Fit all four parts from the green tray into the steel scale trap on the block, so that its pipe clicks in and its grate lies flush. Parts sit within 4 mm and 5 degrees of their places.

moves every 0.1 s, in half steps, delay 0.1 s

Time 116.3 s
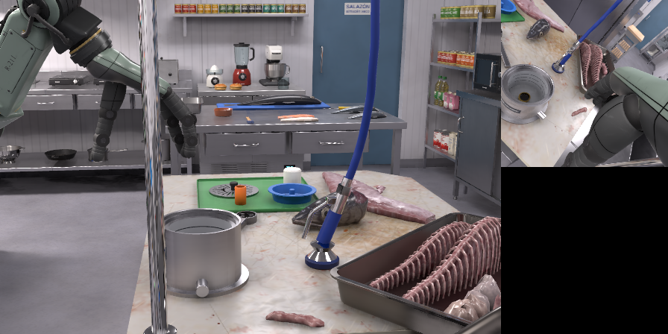C513 R456551485500600500594500533115t519487648i527625649m505626650r484626645e375543515

hold
B503500503
B511500512
B521500524
R507504508 B531501536
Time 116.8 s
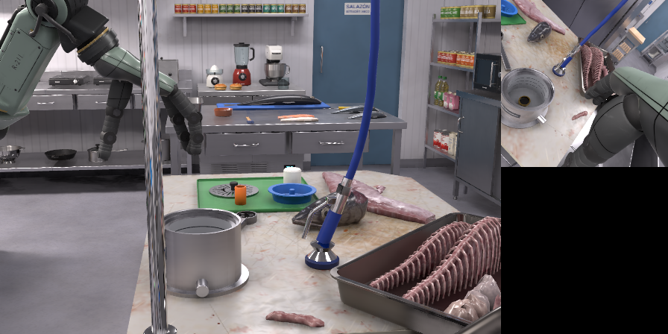C513 R462551492501600500593499536115t519487648i527625649m505626650r484626645e381543520

R511504509 B540502546
B546502552
B550502555
R497498501 B553503559
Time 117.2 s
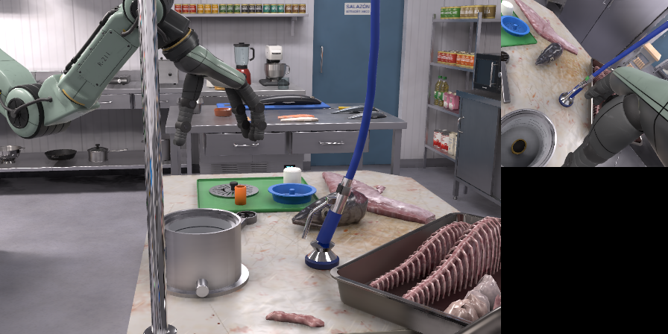C513 R491552529500600500586500550115t519487648i527625649m505626650r484626645e405543544

B553503560
B551503556
B546502550
B539502543
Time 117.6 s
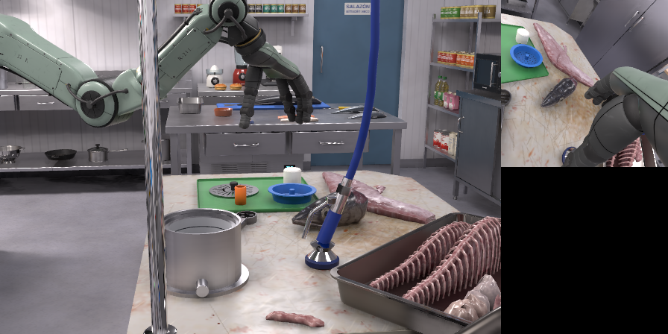C513 R515552576500600500576500565115t519487648i527625649m505626650r484626645e428543574

B531501535
B521501523
R494498493 B511501512
R495498491
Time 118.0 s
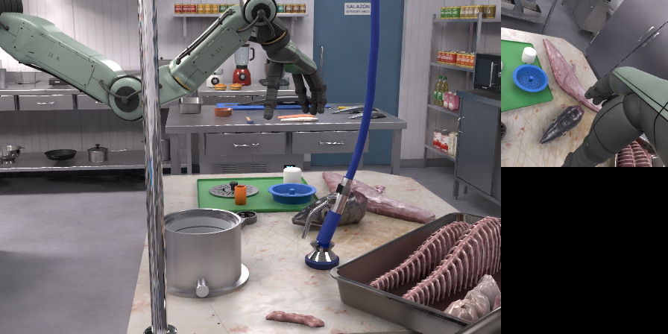C513 R523552597500600499571501571115t519487648i527625649m505626650r484626645e436543589

hold
hold
hold
hold
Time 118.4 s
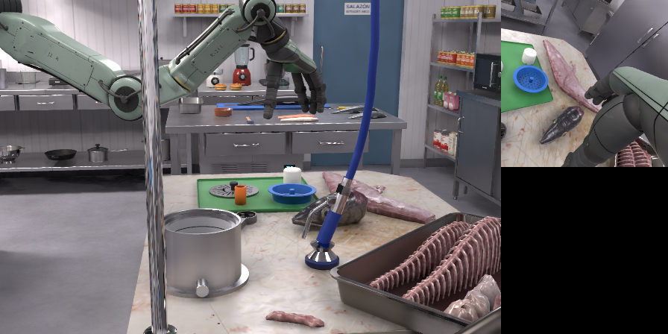C513 R522551595500600500571500570115t519487648i527625649m505626650r484626645e436543588

hold
hold
hold
hold
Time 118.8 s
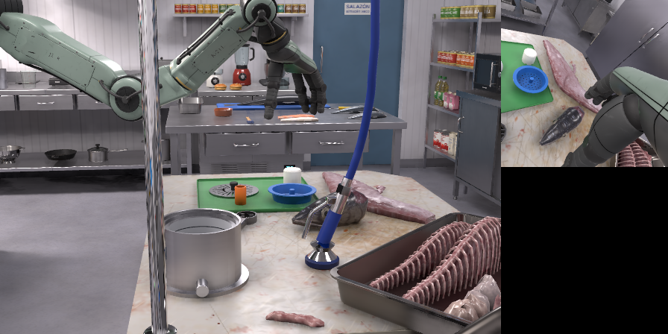C513 R522551596500600500571500571115t519487648i527625649m505626650r484626645e436543588

hold
Rm500498500
Ri497500500m500477498r500488501
Ri495500500m501448482r500451492
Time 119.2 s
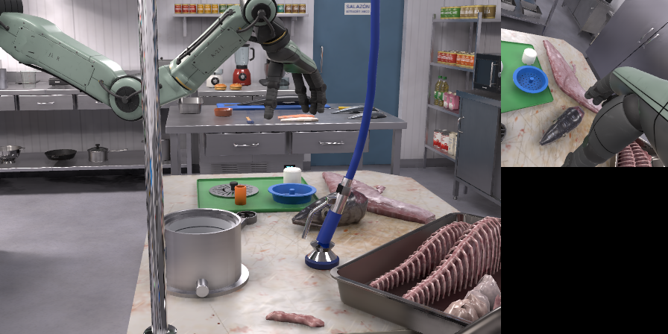C513 R522551596500600500571500571115t519487648i527625649m505618650r484623646e436543588

Ri493500499m502437455r501430465
Rm502455450r503442438
Rm502481466r502474446
Rm501496487
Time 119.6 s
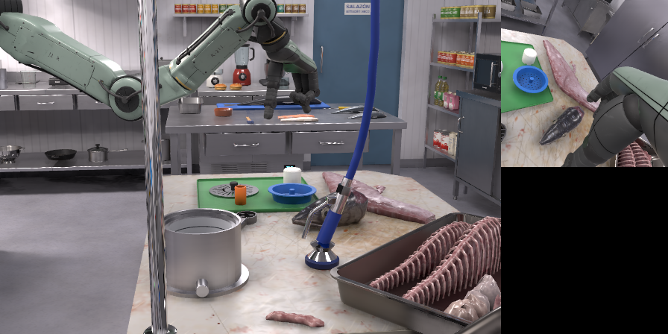C513 R522551596500600500571500571081t520487647i520621650m507553598r486548588e436543588

Rm500499493
Ri500501500m500500494r500500498
R492506512500502500500t500503501i500497500
R484518530500504500500t500507501i500493500
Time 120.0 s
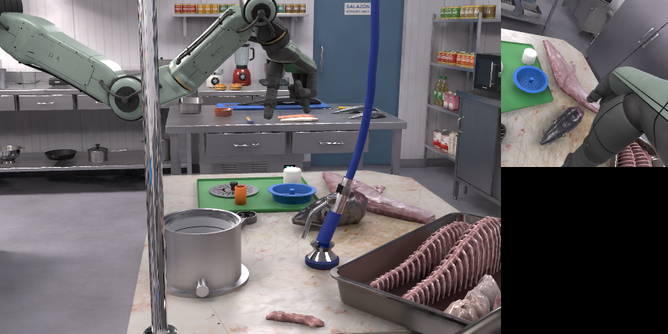C513 R522551596500600500571500570081t520487648i520621650m508553590r487548580e436543588

R474532552500508500500t500510501i500491500
R464542569500512500500t500511500i500491500
R457550579500514500500t500510500i500490500
R455554583500518500500t500510500i500490500
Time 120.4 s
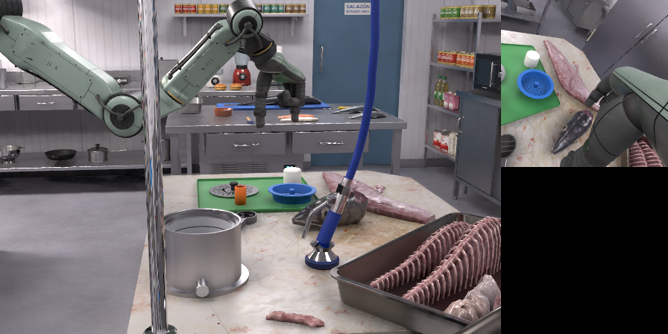C513 R514561611500600500577500564060t520501649i520607650m508553589r487548580e428557598

R457556584499520502500t500510500i500489500
R458556582499520502500t500511500i500490500
R459558580500520500500t500511500i500495500
R458560577500522500500t500503500i499500500
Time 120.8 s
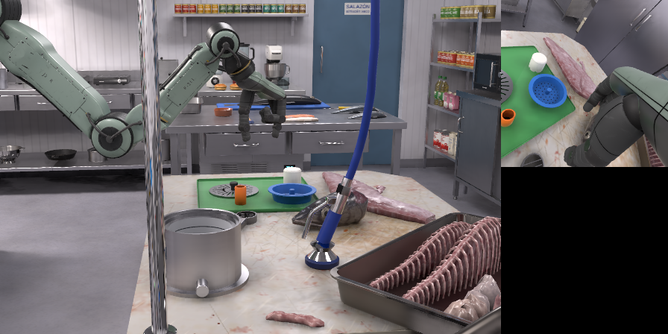C513 R505573629500600500586500551041t520514649i520595650m508553589r487548580e416571610

R459562576500520500500t500507499i500490499m500500499r500500499
R460564576500518500500t500499500i500498500m500500501r500501500
R463570571500516500500t500503500i500499500m500500501r500500501
R466576564500512500500r500500501
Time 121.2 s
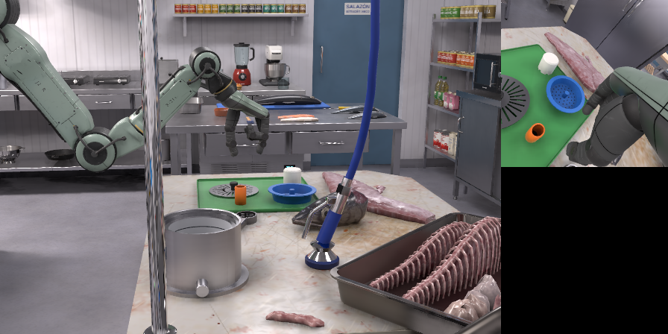C513 R496588646500600500593500537036t520517649i520592650m508553590r487549580e401581619

R474570547502508501500
R485556528
R492536512
R497516501
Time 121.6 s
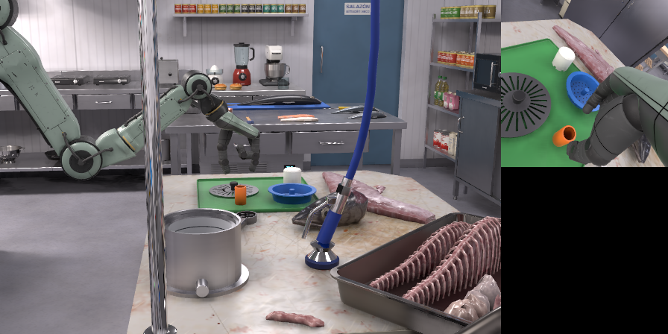C513 R492600653500600500594500534034t520519649i519592650m508553590r487548580e393585621

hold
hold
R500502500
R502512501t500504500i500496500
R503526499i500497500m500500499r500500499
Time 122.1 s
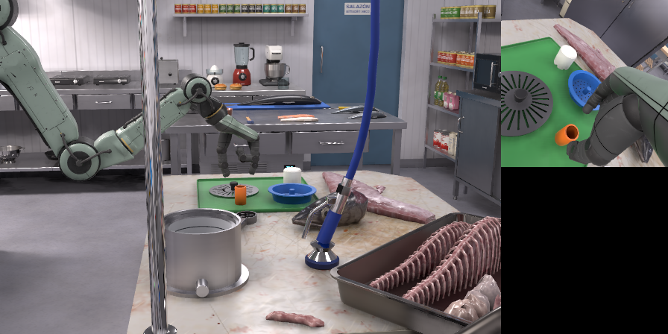C513 R492601653500600500594500534034t520519649i519592650m508553590r487548580e392586620

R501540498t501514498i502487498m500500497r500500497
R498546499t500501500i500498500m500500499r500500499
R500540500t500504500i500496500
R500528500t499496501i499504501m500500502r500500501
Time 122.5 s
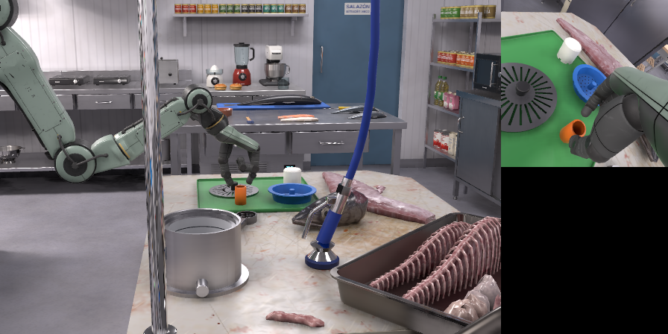C513 R493610653499600500594500534023t520527648i520585649m508552588r487548579e389587620

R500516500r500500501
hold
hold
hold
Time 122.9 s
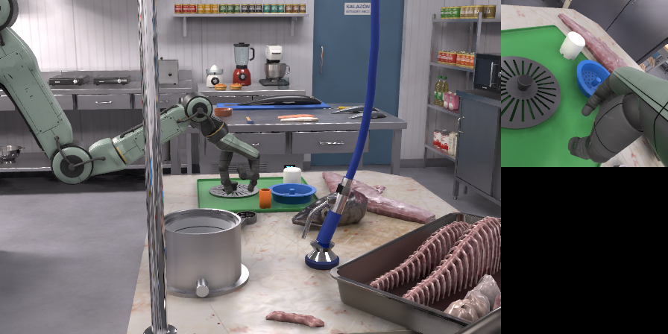C513 R493613653500600500594500534026t520525649i520588650m508552590r487548580e388588619

R500484500t500497500i500503500
R500464500t500495500i500505500
R500444500
R500432500
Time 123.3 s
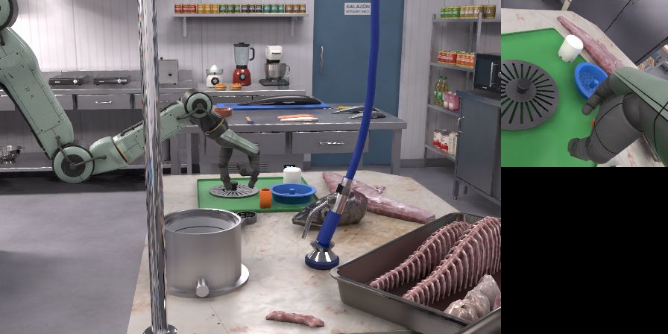C513 R493608653500600500594500534031t520521649i520591650m508553590r487548580e391586620

R500424500
R498428499
R500442500
R500460500
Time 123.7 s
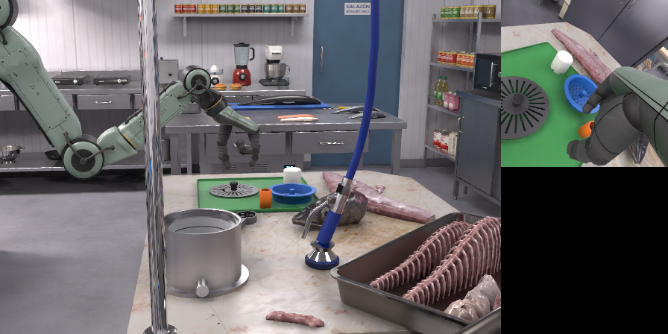C513 R493592652500600500594500534033t519520649i520593650m508553590r487548580e397583621

R500480500
R502494501
hold
hold
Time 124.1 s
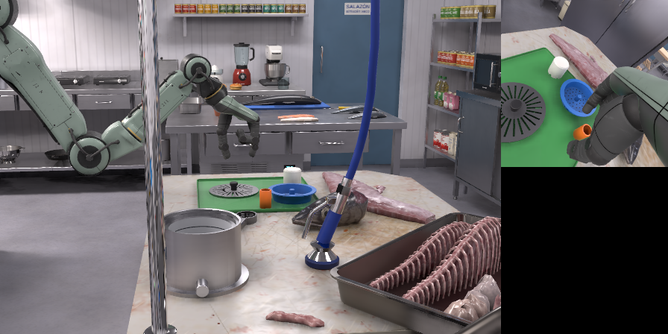C513 R493588653500600500594500534033t519520649i520593650m508553590r487548580e399582622

R515504491500504500500t500503500i500498500
R534512483500510500500t500504500
R551522475500520500500t500508499i500493499m500500498r500500498
R557532471498526499500t500501500i499500500m500500499r500500501
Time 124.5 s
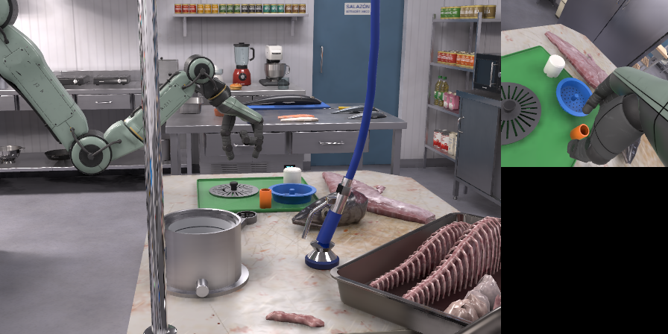C513 R498590650499600500596500528029t520523649i520591650m508553590r487548580e402581621

R555546472499526497500t500498500i499500500m500500501r500500501
R543560478501524498500m500500501r500500501
R526568486501516498500
R514570493499506497500
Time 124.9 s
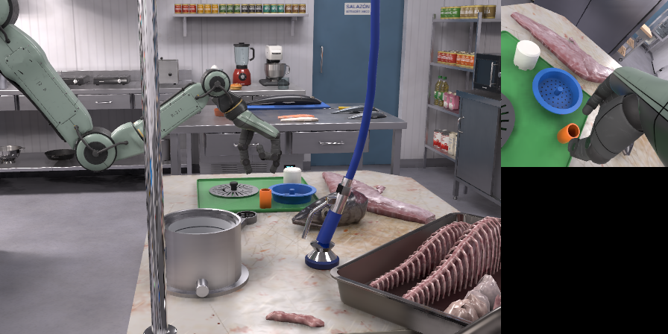C513 R509601645499600501599501511029t519523649i519590650m508552589r487548580e403580621

R505562498
R500544500
R498522499
R498508499
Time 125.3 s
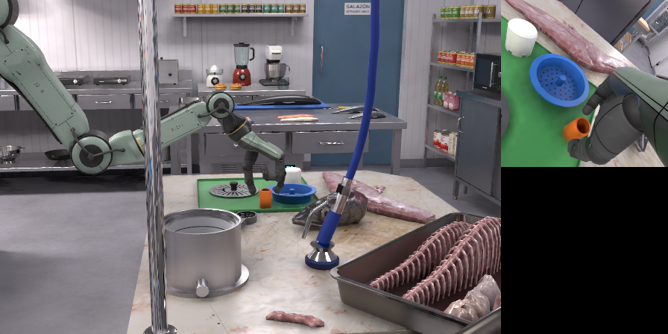C513 R510613644500600500600500509030t519522649i519590650m508552589r487548580e400582620

hold
hold
Rt500504500i500497500
Rt500507500i501493500
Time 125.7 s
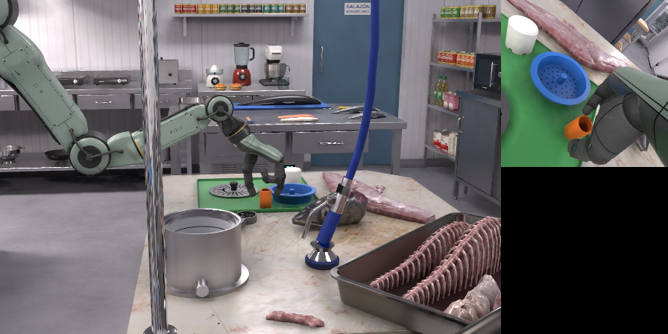C513 R510613644500600500600500509029t519523649i519589650m508552589r487548580e400582620

Rt500510500i501490500
Rt500511500i501489500
Rt500501500i500498500
Rt501506498i501493498m500500498r500500498
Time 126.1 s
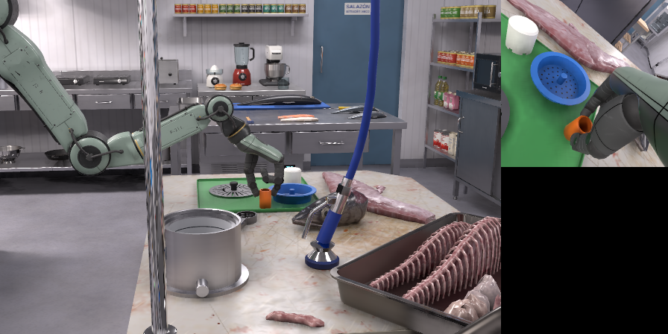C513 R510613644500600500600500509015t520532649i520580650m508552589r487548580e400582620

Rt501513496i502486496m500500496r500500496
Rt501518495i502483495
R500492500m500500496r500500496
R500478500i503483496m500500496r500500497
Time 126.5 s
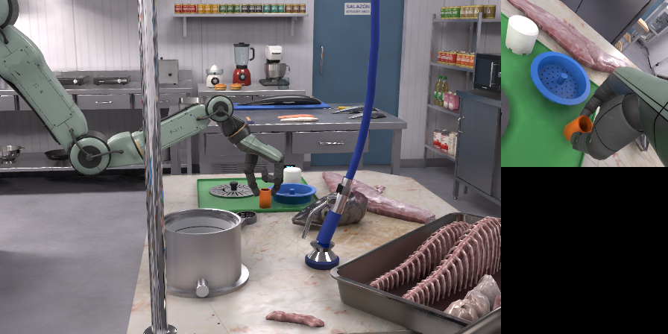C513 R510613644500600500600500509012t519534648i520578649m508553585r487549576e400582620

R499454497t502517496m500500496r500500497
R497430492m500500496r500501497
R493416477i502484495m500500496r500501497
R487416457500504500500
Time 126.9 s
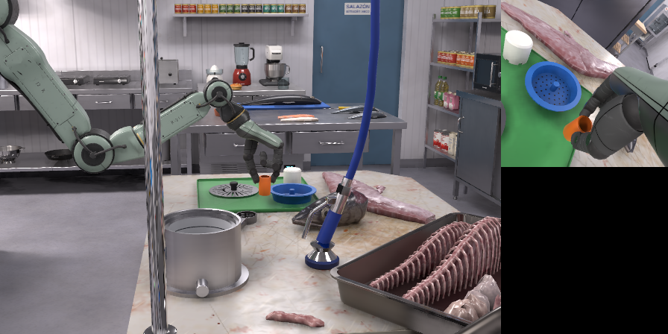C513 R509599641501600500600499509012t519534648i521578650m508553580r487549571e403580620

R481426436499508502500m500500497r500501497
R477438421499510502500
R474452413499512502500m500501498r500501498
R472462408499512502500r500501498
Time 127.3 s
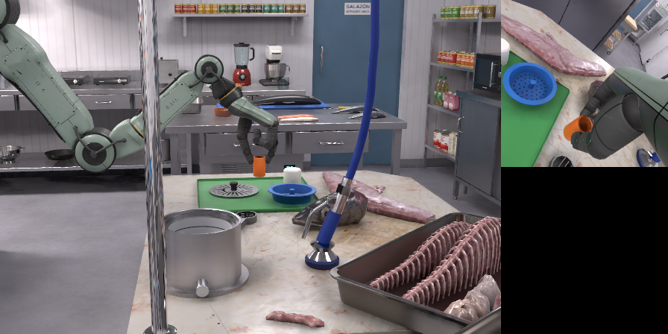C513 R505586628501600500600499503012t519534648i521578650m508553577r487550569e405579616

R473470406499514502500
R472476403499516502500
R470480403499516502500
R470484403499518502500
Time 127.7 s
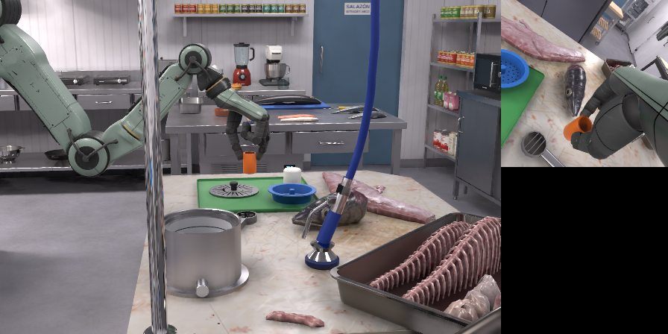C513 R498579604501600500600499491013t519534648i521578650m508554576r487551567e403580606

R471488401499518502500
R469490400499518502500
R469492400499518502500
R471494401500518500500
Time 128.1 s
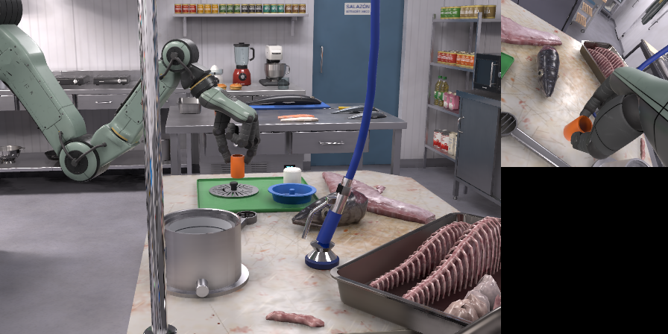C513 R491577582500600500597500477013t519534648i521578650m508554576r487551567e401581598

R470496403500516500500
R470500403497516501500
R470502403497516501500
R472506403499514502500
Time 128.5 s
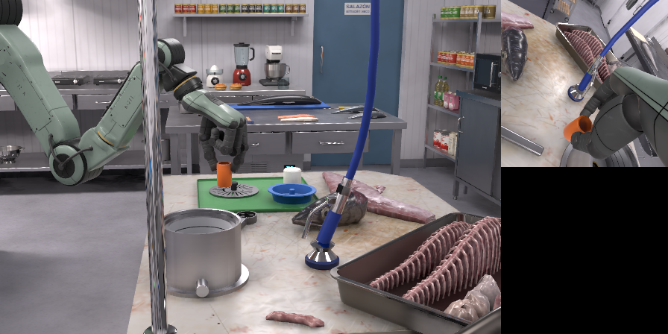C513 R484577560500600500594500465013t519534648i521578650m508554576r487551567e398581589

R472510403500512500500
R470514403498510499500
R472524408497508501500
R474536418
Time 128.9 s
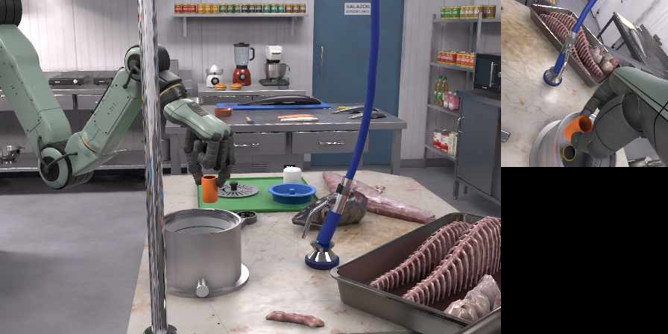C513 R478580539500600500591500458013t519534648i521578650m508554576r487551567e394581581

R480544438
R489548466
R497536488
R500516500
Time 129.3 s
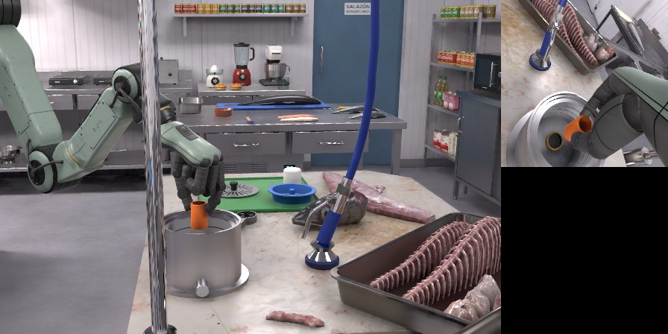C513 R475590530500600500591500458013t519534648i521578650m508554576r487551567e390582580

hold
hold
hold
R500520500
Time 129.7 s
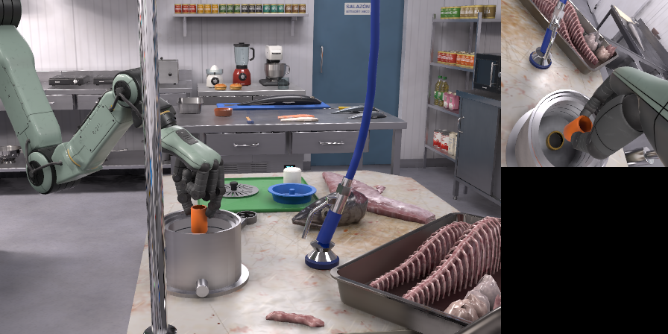C513 R475590530500600500591500458013t519534648i521578650m508554576r487551567e389583580

R502542501
R501560503
R499566502
R500554500
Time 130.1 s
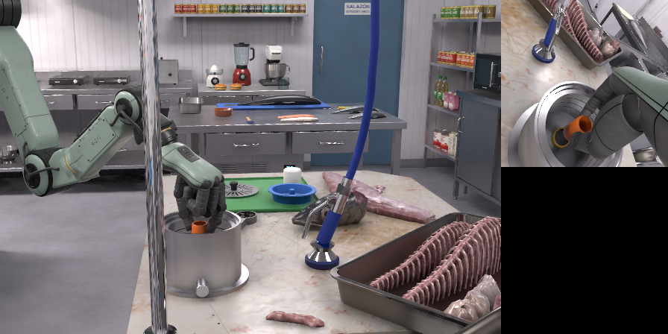C513 R475602530499600500591500458013t519534648i521578650m508554576r487551567e385585583

R500538500
R500524500
R499518502t503517495
R499514502
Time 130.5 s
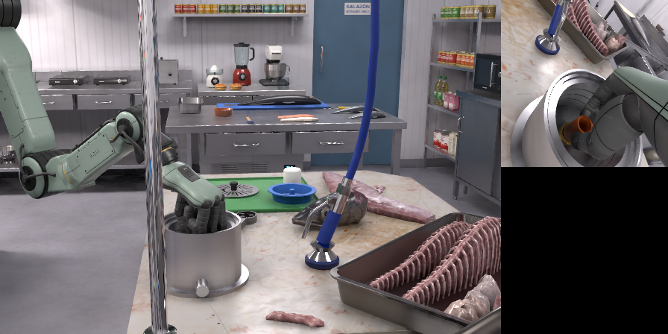C513 R475609530500600500591500458013t520534648i521578650m508554576r487551567e383587585

R500512500
R500508500
hold
hold
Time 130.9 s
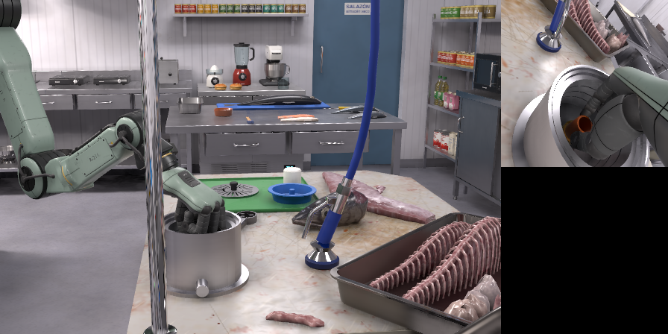C513 R475610530500600500591500458013t520534648i521578650m508554576r487551567e382587585

hold
R500502500t503525492i504476491
R500506500t503527491i505473490
R500510500t503529490i505472490
R500514500
R499518502
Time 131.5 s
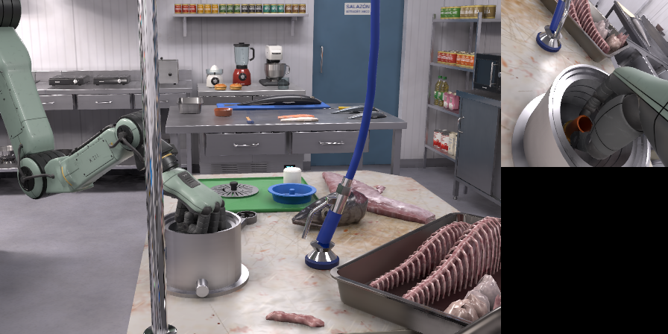C513 R475611530500600499591500458012t521534648i522578650m508554576r487551567e382587586

R499522502
R500526500502500501500
R503502499500500500500 B500500500
hold
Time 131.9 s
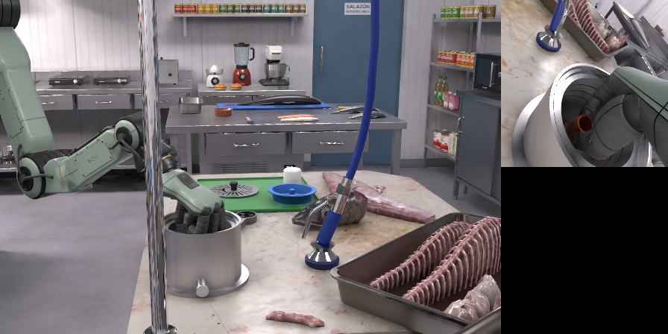C513 R475611530501600499590499457012t520534648i522578650m508554576r487551567e382587586

hold
hold
hold
R502504501502500501500
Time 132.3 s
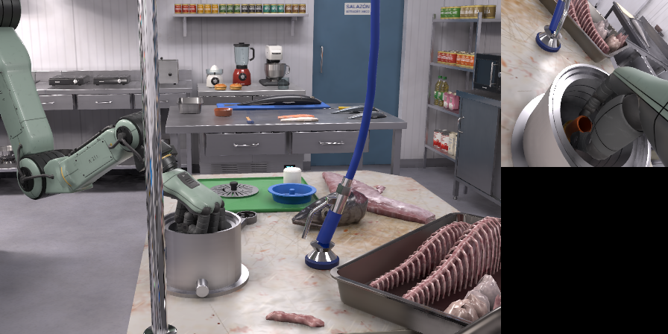C513 R475611530501600499590499457012t520534648i522577650m508554576r487551567e382587586

hold
R499502502
R499500502
R499498502
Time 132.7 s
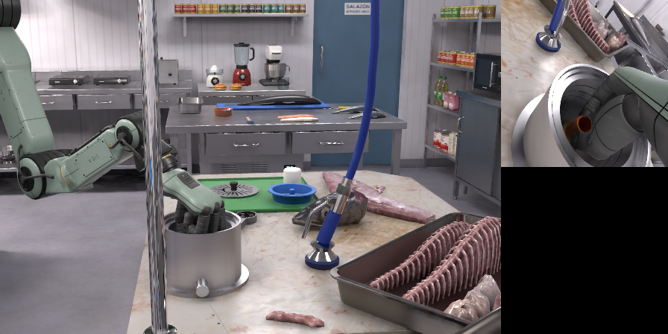C513 R475611530501600500590499457012t520534648i522577650m508554576r487551567e382587586

R499494502
hold
Rt502528491i503473490
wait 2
R500494500t503526491i504475491
R500496500t502513497i502488497
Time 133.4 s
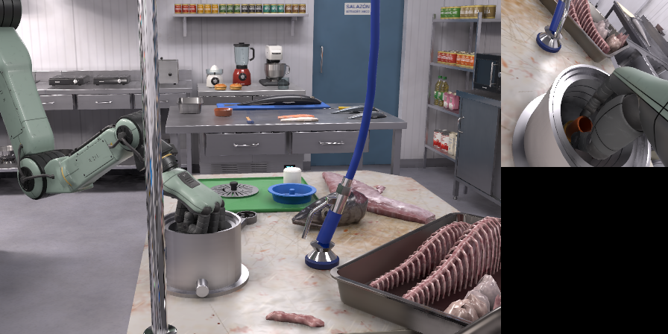C513 R475611530500600500591500457013t519533648i521577650m508554576r487551567e382587586

Rt500501500i500501500
Rt500499500
hold
Ri500500499
R500498500t500499500i500501500
R500484500t500495500i499505500m500500501r500499501
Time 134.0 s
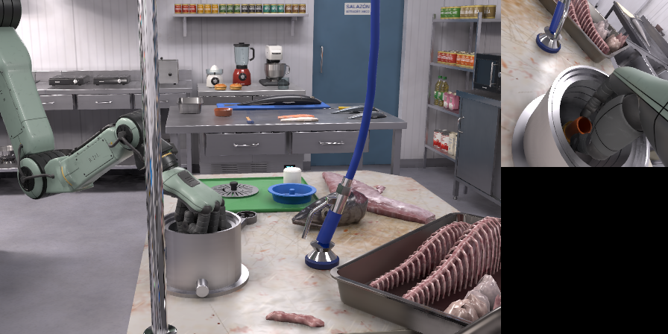C513 R475610530500600500590500457016t519531649i520580650m508554576r487551567e382587585

R500462500t500491499i499509500m500499506r500498506
R497436501t500490500i499511500m500498509r500497508
R501420503t501490500i500511500m500499509r500498508
R506426516t500490500i500511500m500500507r500500506
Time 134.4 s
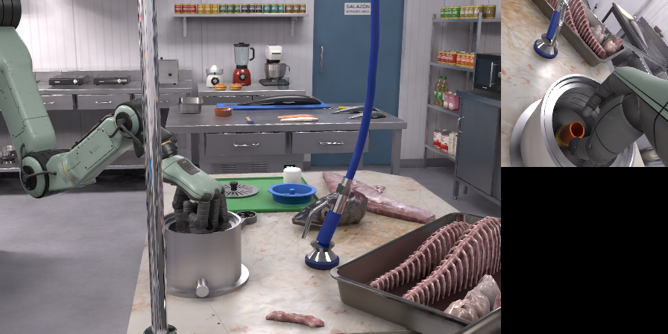C513 R475600530501600500590499457030t519522648i519590650m508552583r487548574e386585583

R511442534t500490500i500511500r500500504
R520462562t500491500i500508500
R531476587m500500501
R534488599501498503500r500500501
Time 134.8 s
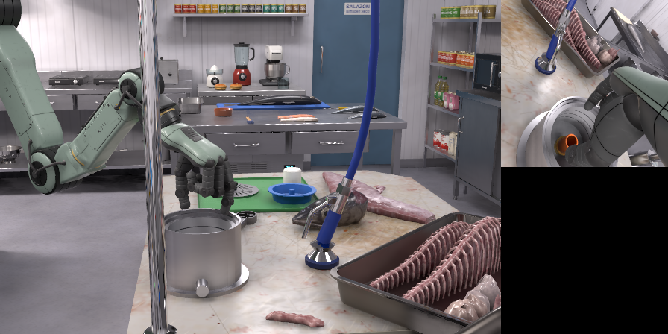C513 R479588540501600500590499457048t519510649i519603650m508552589r487548579e391583586

R535494602502494501500
R535496600500488500500
R534498599500486500500
R535500602502484501500
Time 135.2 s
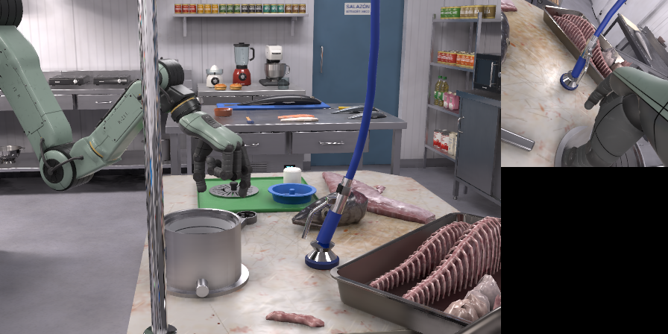C513 R486587560500600500592500462050t519508649i519603650m508552589r487548580e394584592

R535502602502482501500
R535502602501480498500
R533504601501478498500
R533504601502476501500
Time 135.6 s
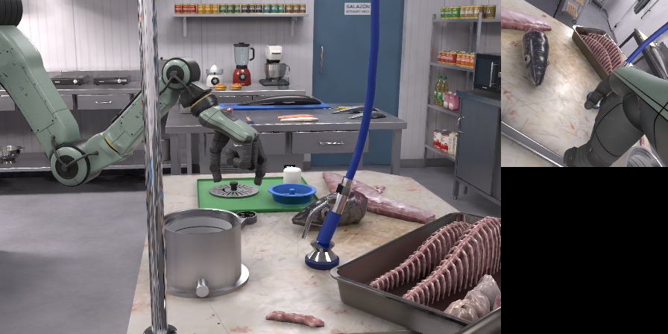C513 R495587585500600499597500476050t519508649i519603650m508552589r487548580e398583602

R535504600502476501500
R535504600501476498500
R535506602501476498500
R535506602503476499500
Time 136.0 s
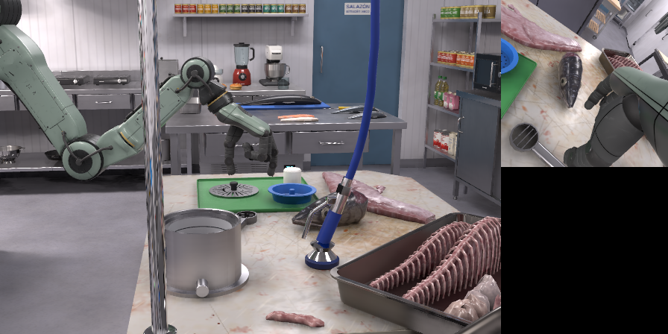C513 R502589608499600499600501495050t519508649i519603650m508552589r487548580e403581609

R534504599503476499500
R534506599501474498500
R535506600501474498500
R535508600503476499500
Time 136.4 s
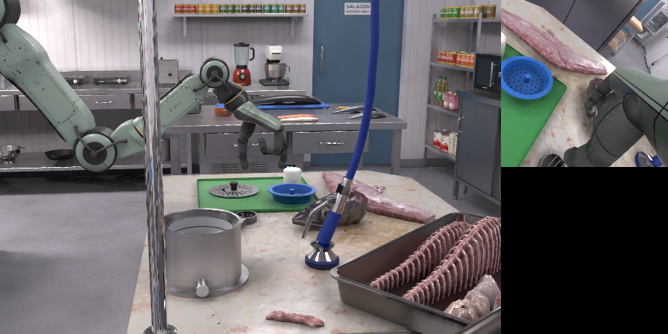C513 R510590630499600499599501514050t519508649i519603650m508552589r487548580e409576616

R535506602503478499500
R533506601501480498500
R534508599501480498500
R534510599501480498500
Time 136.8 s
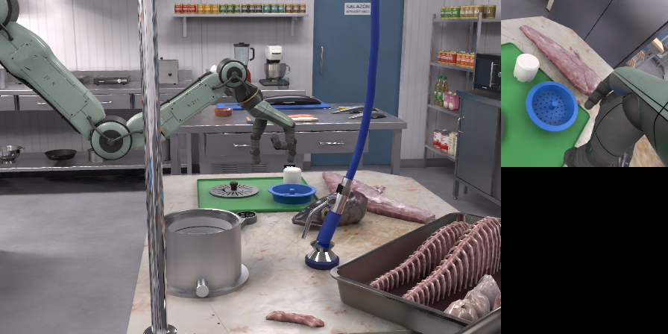C513 R518592653499600499595501530050t519508649i519603650m508552589r487548580e416570625

R535510600501482498500
R535510600501486498500
R534512597503488499500
R533514595503492497500
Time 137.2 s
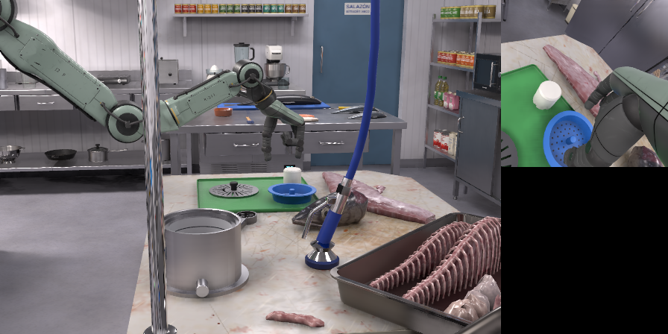C513 R525594672498600499591502541050t519508648i519603650m508552589r487548580e422562632

R532516588
R525520569
R517522545
R508516521
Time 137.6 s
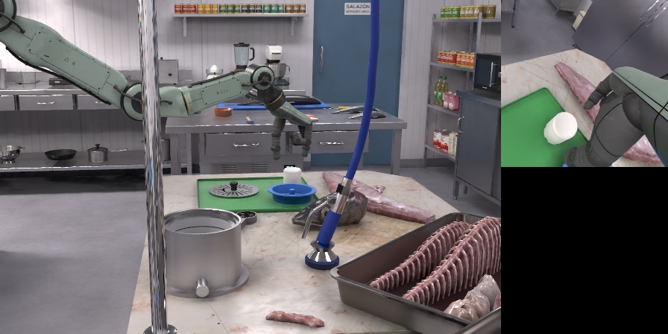C513 R531599693498600500589501545050t519508649i519603650m508552589r487548580e428549643

hold
hold
hold
hold
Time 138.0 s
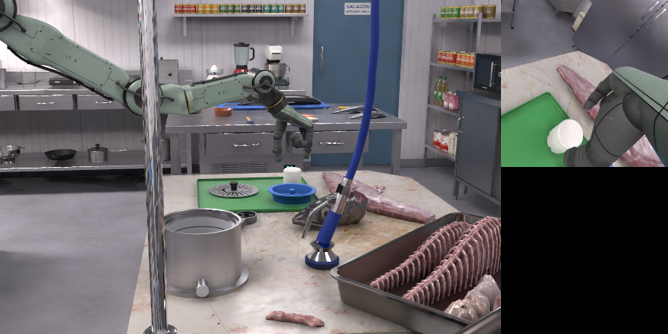C513 R532600694500600500590500545050t519508649i519603650m508552589r487548580e428549643

R500512500t500505500i500496500
R498526499i500495500
R498538499t501514500i501487500m500500497r500501497
R498542499t500501500i500499500m500500501r500501500
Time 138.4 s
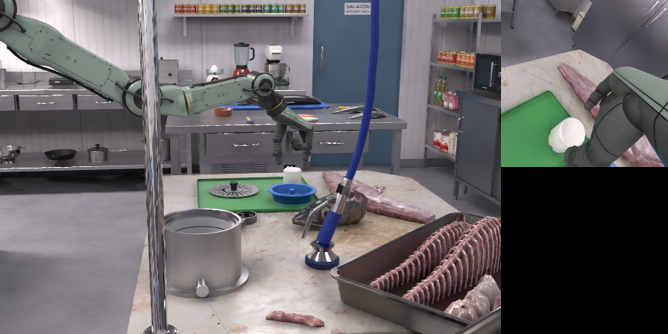C513 R532604694500600500590500544044t519513649i520599650m508552589r487548580e428550643

R500536500r500500501
R500526500
R500512500
hold
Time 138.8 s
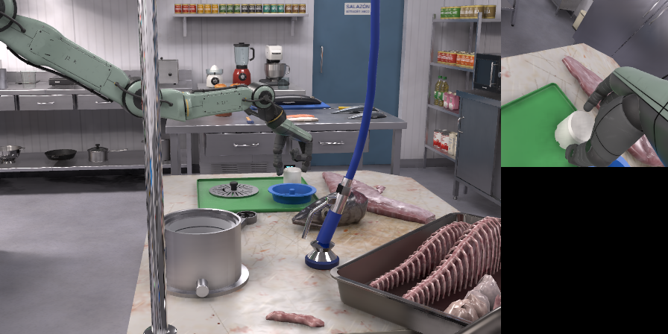C513 R532611694500600500590500544043t519513649i520599650m508552590r487548580e428550643

hold
Rt500502500i500498500
Rt500506500i500495500
Rt500509500i500491500
Rt500511500i500490500
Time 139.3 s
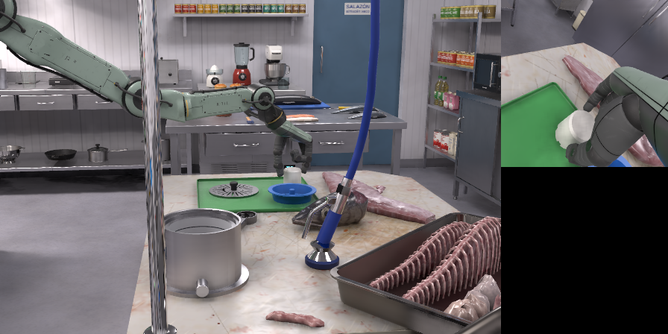C513 R532611694500600500590500544035t519518649i520594650m508552590r487548580e428550643

Rt500502500i500498500m500500499
Rt501506499i501494499m500500497r500500498
Rt501511498i501488498m500499496r500500496
Rt501514498i502486498m500500496
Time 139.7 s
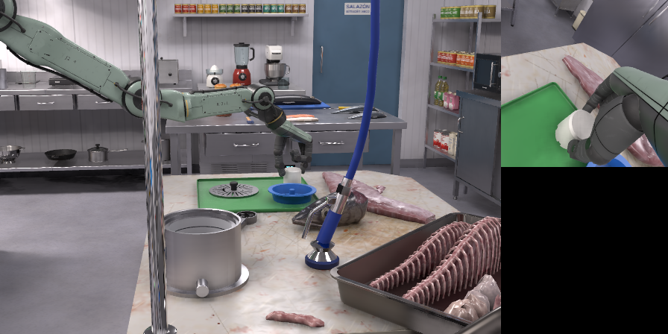C513 R532611694500600500590500544029t520522648i520590650m508552587r487548578e428550643

R500498500t501515498i502485498m500500496r500500496
R500484500i502485498m500500496r500500497
R500466496m500500496r500500497
R494450480m500500496r500501497
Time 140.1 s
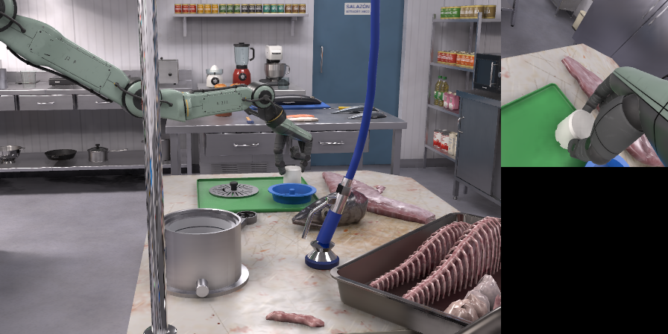C513 R532609694500600501590500544029t519523649i520589650m508552583r487549574e428550643

R486440463
R478446442m500500496r500501497
R474456422499502502500
R470466411499506502500m500501498r500501497
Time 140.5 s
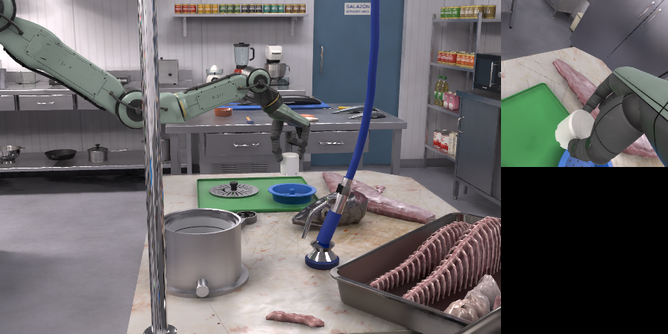C513 R528596682500600501590499544029t519523649i520589650m508552577r487550570e423559636

R468470406499510502500
R466476401498512504500m500502499r500501498
R466478401498516504500
R466480401499518502500
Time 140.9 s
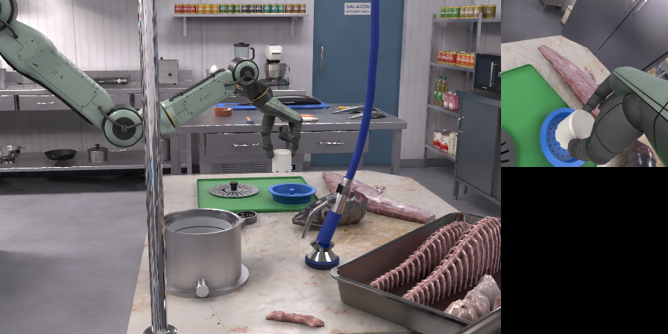C513 R520590661500600501594499535030t519523649i520589650m508554576r487551567e417568627

R467482399499518502500
R465484398499520502500
R465486398499522502500
R465488398498522504500
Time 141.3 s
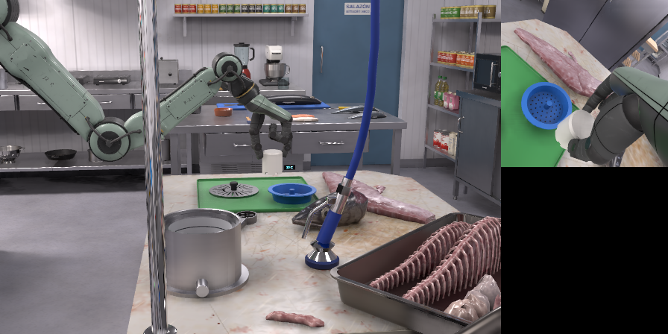C513 R513586639501600501598499520030t519523649i520589650m508554576r487551567e411575618

R465486398498522504500
R465486398499524502500
R465488398497524501500
R466490396497524501500
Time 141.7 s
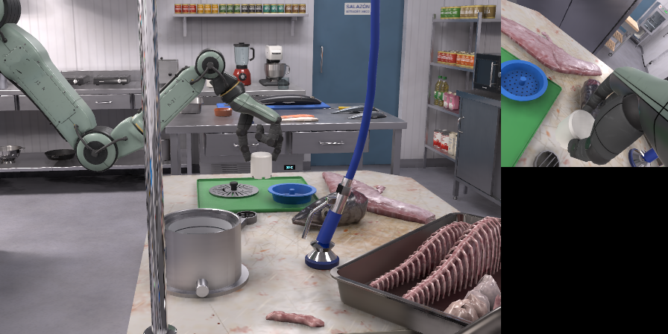C513 R505583616501600501600499503030t519523649i520589650m508554576r487551567e406578610

R466490396499524502500
R467490399499524502500
R465490398499524502500
R465492398499524502500
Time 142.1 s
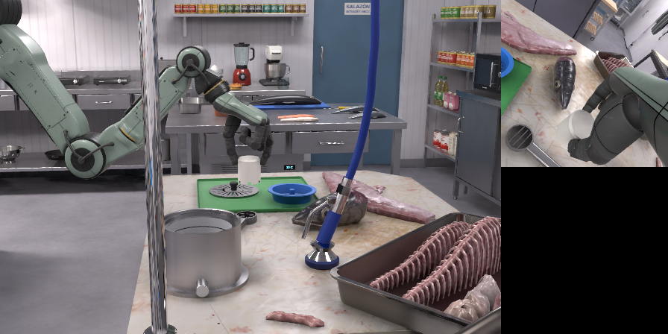C513 R497581594501600501599500484030t519523649i520589650m508554576r487551567e402580603

R465492398499522502500
R465492398499520502500
R465492398497520501500
R467492399497518501500
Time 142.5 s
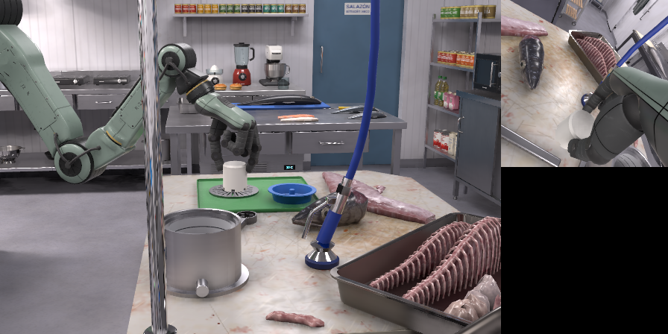C513 R489579571500600501595500469030t519523649i520589650m508554576r487551567e400581594

R466494401499516502500
R465496400500514500500
R465496398498512499500
R466498401497508501500
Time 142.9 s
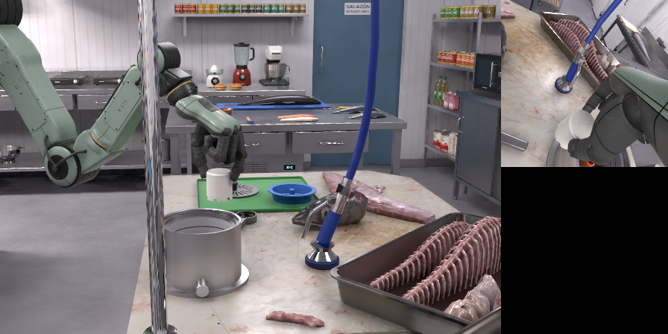C513 R482578549501600501591500459030t519523649i520589650m508554576r487551567e397580585

R467502404
R471508419
R478516442
R490514469
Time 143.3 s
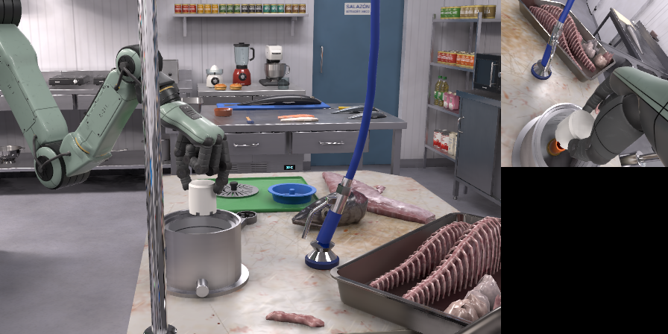C513 R475580531500600500591500458030t519523649i520589650m508554576r487551567e394579577

R496506489
hold
hold
R499502502
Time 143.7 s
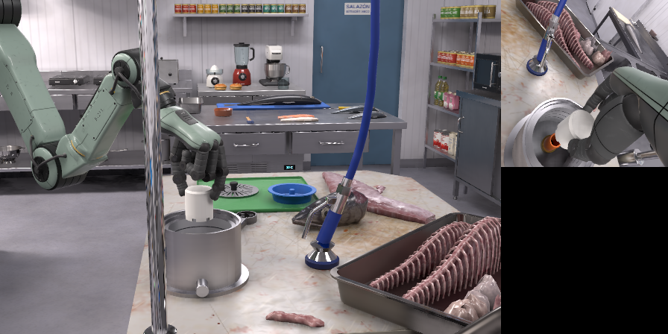C513 R475581530500600500590500457030t519523649i520589650m508554576r487551567e393580577

R500516500
R502534501
R501550503
R502560501
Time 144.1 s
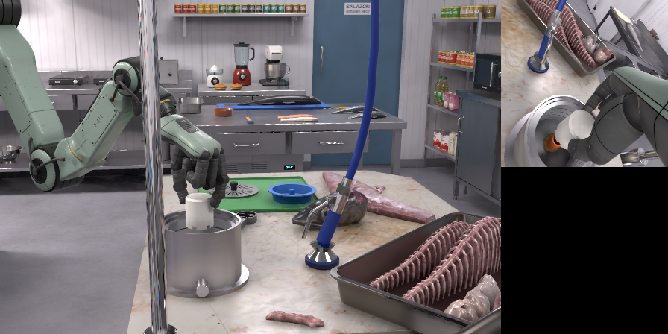C513 R475588530500600500590500457030t519523649i520589650m508554576r487551567e391582579

R500566500
R498564499
R497558501
R499546502
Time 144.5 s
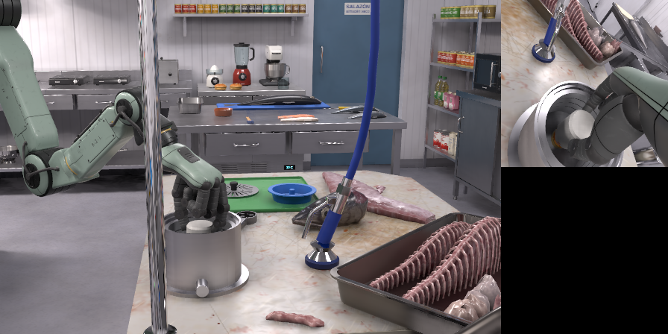C513 R475602530500600500591500457030t519523649i520589650m508554576r487551567e385585583

R499532502
R500522500
R500518500
R500514500
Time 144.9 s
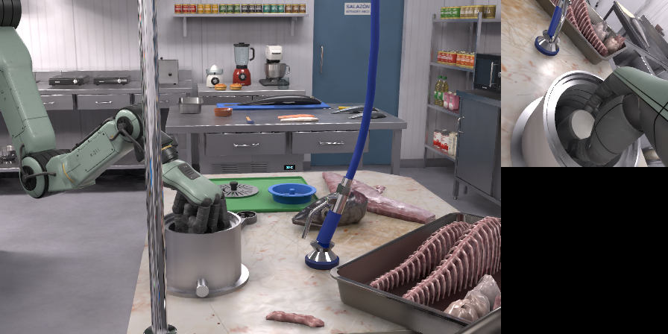C513 R475608530500600500590500457030t519523649i520589650m508554576r487551567e383587585

R500508500
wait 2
Rt501508499i501492499
R500498500t500499500i500499500
Ri500501500
R500498500
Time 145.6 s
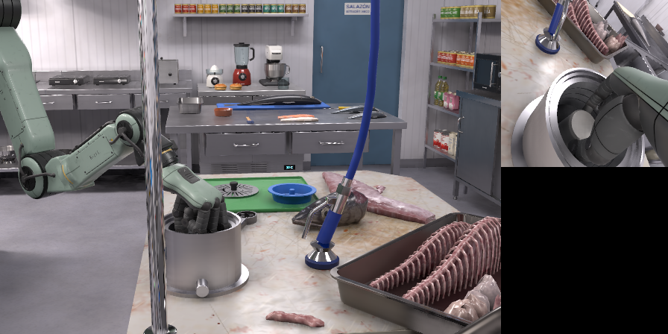C513 R475608530500600500590500457032t519521649i520590650m508554576r487551567e383587585

Rt500500499i500501500
R500496500t500499500i500501500
R500482500t500496500i500504500
R500464500
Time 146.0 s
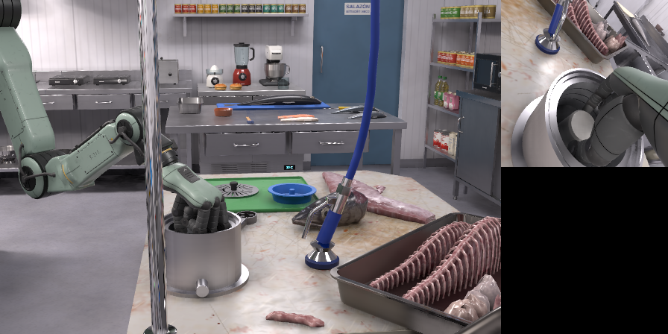C513 R475607530500600500590500457035t519519648i520592650m508554576r487551567e383586585

R500440500m500499503r500499503
R501426503m500498508r500499506
R506430516m500498509r500497508
R513448534m500500508r500498508
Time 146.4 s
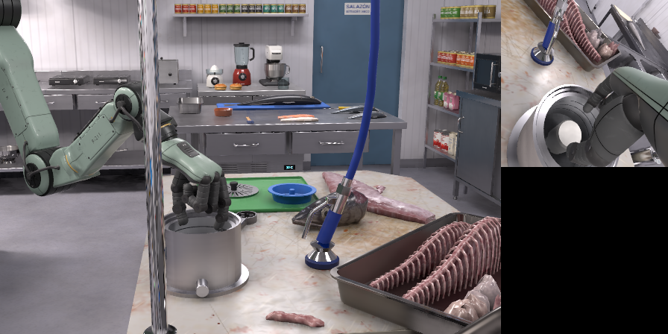C513 R476593531500600500590499457038t519517648i520595650m508552583r487549573e388584582

R524468562m500500506r500499506
R533482586
R537494596502496501500
R539500597502490501500r500500501
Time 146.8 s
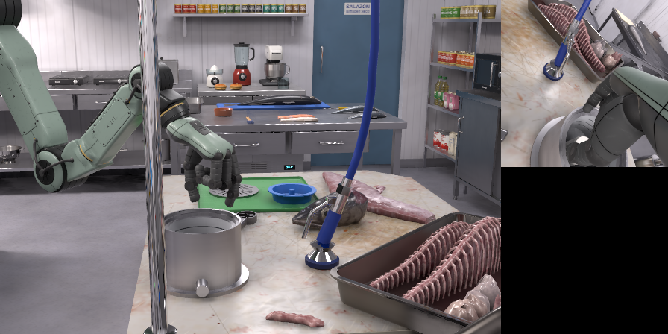C513 R482588548500600500591500458038t519517648i520595650m508552589r487548579e393583588

R540504595500486500500
R538506595500482500500
R537508596501480498500
R537508596501480498500
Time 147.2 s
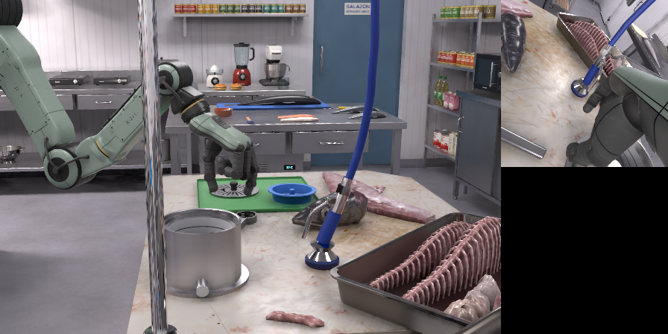C513 R491589569500600499595500470038t519517648i520595650m508552589r487548580e396583595

R538510595502478501500
R538510595502478501500
R538510595501476498500
R538510595501476498500
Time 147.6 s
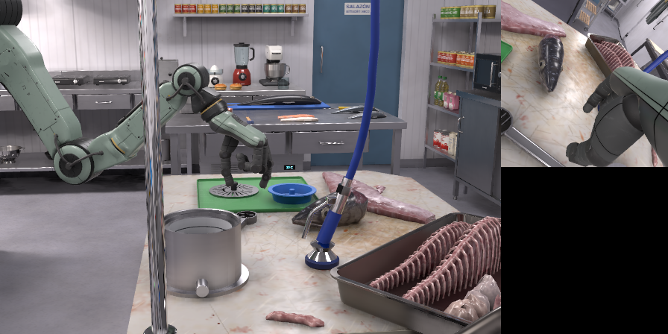C513 R500591591500600499599500487038t519517648i520595650m508552589r487548580e399582602

R538512595501476498500
R538512595501476498500
R538512595503476499500
R538514595503476499500
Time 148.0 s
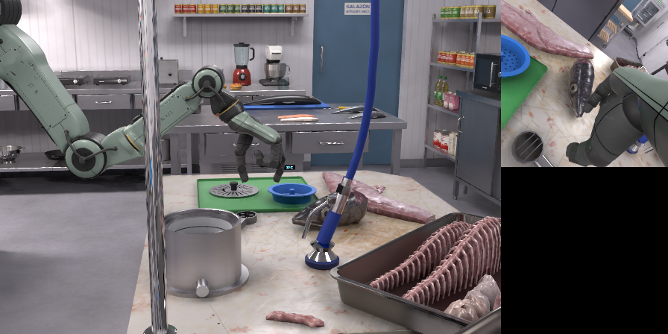C513 R509594612500600500600500506038t519517648i520595650m508552589r487548580e404580608

R538516595501478498500
R538514595501478498500
R536514594501480498500
R538516595501482498500
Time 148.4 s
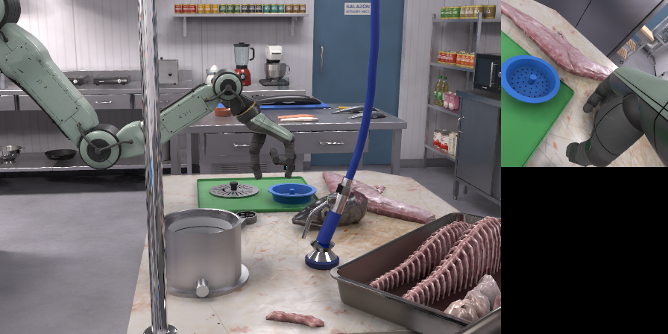C513 R517598633499600499597501522038t519517648i520595650m508552589r487548580e411575615

R539518593501484498500
R538518590501486498500
R538520590501492498500
R536522585501496498500
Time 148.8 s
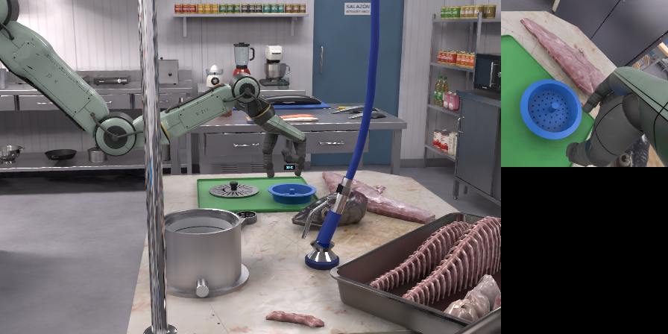C513 R526602654499600499595501532038t519517648i520595650m508552589r487548580e418568624

R526526563
R515524540
R508516517
hold
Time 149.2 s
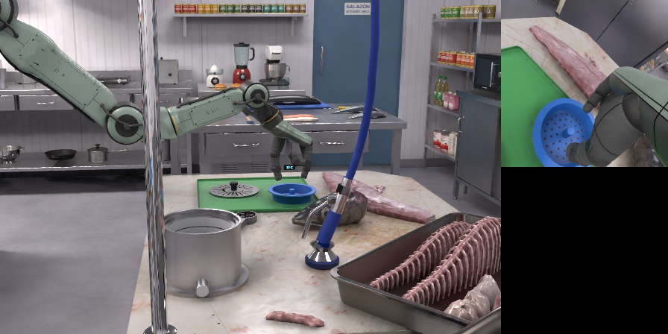C513 R530607664499600499594501533038t519517648i520595650m508552589r487548580e421564629

hold
hold
R500512500t500502500i500498500
R498526499t500505500i500495500
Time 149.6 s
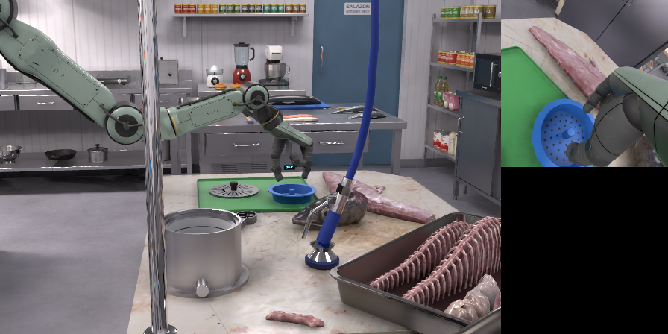C513 R530607664500600500594500533038t519517648i520595650m508552589r487548580e421564629

R499540497t500508500i500492500
R501544498t500510500i500490500
R500538500t500510500i500495500
R500528500t500503500i500495500
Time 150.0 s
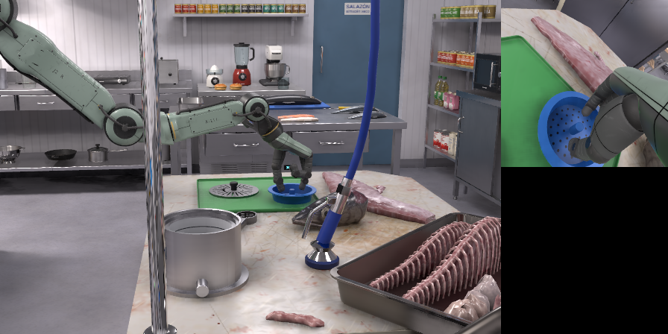C513 R530617664500600499594500533022t519527649i520585650m508552589r487548580e420565628

R500514500t500502500
Ri500496500
Rt500507499i501492499m500500498r500501498
Rt500502500i500499500m499501501r500501500
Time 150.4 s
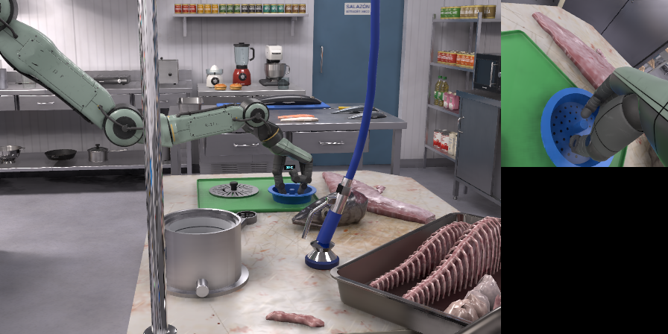C513 R530619664500600500594500533016t520530648i520580650m508552589r487548579e420565628

Ri500499500r500500501
Rt500501500i500497500
Rt500505500i501492500
Rt500509500i501490500
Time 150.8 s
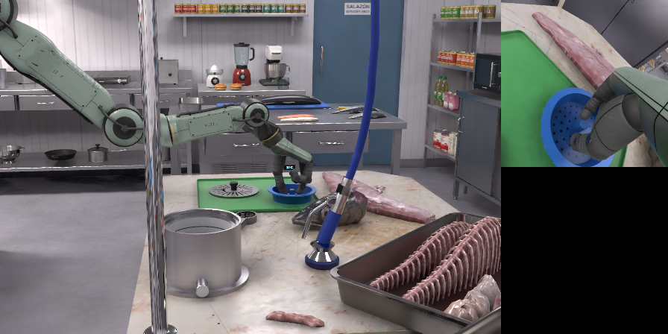C513 R530619664500600500594500533012t520533648i521575650m507553590r487548580e419566628

Rt500511500i501495500
Rt500503500i500499500
Rt501503499i501494498m500500499r500500499
Rt501509496i502485495m501499496r500500496
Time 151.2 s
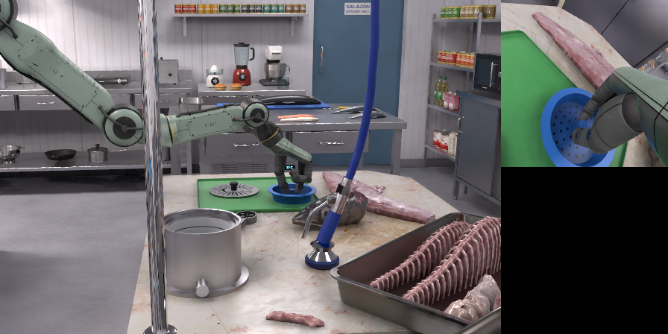C513 R530619664500600500594500533004t520539649i521571650m507553590r487548580e419566628

Rt502517494i504479492
Ri503482493m500500496r500500496
R498498499t502519494i503482493m500500496r500500497
R498486499m500500496r500500497
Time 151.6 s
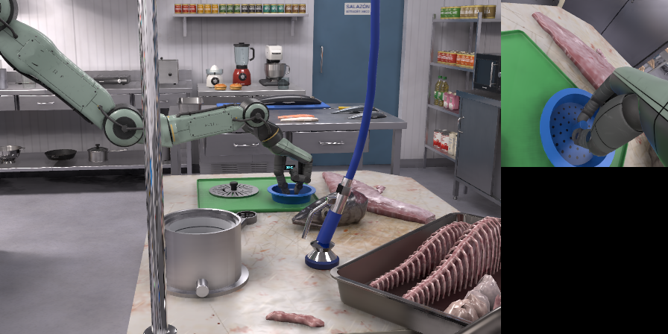C513 R530619664500600500594500533002t519539648i522568649m508553584r487548575e419566628

R499470497m500500496r500500497
R491452481m500500496r500501497
R482440459
R473444435502502501500m500500497r500501497
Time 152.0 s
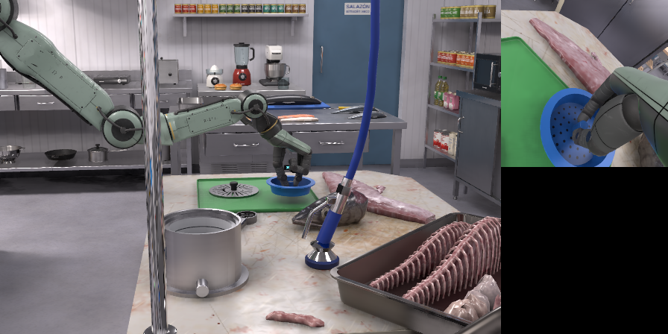C513 R528609659501600499594500533002t519540648i522568650m508553580r487549571e418568626

R468454417502506501500
R465466409499510502500m500501497r500501498
R463472408499512502500
R463474408499516502500r500502499
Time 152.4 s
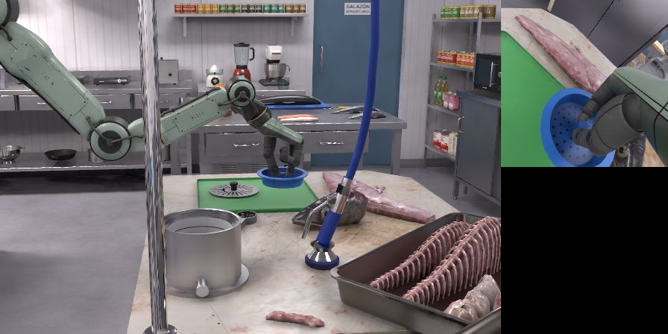C513 R520601640501600500596499526002t519540648i522568650m508554576r487550569e412574618

R462476405499518502500
R462478405499520502500
R462480405499520502500
R463480404499522502500
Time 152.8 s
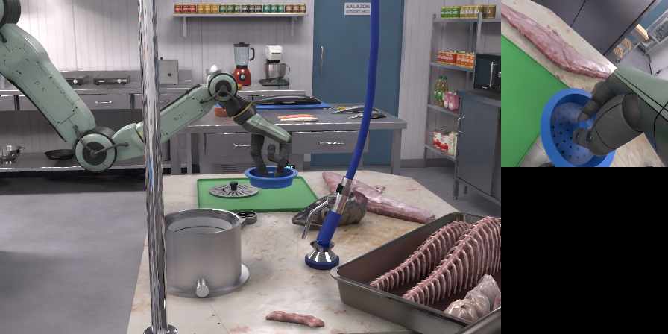C513 R511595620501600500599499512002t519540648i522568650m508554576r487552568e405579611

R463482404499524502500
R462482405499524502500
R460484405499524502500
R460484405499524502500
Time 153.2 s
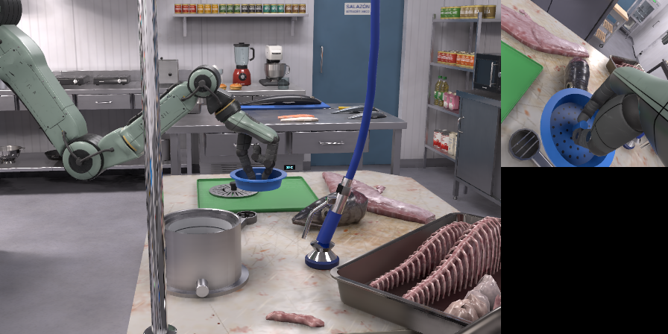C513 R503591599501600500600499494002t519540648i522568650m508554576r487552568e400582604

R463484404499524502500
R463484404499522502500t504519494
R461486403499522502500
R460486405499522502500
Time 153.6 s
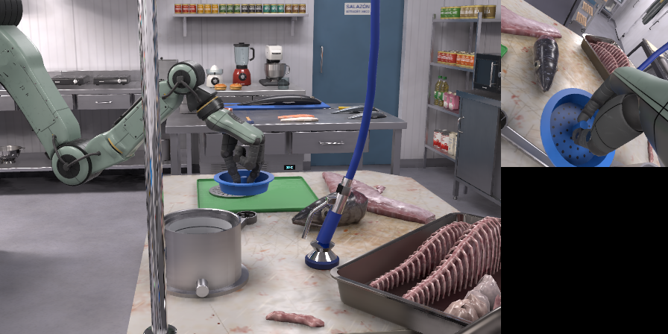C513 R494588578501600500597499477002t520540648i522568650m508554576r487552568e397583597

R462486405499520502500
R462488405499518502500
R462488405499518502500
R462490405499516502500
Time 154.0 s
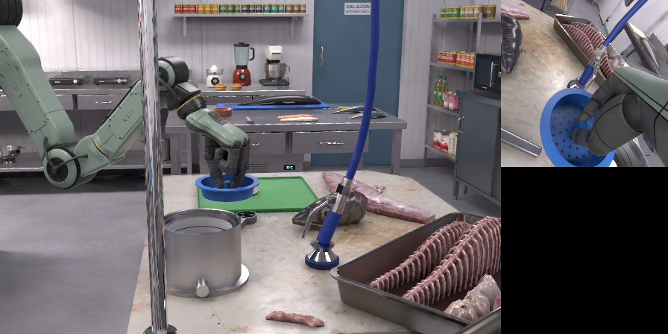C513 R486585557500600501593500463002t520540648i522568650m508554576r487552568e395583590

R462492405497512501500
R462494405498508499500
R466498412
R474508433
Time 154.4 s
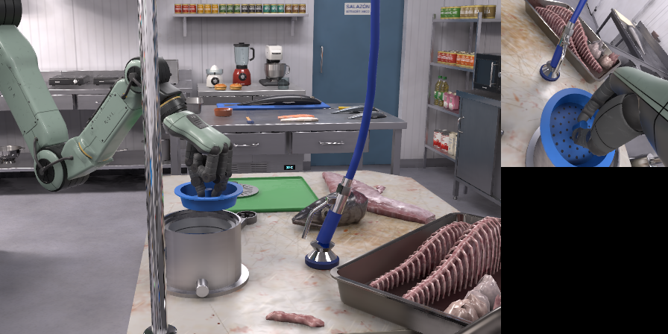C513 R477584536501600500590499457002t520540648i522568650m508554576r487552568e392582581

R483516457
R491512481499500502500
R497504497
hold
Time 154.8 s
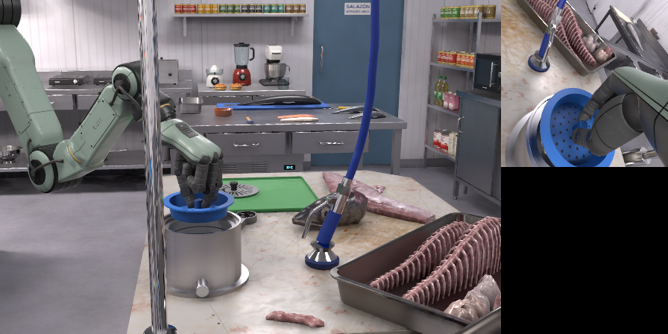C513 R475587530500600500590500457002t520540648i522568650m508554576r487552568e391582579

hold
R501512498498500499500
R503528497
R503540499497500501500
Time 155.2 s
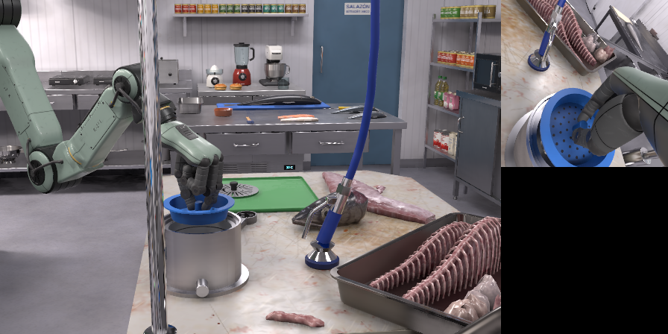C513 R475590530500600500590500457002t520540648i522568650m508554576r487552568e390583580

R500544500
R499540502
R499528502
R500518500
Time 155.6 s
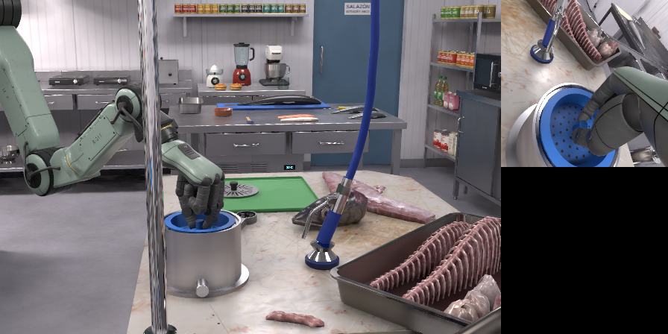C513 R475598530500600499590500457002t520540648i522568650m508554576r487552568e387585583

R498514499
hold
R500502500
hold
hold
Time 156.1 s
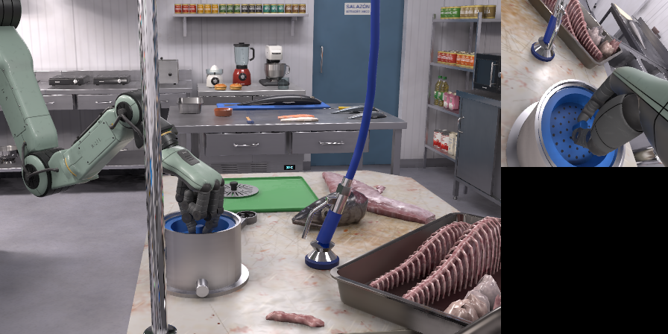C513 R475600529500600498590499457003t520539648i522569650m508554576r487552568e386585583

Rt502510497i501491497
R500500500t500499500i500499500
Ri500501500
R500498500
Rt501500500i500501500
R500496500t500499500
R500482500t500495500i499505500m500500501r500500501
R499466502t500490500i498512500m500500502r500498505
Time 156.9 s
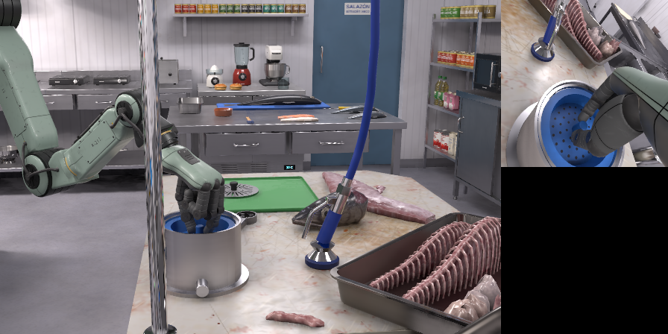C513 R475598529500600498590499457008t520536648i522572650m508554576r487552568e386585583

R500454509t500489500i498514500m500499508r500497508
R503450523t500491500i499512500m500499506r500497508
R505462551t500496500i499506500m500497506r500499506
R505480579m500500506
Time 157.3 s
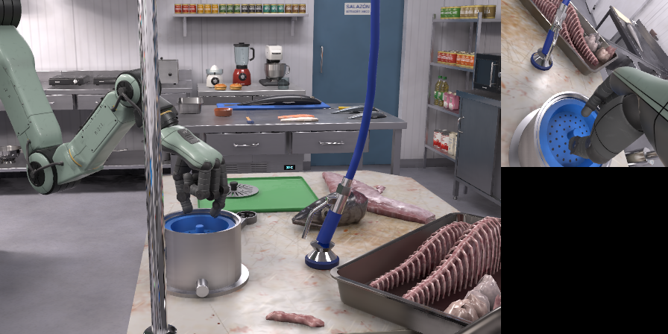C513 R476588535500600498590499457026t520525648i520587650m508552584r487548577e390583583

R506492597m500501506r500500502
R508496603500498500500
R507502604502492501500
R510504603502486501500
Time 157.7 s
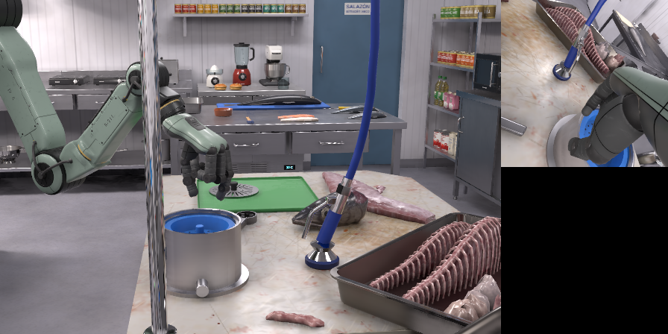C513 R478587558500600498591499459027t520524648i520587650m508553589r487548579e388586593

R508508603502482501500
R508508603502480501500
R508510603502478501500
R508510603502474501500
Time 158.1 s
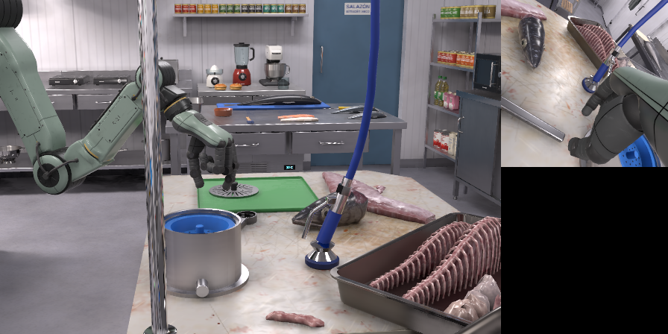C513 R479589581500600498596499473027t520524648i520587650m508553589r487548579e386588601

R508510603502472501500
R508510603503472499500
R508512603503472499500
R508512603502470501500
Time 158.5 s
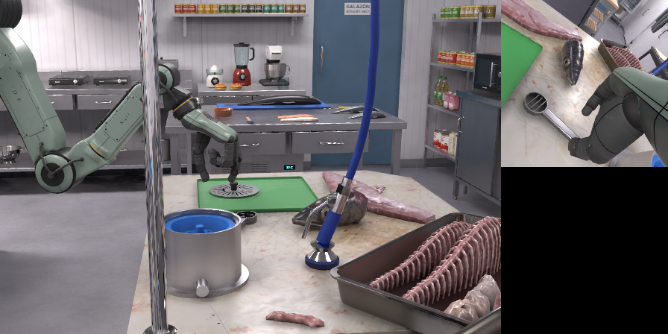C513 R481591601500600498600500491027t520524648i520587650m508553589r487548579e385589606

R508512603502470501500
R509512601503470499500
R508512603503470499500
R508512603503470499500
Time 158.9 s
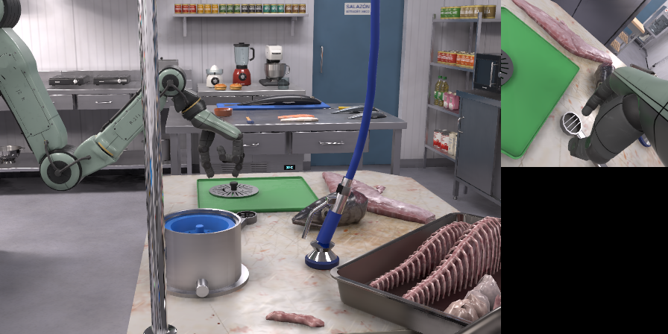C513 R483595627500600499598500517027t520524648i520587650m508553589r487548579e386589613

R509514601502472501500
R508514603502474501500
R510514603503476499500
R509516601503478499500
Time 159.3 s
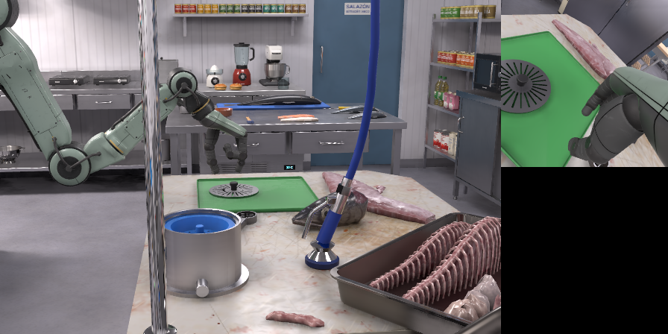C513 R485598650500600499593501537027t520524648i520587650m508553589r487548579e389587619

R509518601503480499500
R509518601503482499500
R508520598503488499500
R508522592
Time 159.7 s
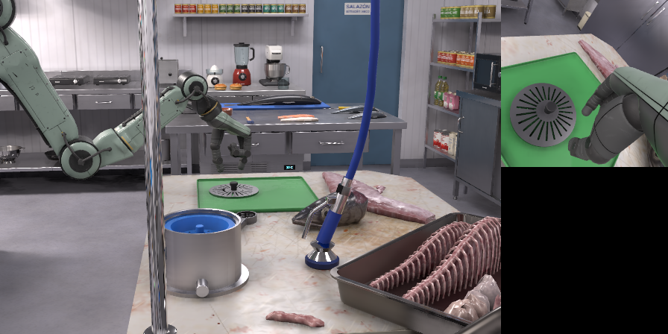C513 R487602672500600499587501549027t520524648i520587650m508553589r487548579e392585626

R508524570501498498500
R504526544
R502516519
R501504503
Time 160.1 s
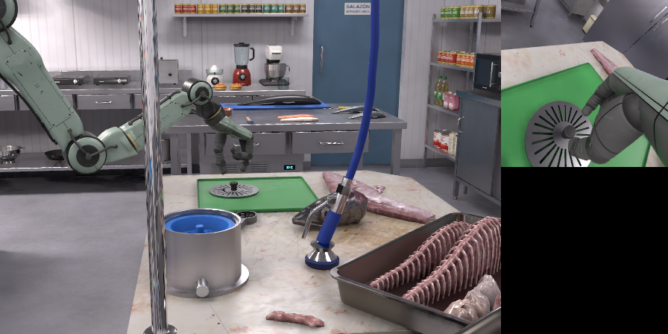C513 R488607683500600499587501550027t520524648i520587650m508553589r487548579e393584631

hold
hold
R500514500t500501500i500498500
R500528500t499505500i500495500
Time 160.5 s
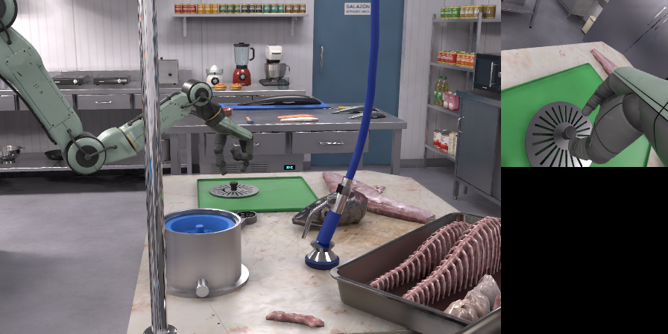C513 R488608683500600500587500550026t520525648i520587650m508553589r487548579e392584630

R498540499
R499546497t500501500i500499500
R498542499t501505499i501494499m500500499r500500499
R500530500t501500500i500499500m499500500r500500501
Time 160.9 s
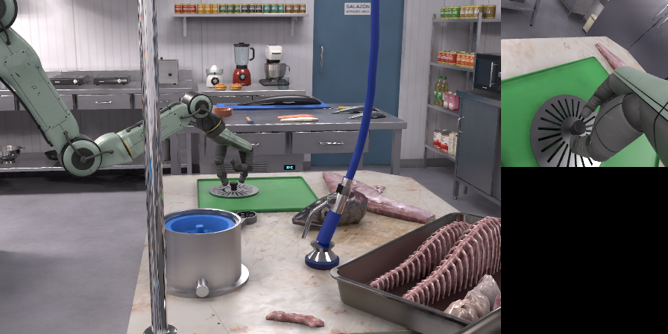C513 R488617683500600500587500550020t519529648i520583650m508553589r487548579e389586629

R500514500t500501500i500498500
Rt500499501i500502501m500500501r500500501
hold
hold
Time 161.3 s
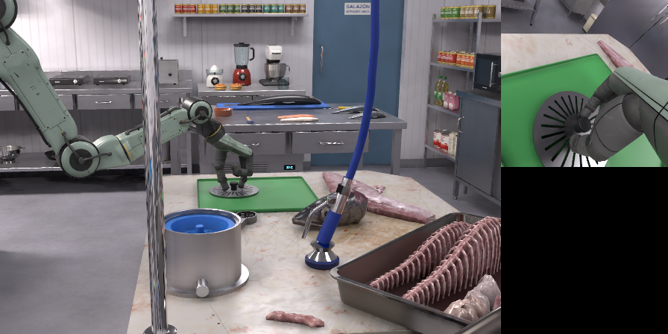C513 R488619683500600500587500550019t520529649i521582650m508553590r487548580e389586629

Rt500502500i500498500
Rt500505500i500494500
Rt500508500i501491500
R500502500t500510500i501493500
Rt500504500i501493500
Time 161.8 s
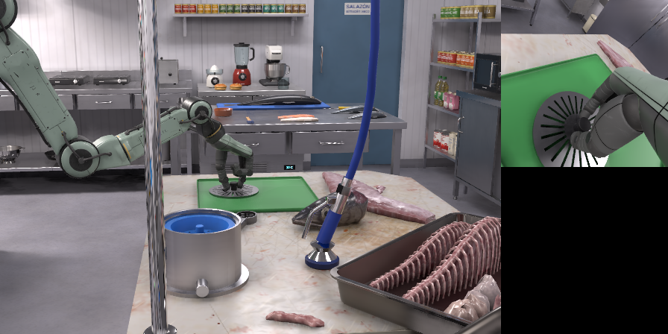C513 R488619683501600500587500550009t520536649i521576651m508553590r487548580e389586629

Rt500503499i500495499
Rt501510497i502487496m500500497r500500497
Rt501518494i503481493m500499496r500500496
R500500500t501520493i503480492
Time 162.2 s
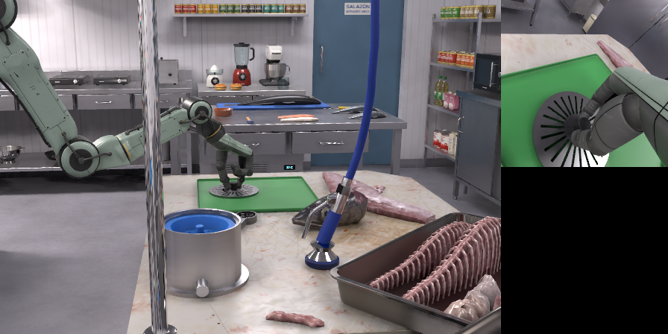C513 R488619683501600500587500550006t520537649i521572650m508553587r487548577e389586629

R498486499t501521493i503480493m500500496r500500496
R498466495t502518495i503483495m500500496
R499446473t502519494i503482493m500500496r500500497
R497434448t503521494i503480493m500500496r500501497
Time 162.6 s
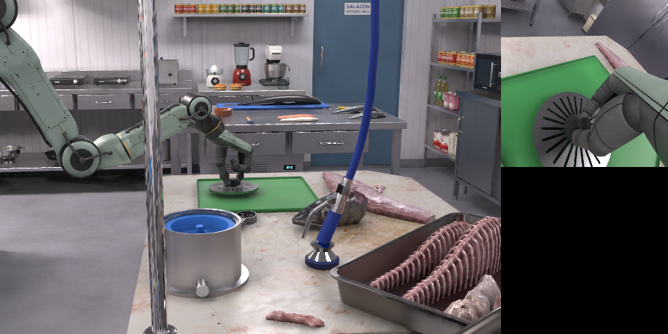C513 R487613680500600500587500550005t519538648i521572650m508552582r487548573e390586628

R494440422500504500500m500500496r500501497
R493452404499508502500t503520494m500500496r500501497
R492464397499512502500
R493468396500516500500m500501498r500501498
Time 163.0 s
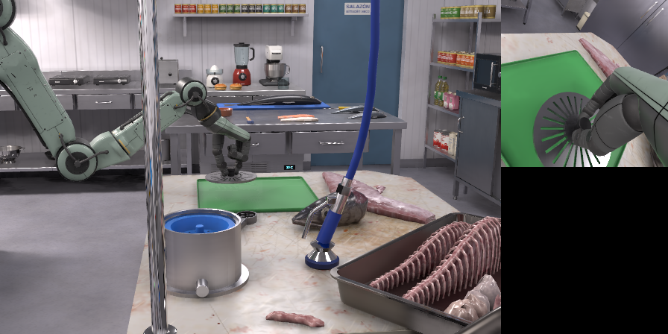C513 R486602661501600500590500545005t519538649i521572650m508552578r487550570e389587622

R491472395500520500500
R492474393499522502500m500501498r500501498
R492474393499524502500
R492476393499526502500
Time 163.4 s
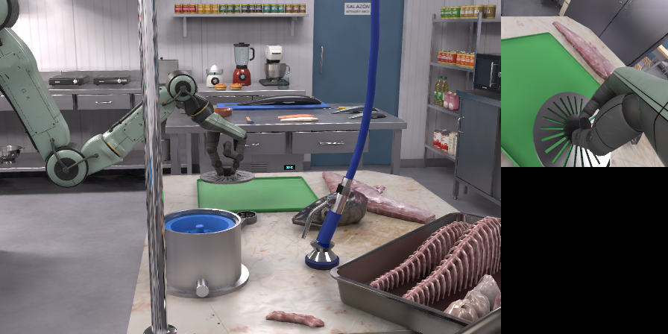C513 R484597641501600501595499532005t519538649i521572650m508554576r487551568e387589616

R492478393497528501500
R492478393497528501500
R490480392499528502500
R491480390500530500500
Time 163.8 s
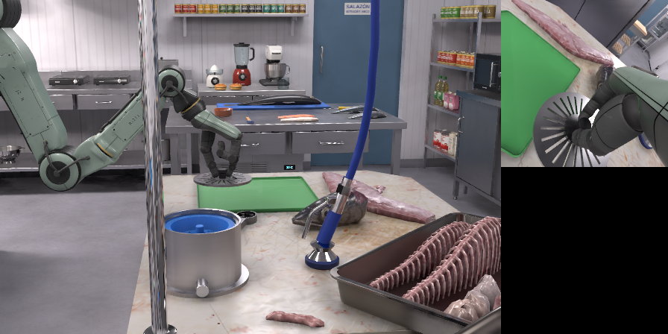C513 R482593614500600501600500509005t519538649i521572650m508554575r487551567e385589609

R493480391498530499500
R493480391497530501500
R492482393497528501500
R492484393498526499500
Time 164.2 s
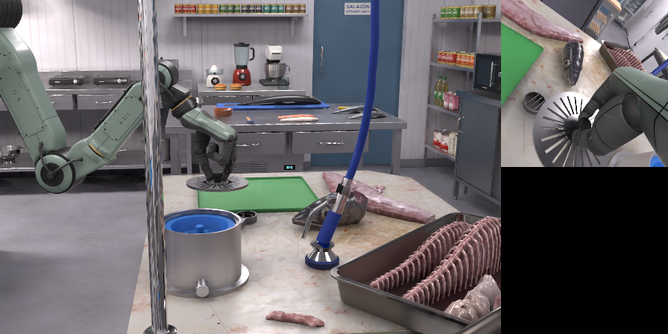C513 R480589590500600501599500487005t519538649i521572650m508554575r487551567e386589602

R490484392498526499500
R490484392499526502500
R492484393499524502500
R492486393498522499500
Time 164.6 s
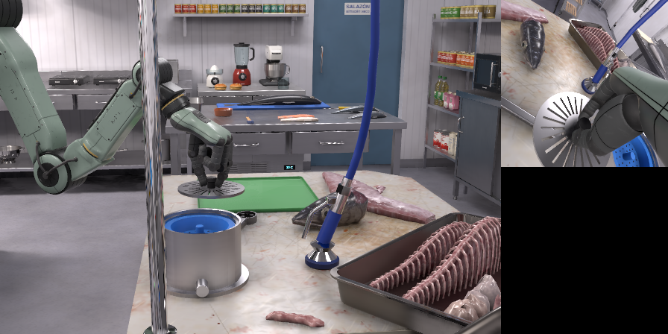C513 R478586566500600501595500468005t519538649i521572650m508554575r487551567e389586594

R490488392498518499500
R490488392497514501500
R492492393497510501500
R491498401
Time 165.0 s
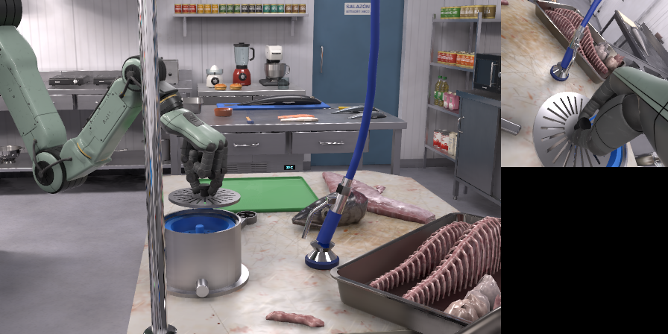C513 R476584542500600500591501458005t519538649i521572650m508554575r487551567e391583584

R493506424
R495512449
R497508477
R500500496
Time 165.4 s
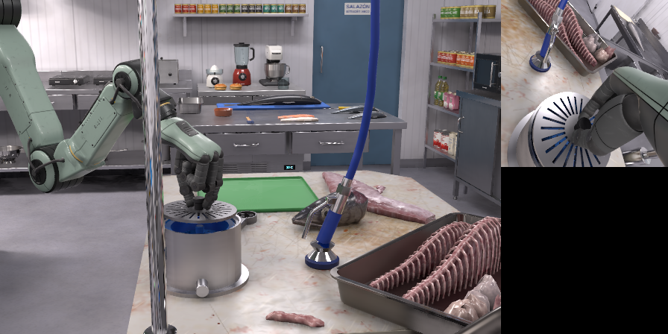C513 R475586530500600500590501457005t519538649i521572650m508554575r487551567e391581579

hold
hold
R500508500501500498500
R500518500503500497500
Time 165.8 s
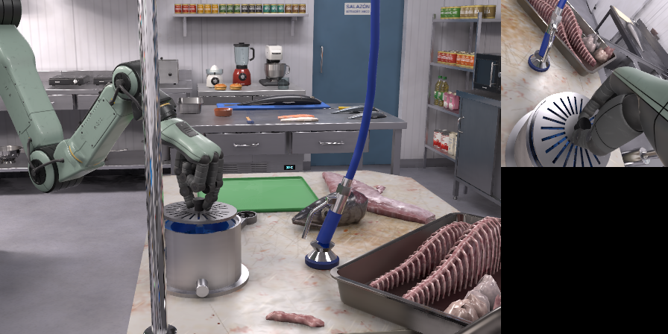C513 R475587530500600500590500457005t519538649i521572650m508554575r487551567e391582579

R500516500t503521493r500501500
R500510500501500498500
R500508500
R500508500
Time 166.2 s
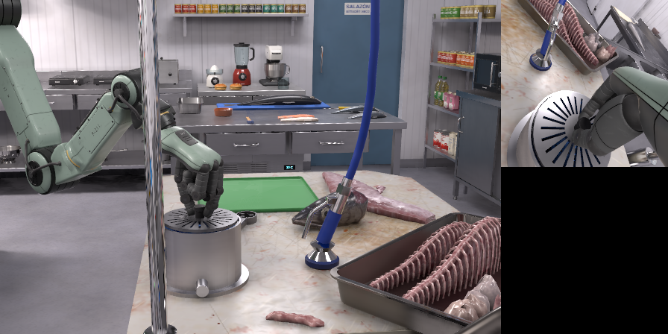C513 R475591530501600502590499457005t519538649i521572650m508554575r487552567e389583580

R500506500
R500506500
R499504502
R497504501
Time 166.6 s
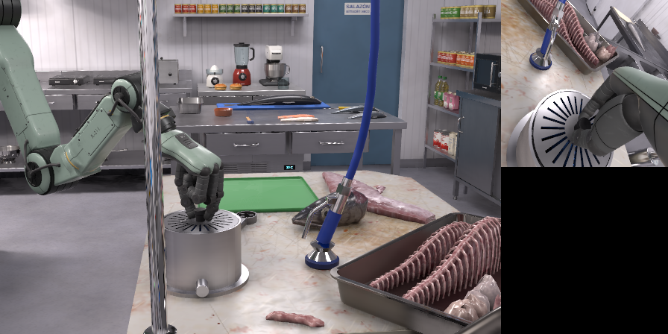C513 R475592530502600501590499457005t519538649i521572650m508554575r487552567e388583580

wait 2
Rt502510497i502490497
Rt500501500i500499500
R500502500t500499500i500501500
hold
R499500502t500500499i500501500
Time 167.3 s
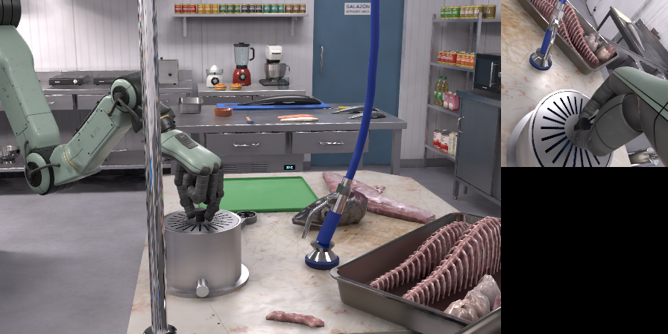C513 R475592530502600502590499457009t519536649i521574651m508554575r487552567e388583580

Rt500499500
R500498500t500495500i499505500m500500501r500500501
R500496500t500491500i498510499m500500502r500498505
R498484499t500490500i498513499m500499508r500499506
R498470499t500490500i499511499m500499505r500499506
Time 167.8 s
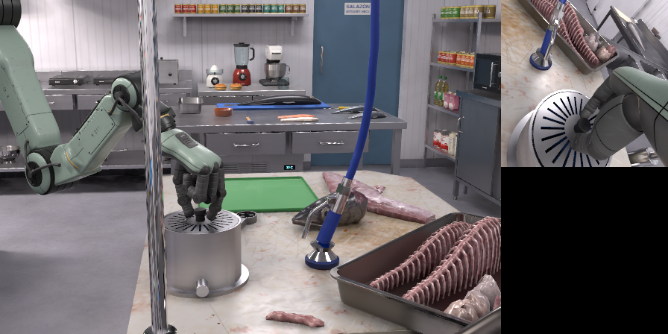C513 R475591530501600502590499457019t519529649i520581650m508554577r487551570e389583580

R497448501t500490500i499509500m500499509r500499506
R495430502t500490500i500508500m499500507r500498505
R486424507t500494500m499500506r500499504
R477426511t500498500
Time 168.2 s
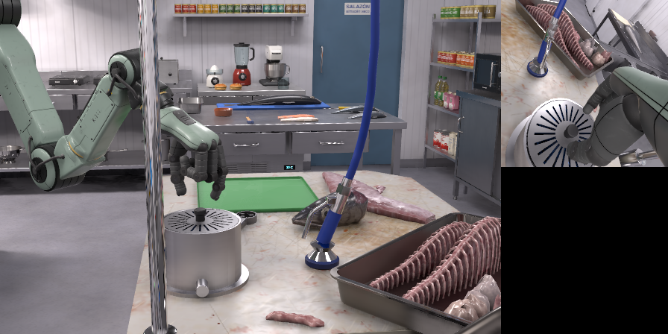C513 R474576530502600501590499457038t519516649i519594650m508552588r487549578e394579576

R474442512i500501500m500500501
R478460510
R489480506
hold
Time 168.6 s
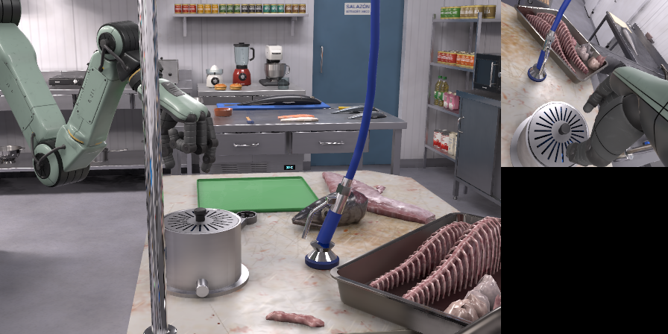C513 R469567532502600501590499457038t519516649i519595650m508552589r487549579e396577574

hold
hold
hold
hold
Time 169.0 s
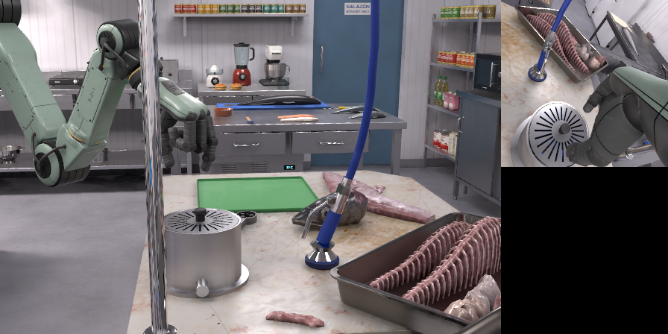C513 R469567533501600502590499457038t519516649i519595650m508552589r487549579e396577573

hold
hold
hold
hold
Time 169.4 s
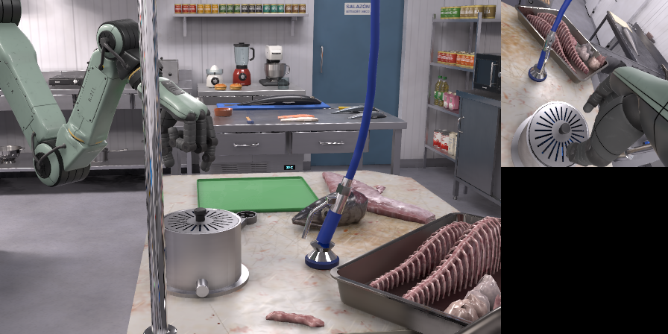C513 R469567533501600502590499457038t519516649i519595650m508552589r487549579e396577573

hold
hold
hold
hold
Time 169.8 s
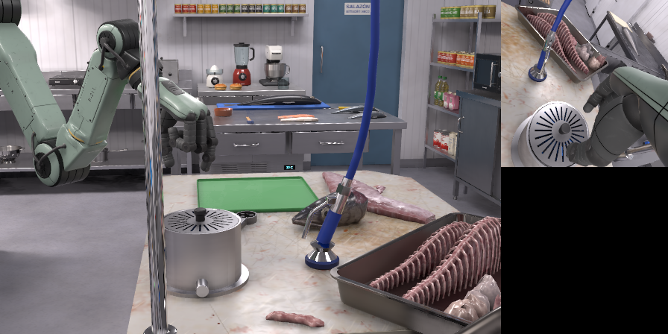C513 R469567533501600502590499457038t519516649i519595650m508552589r487549579e396577573

done
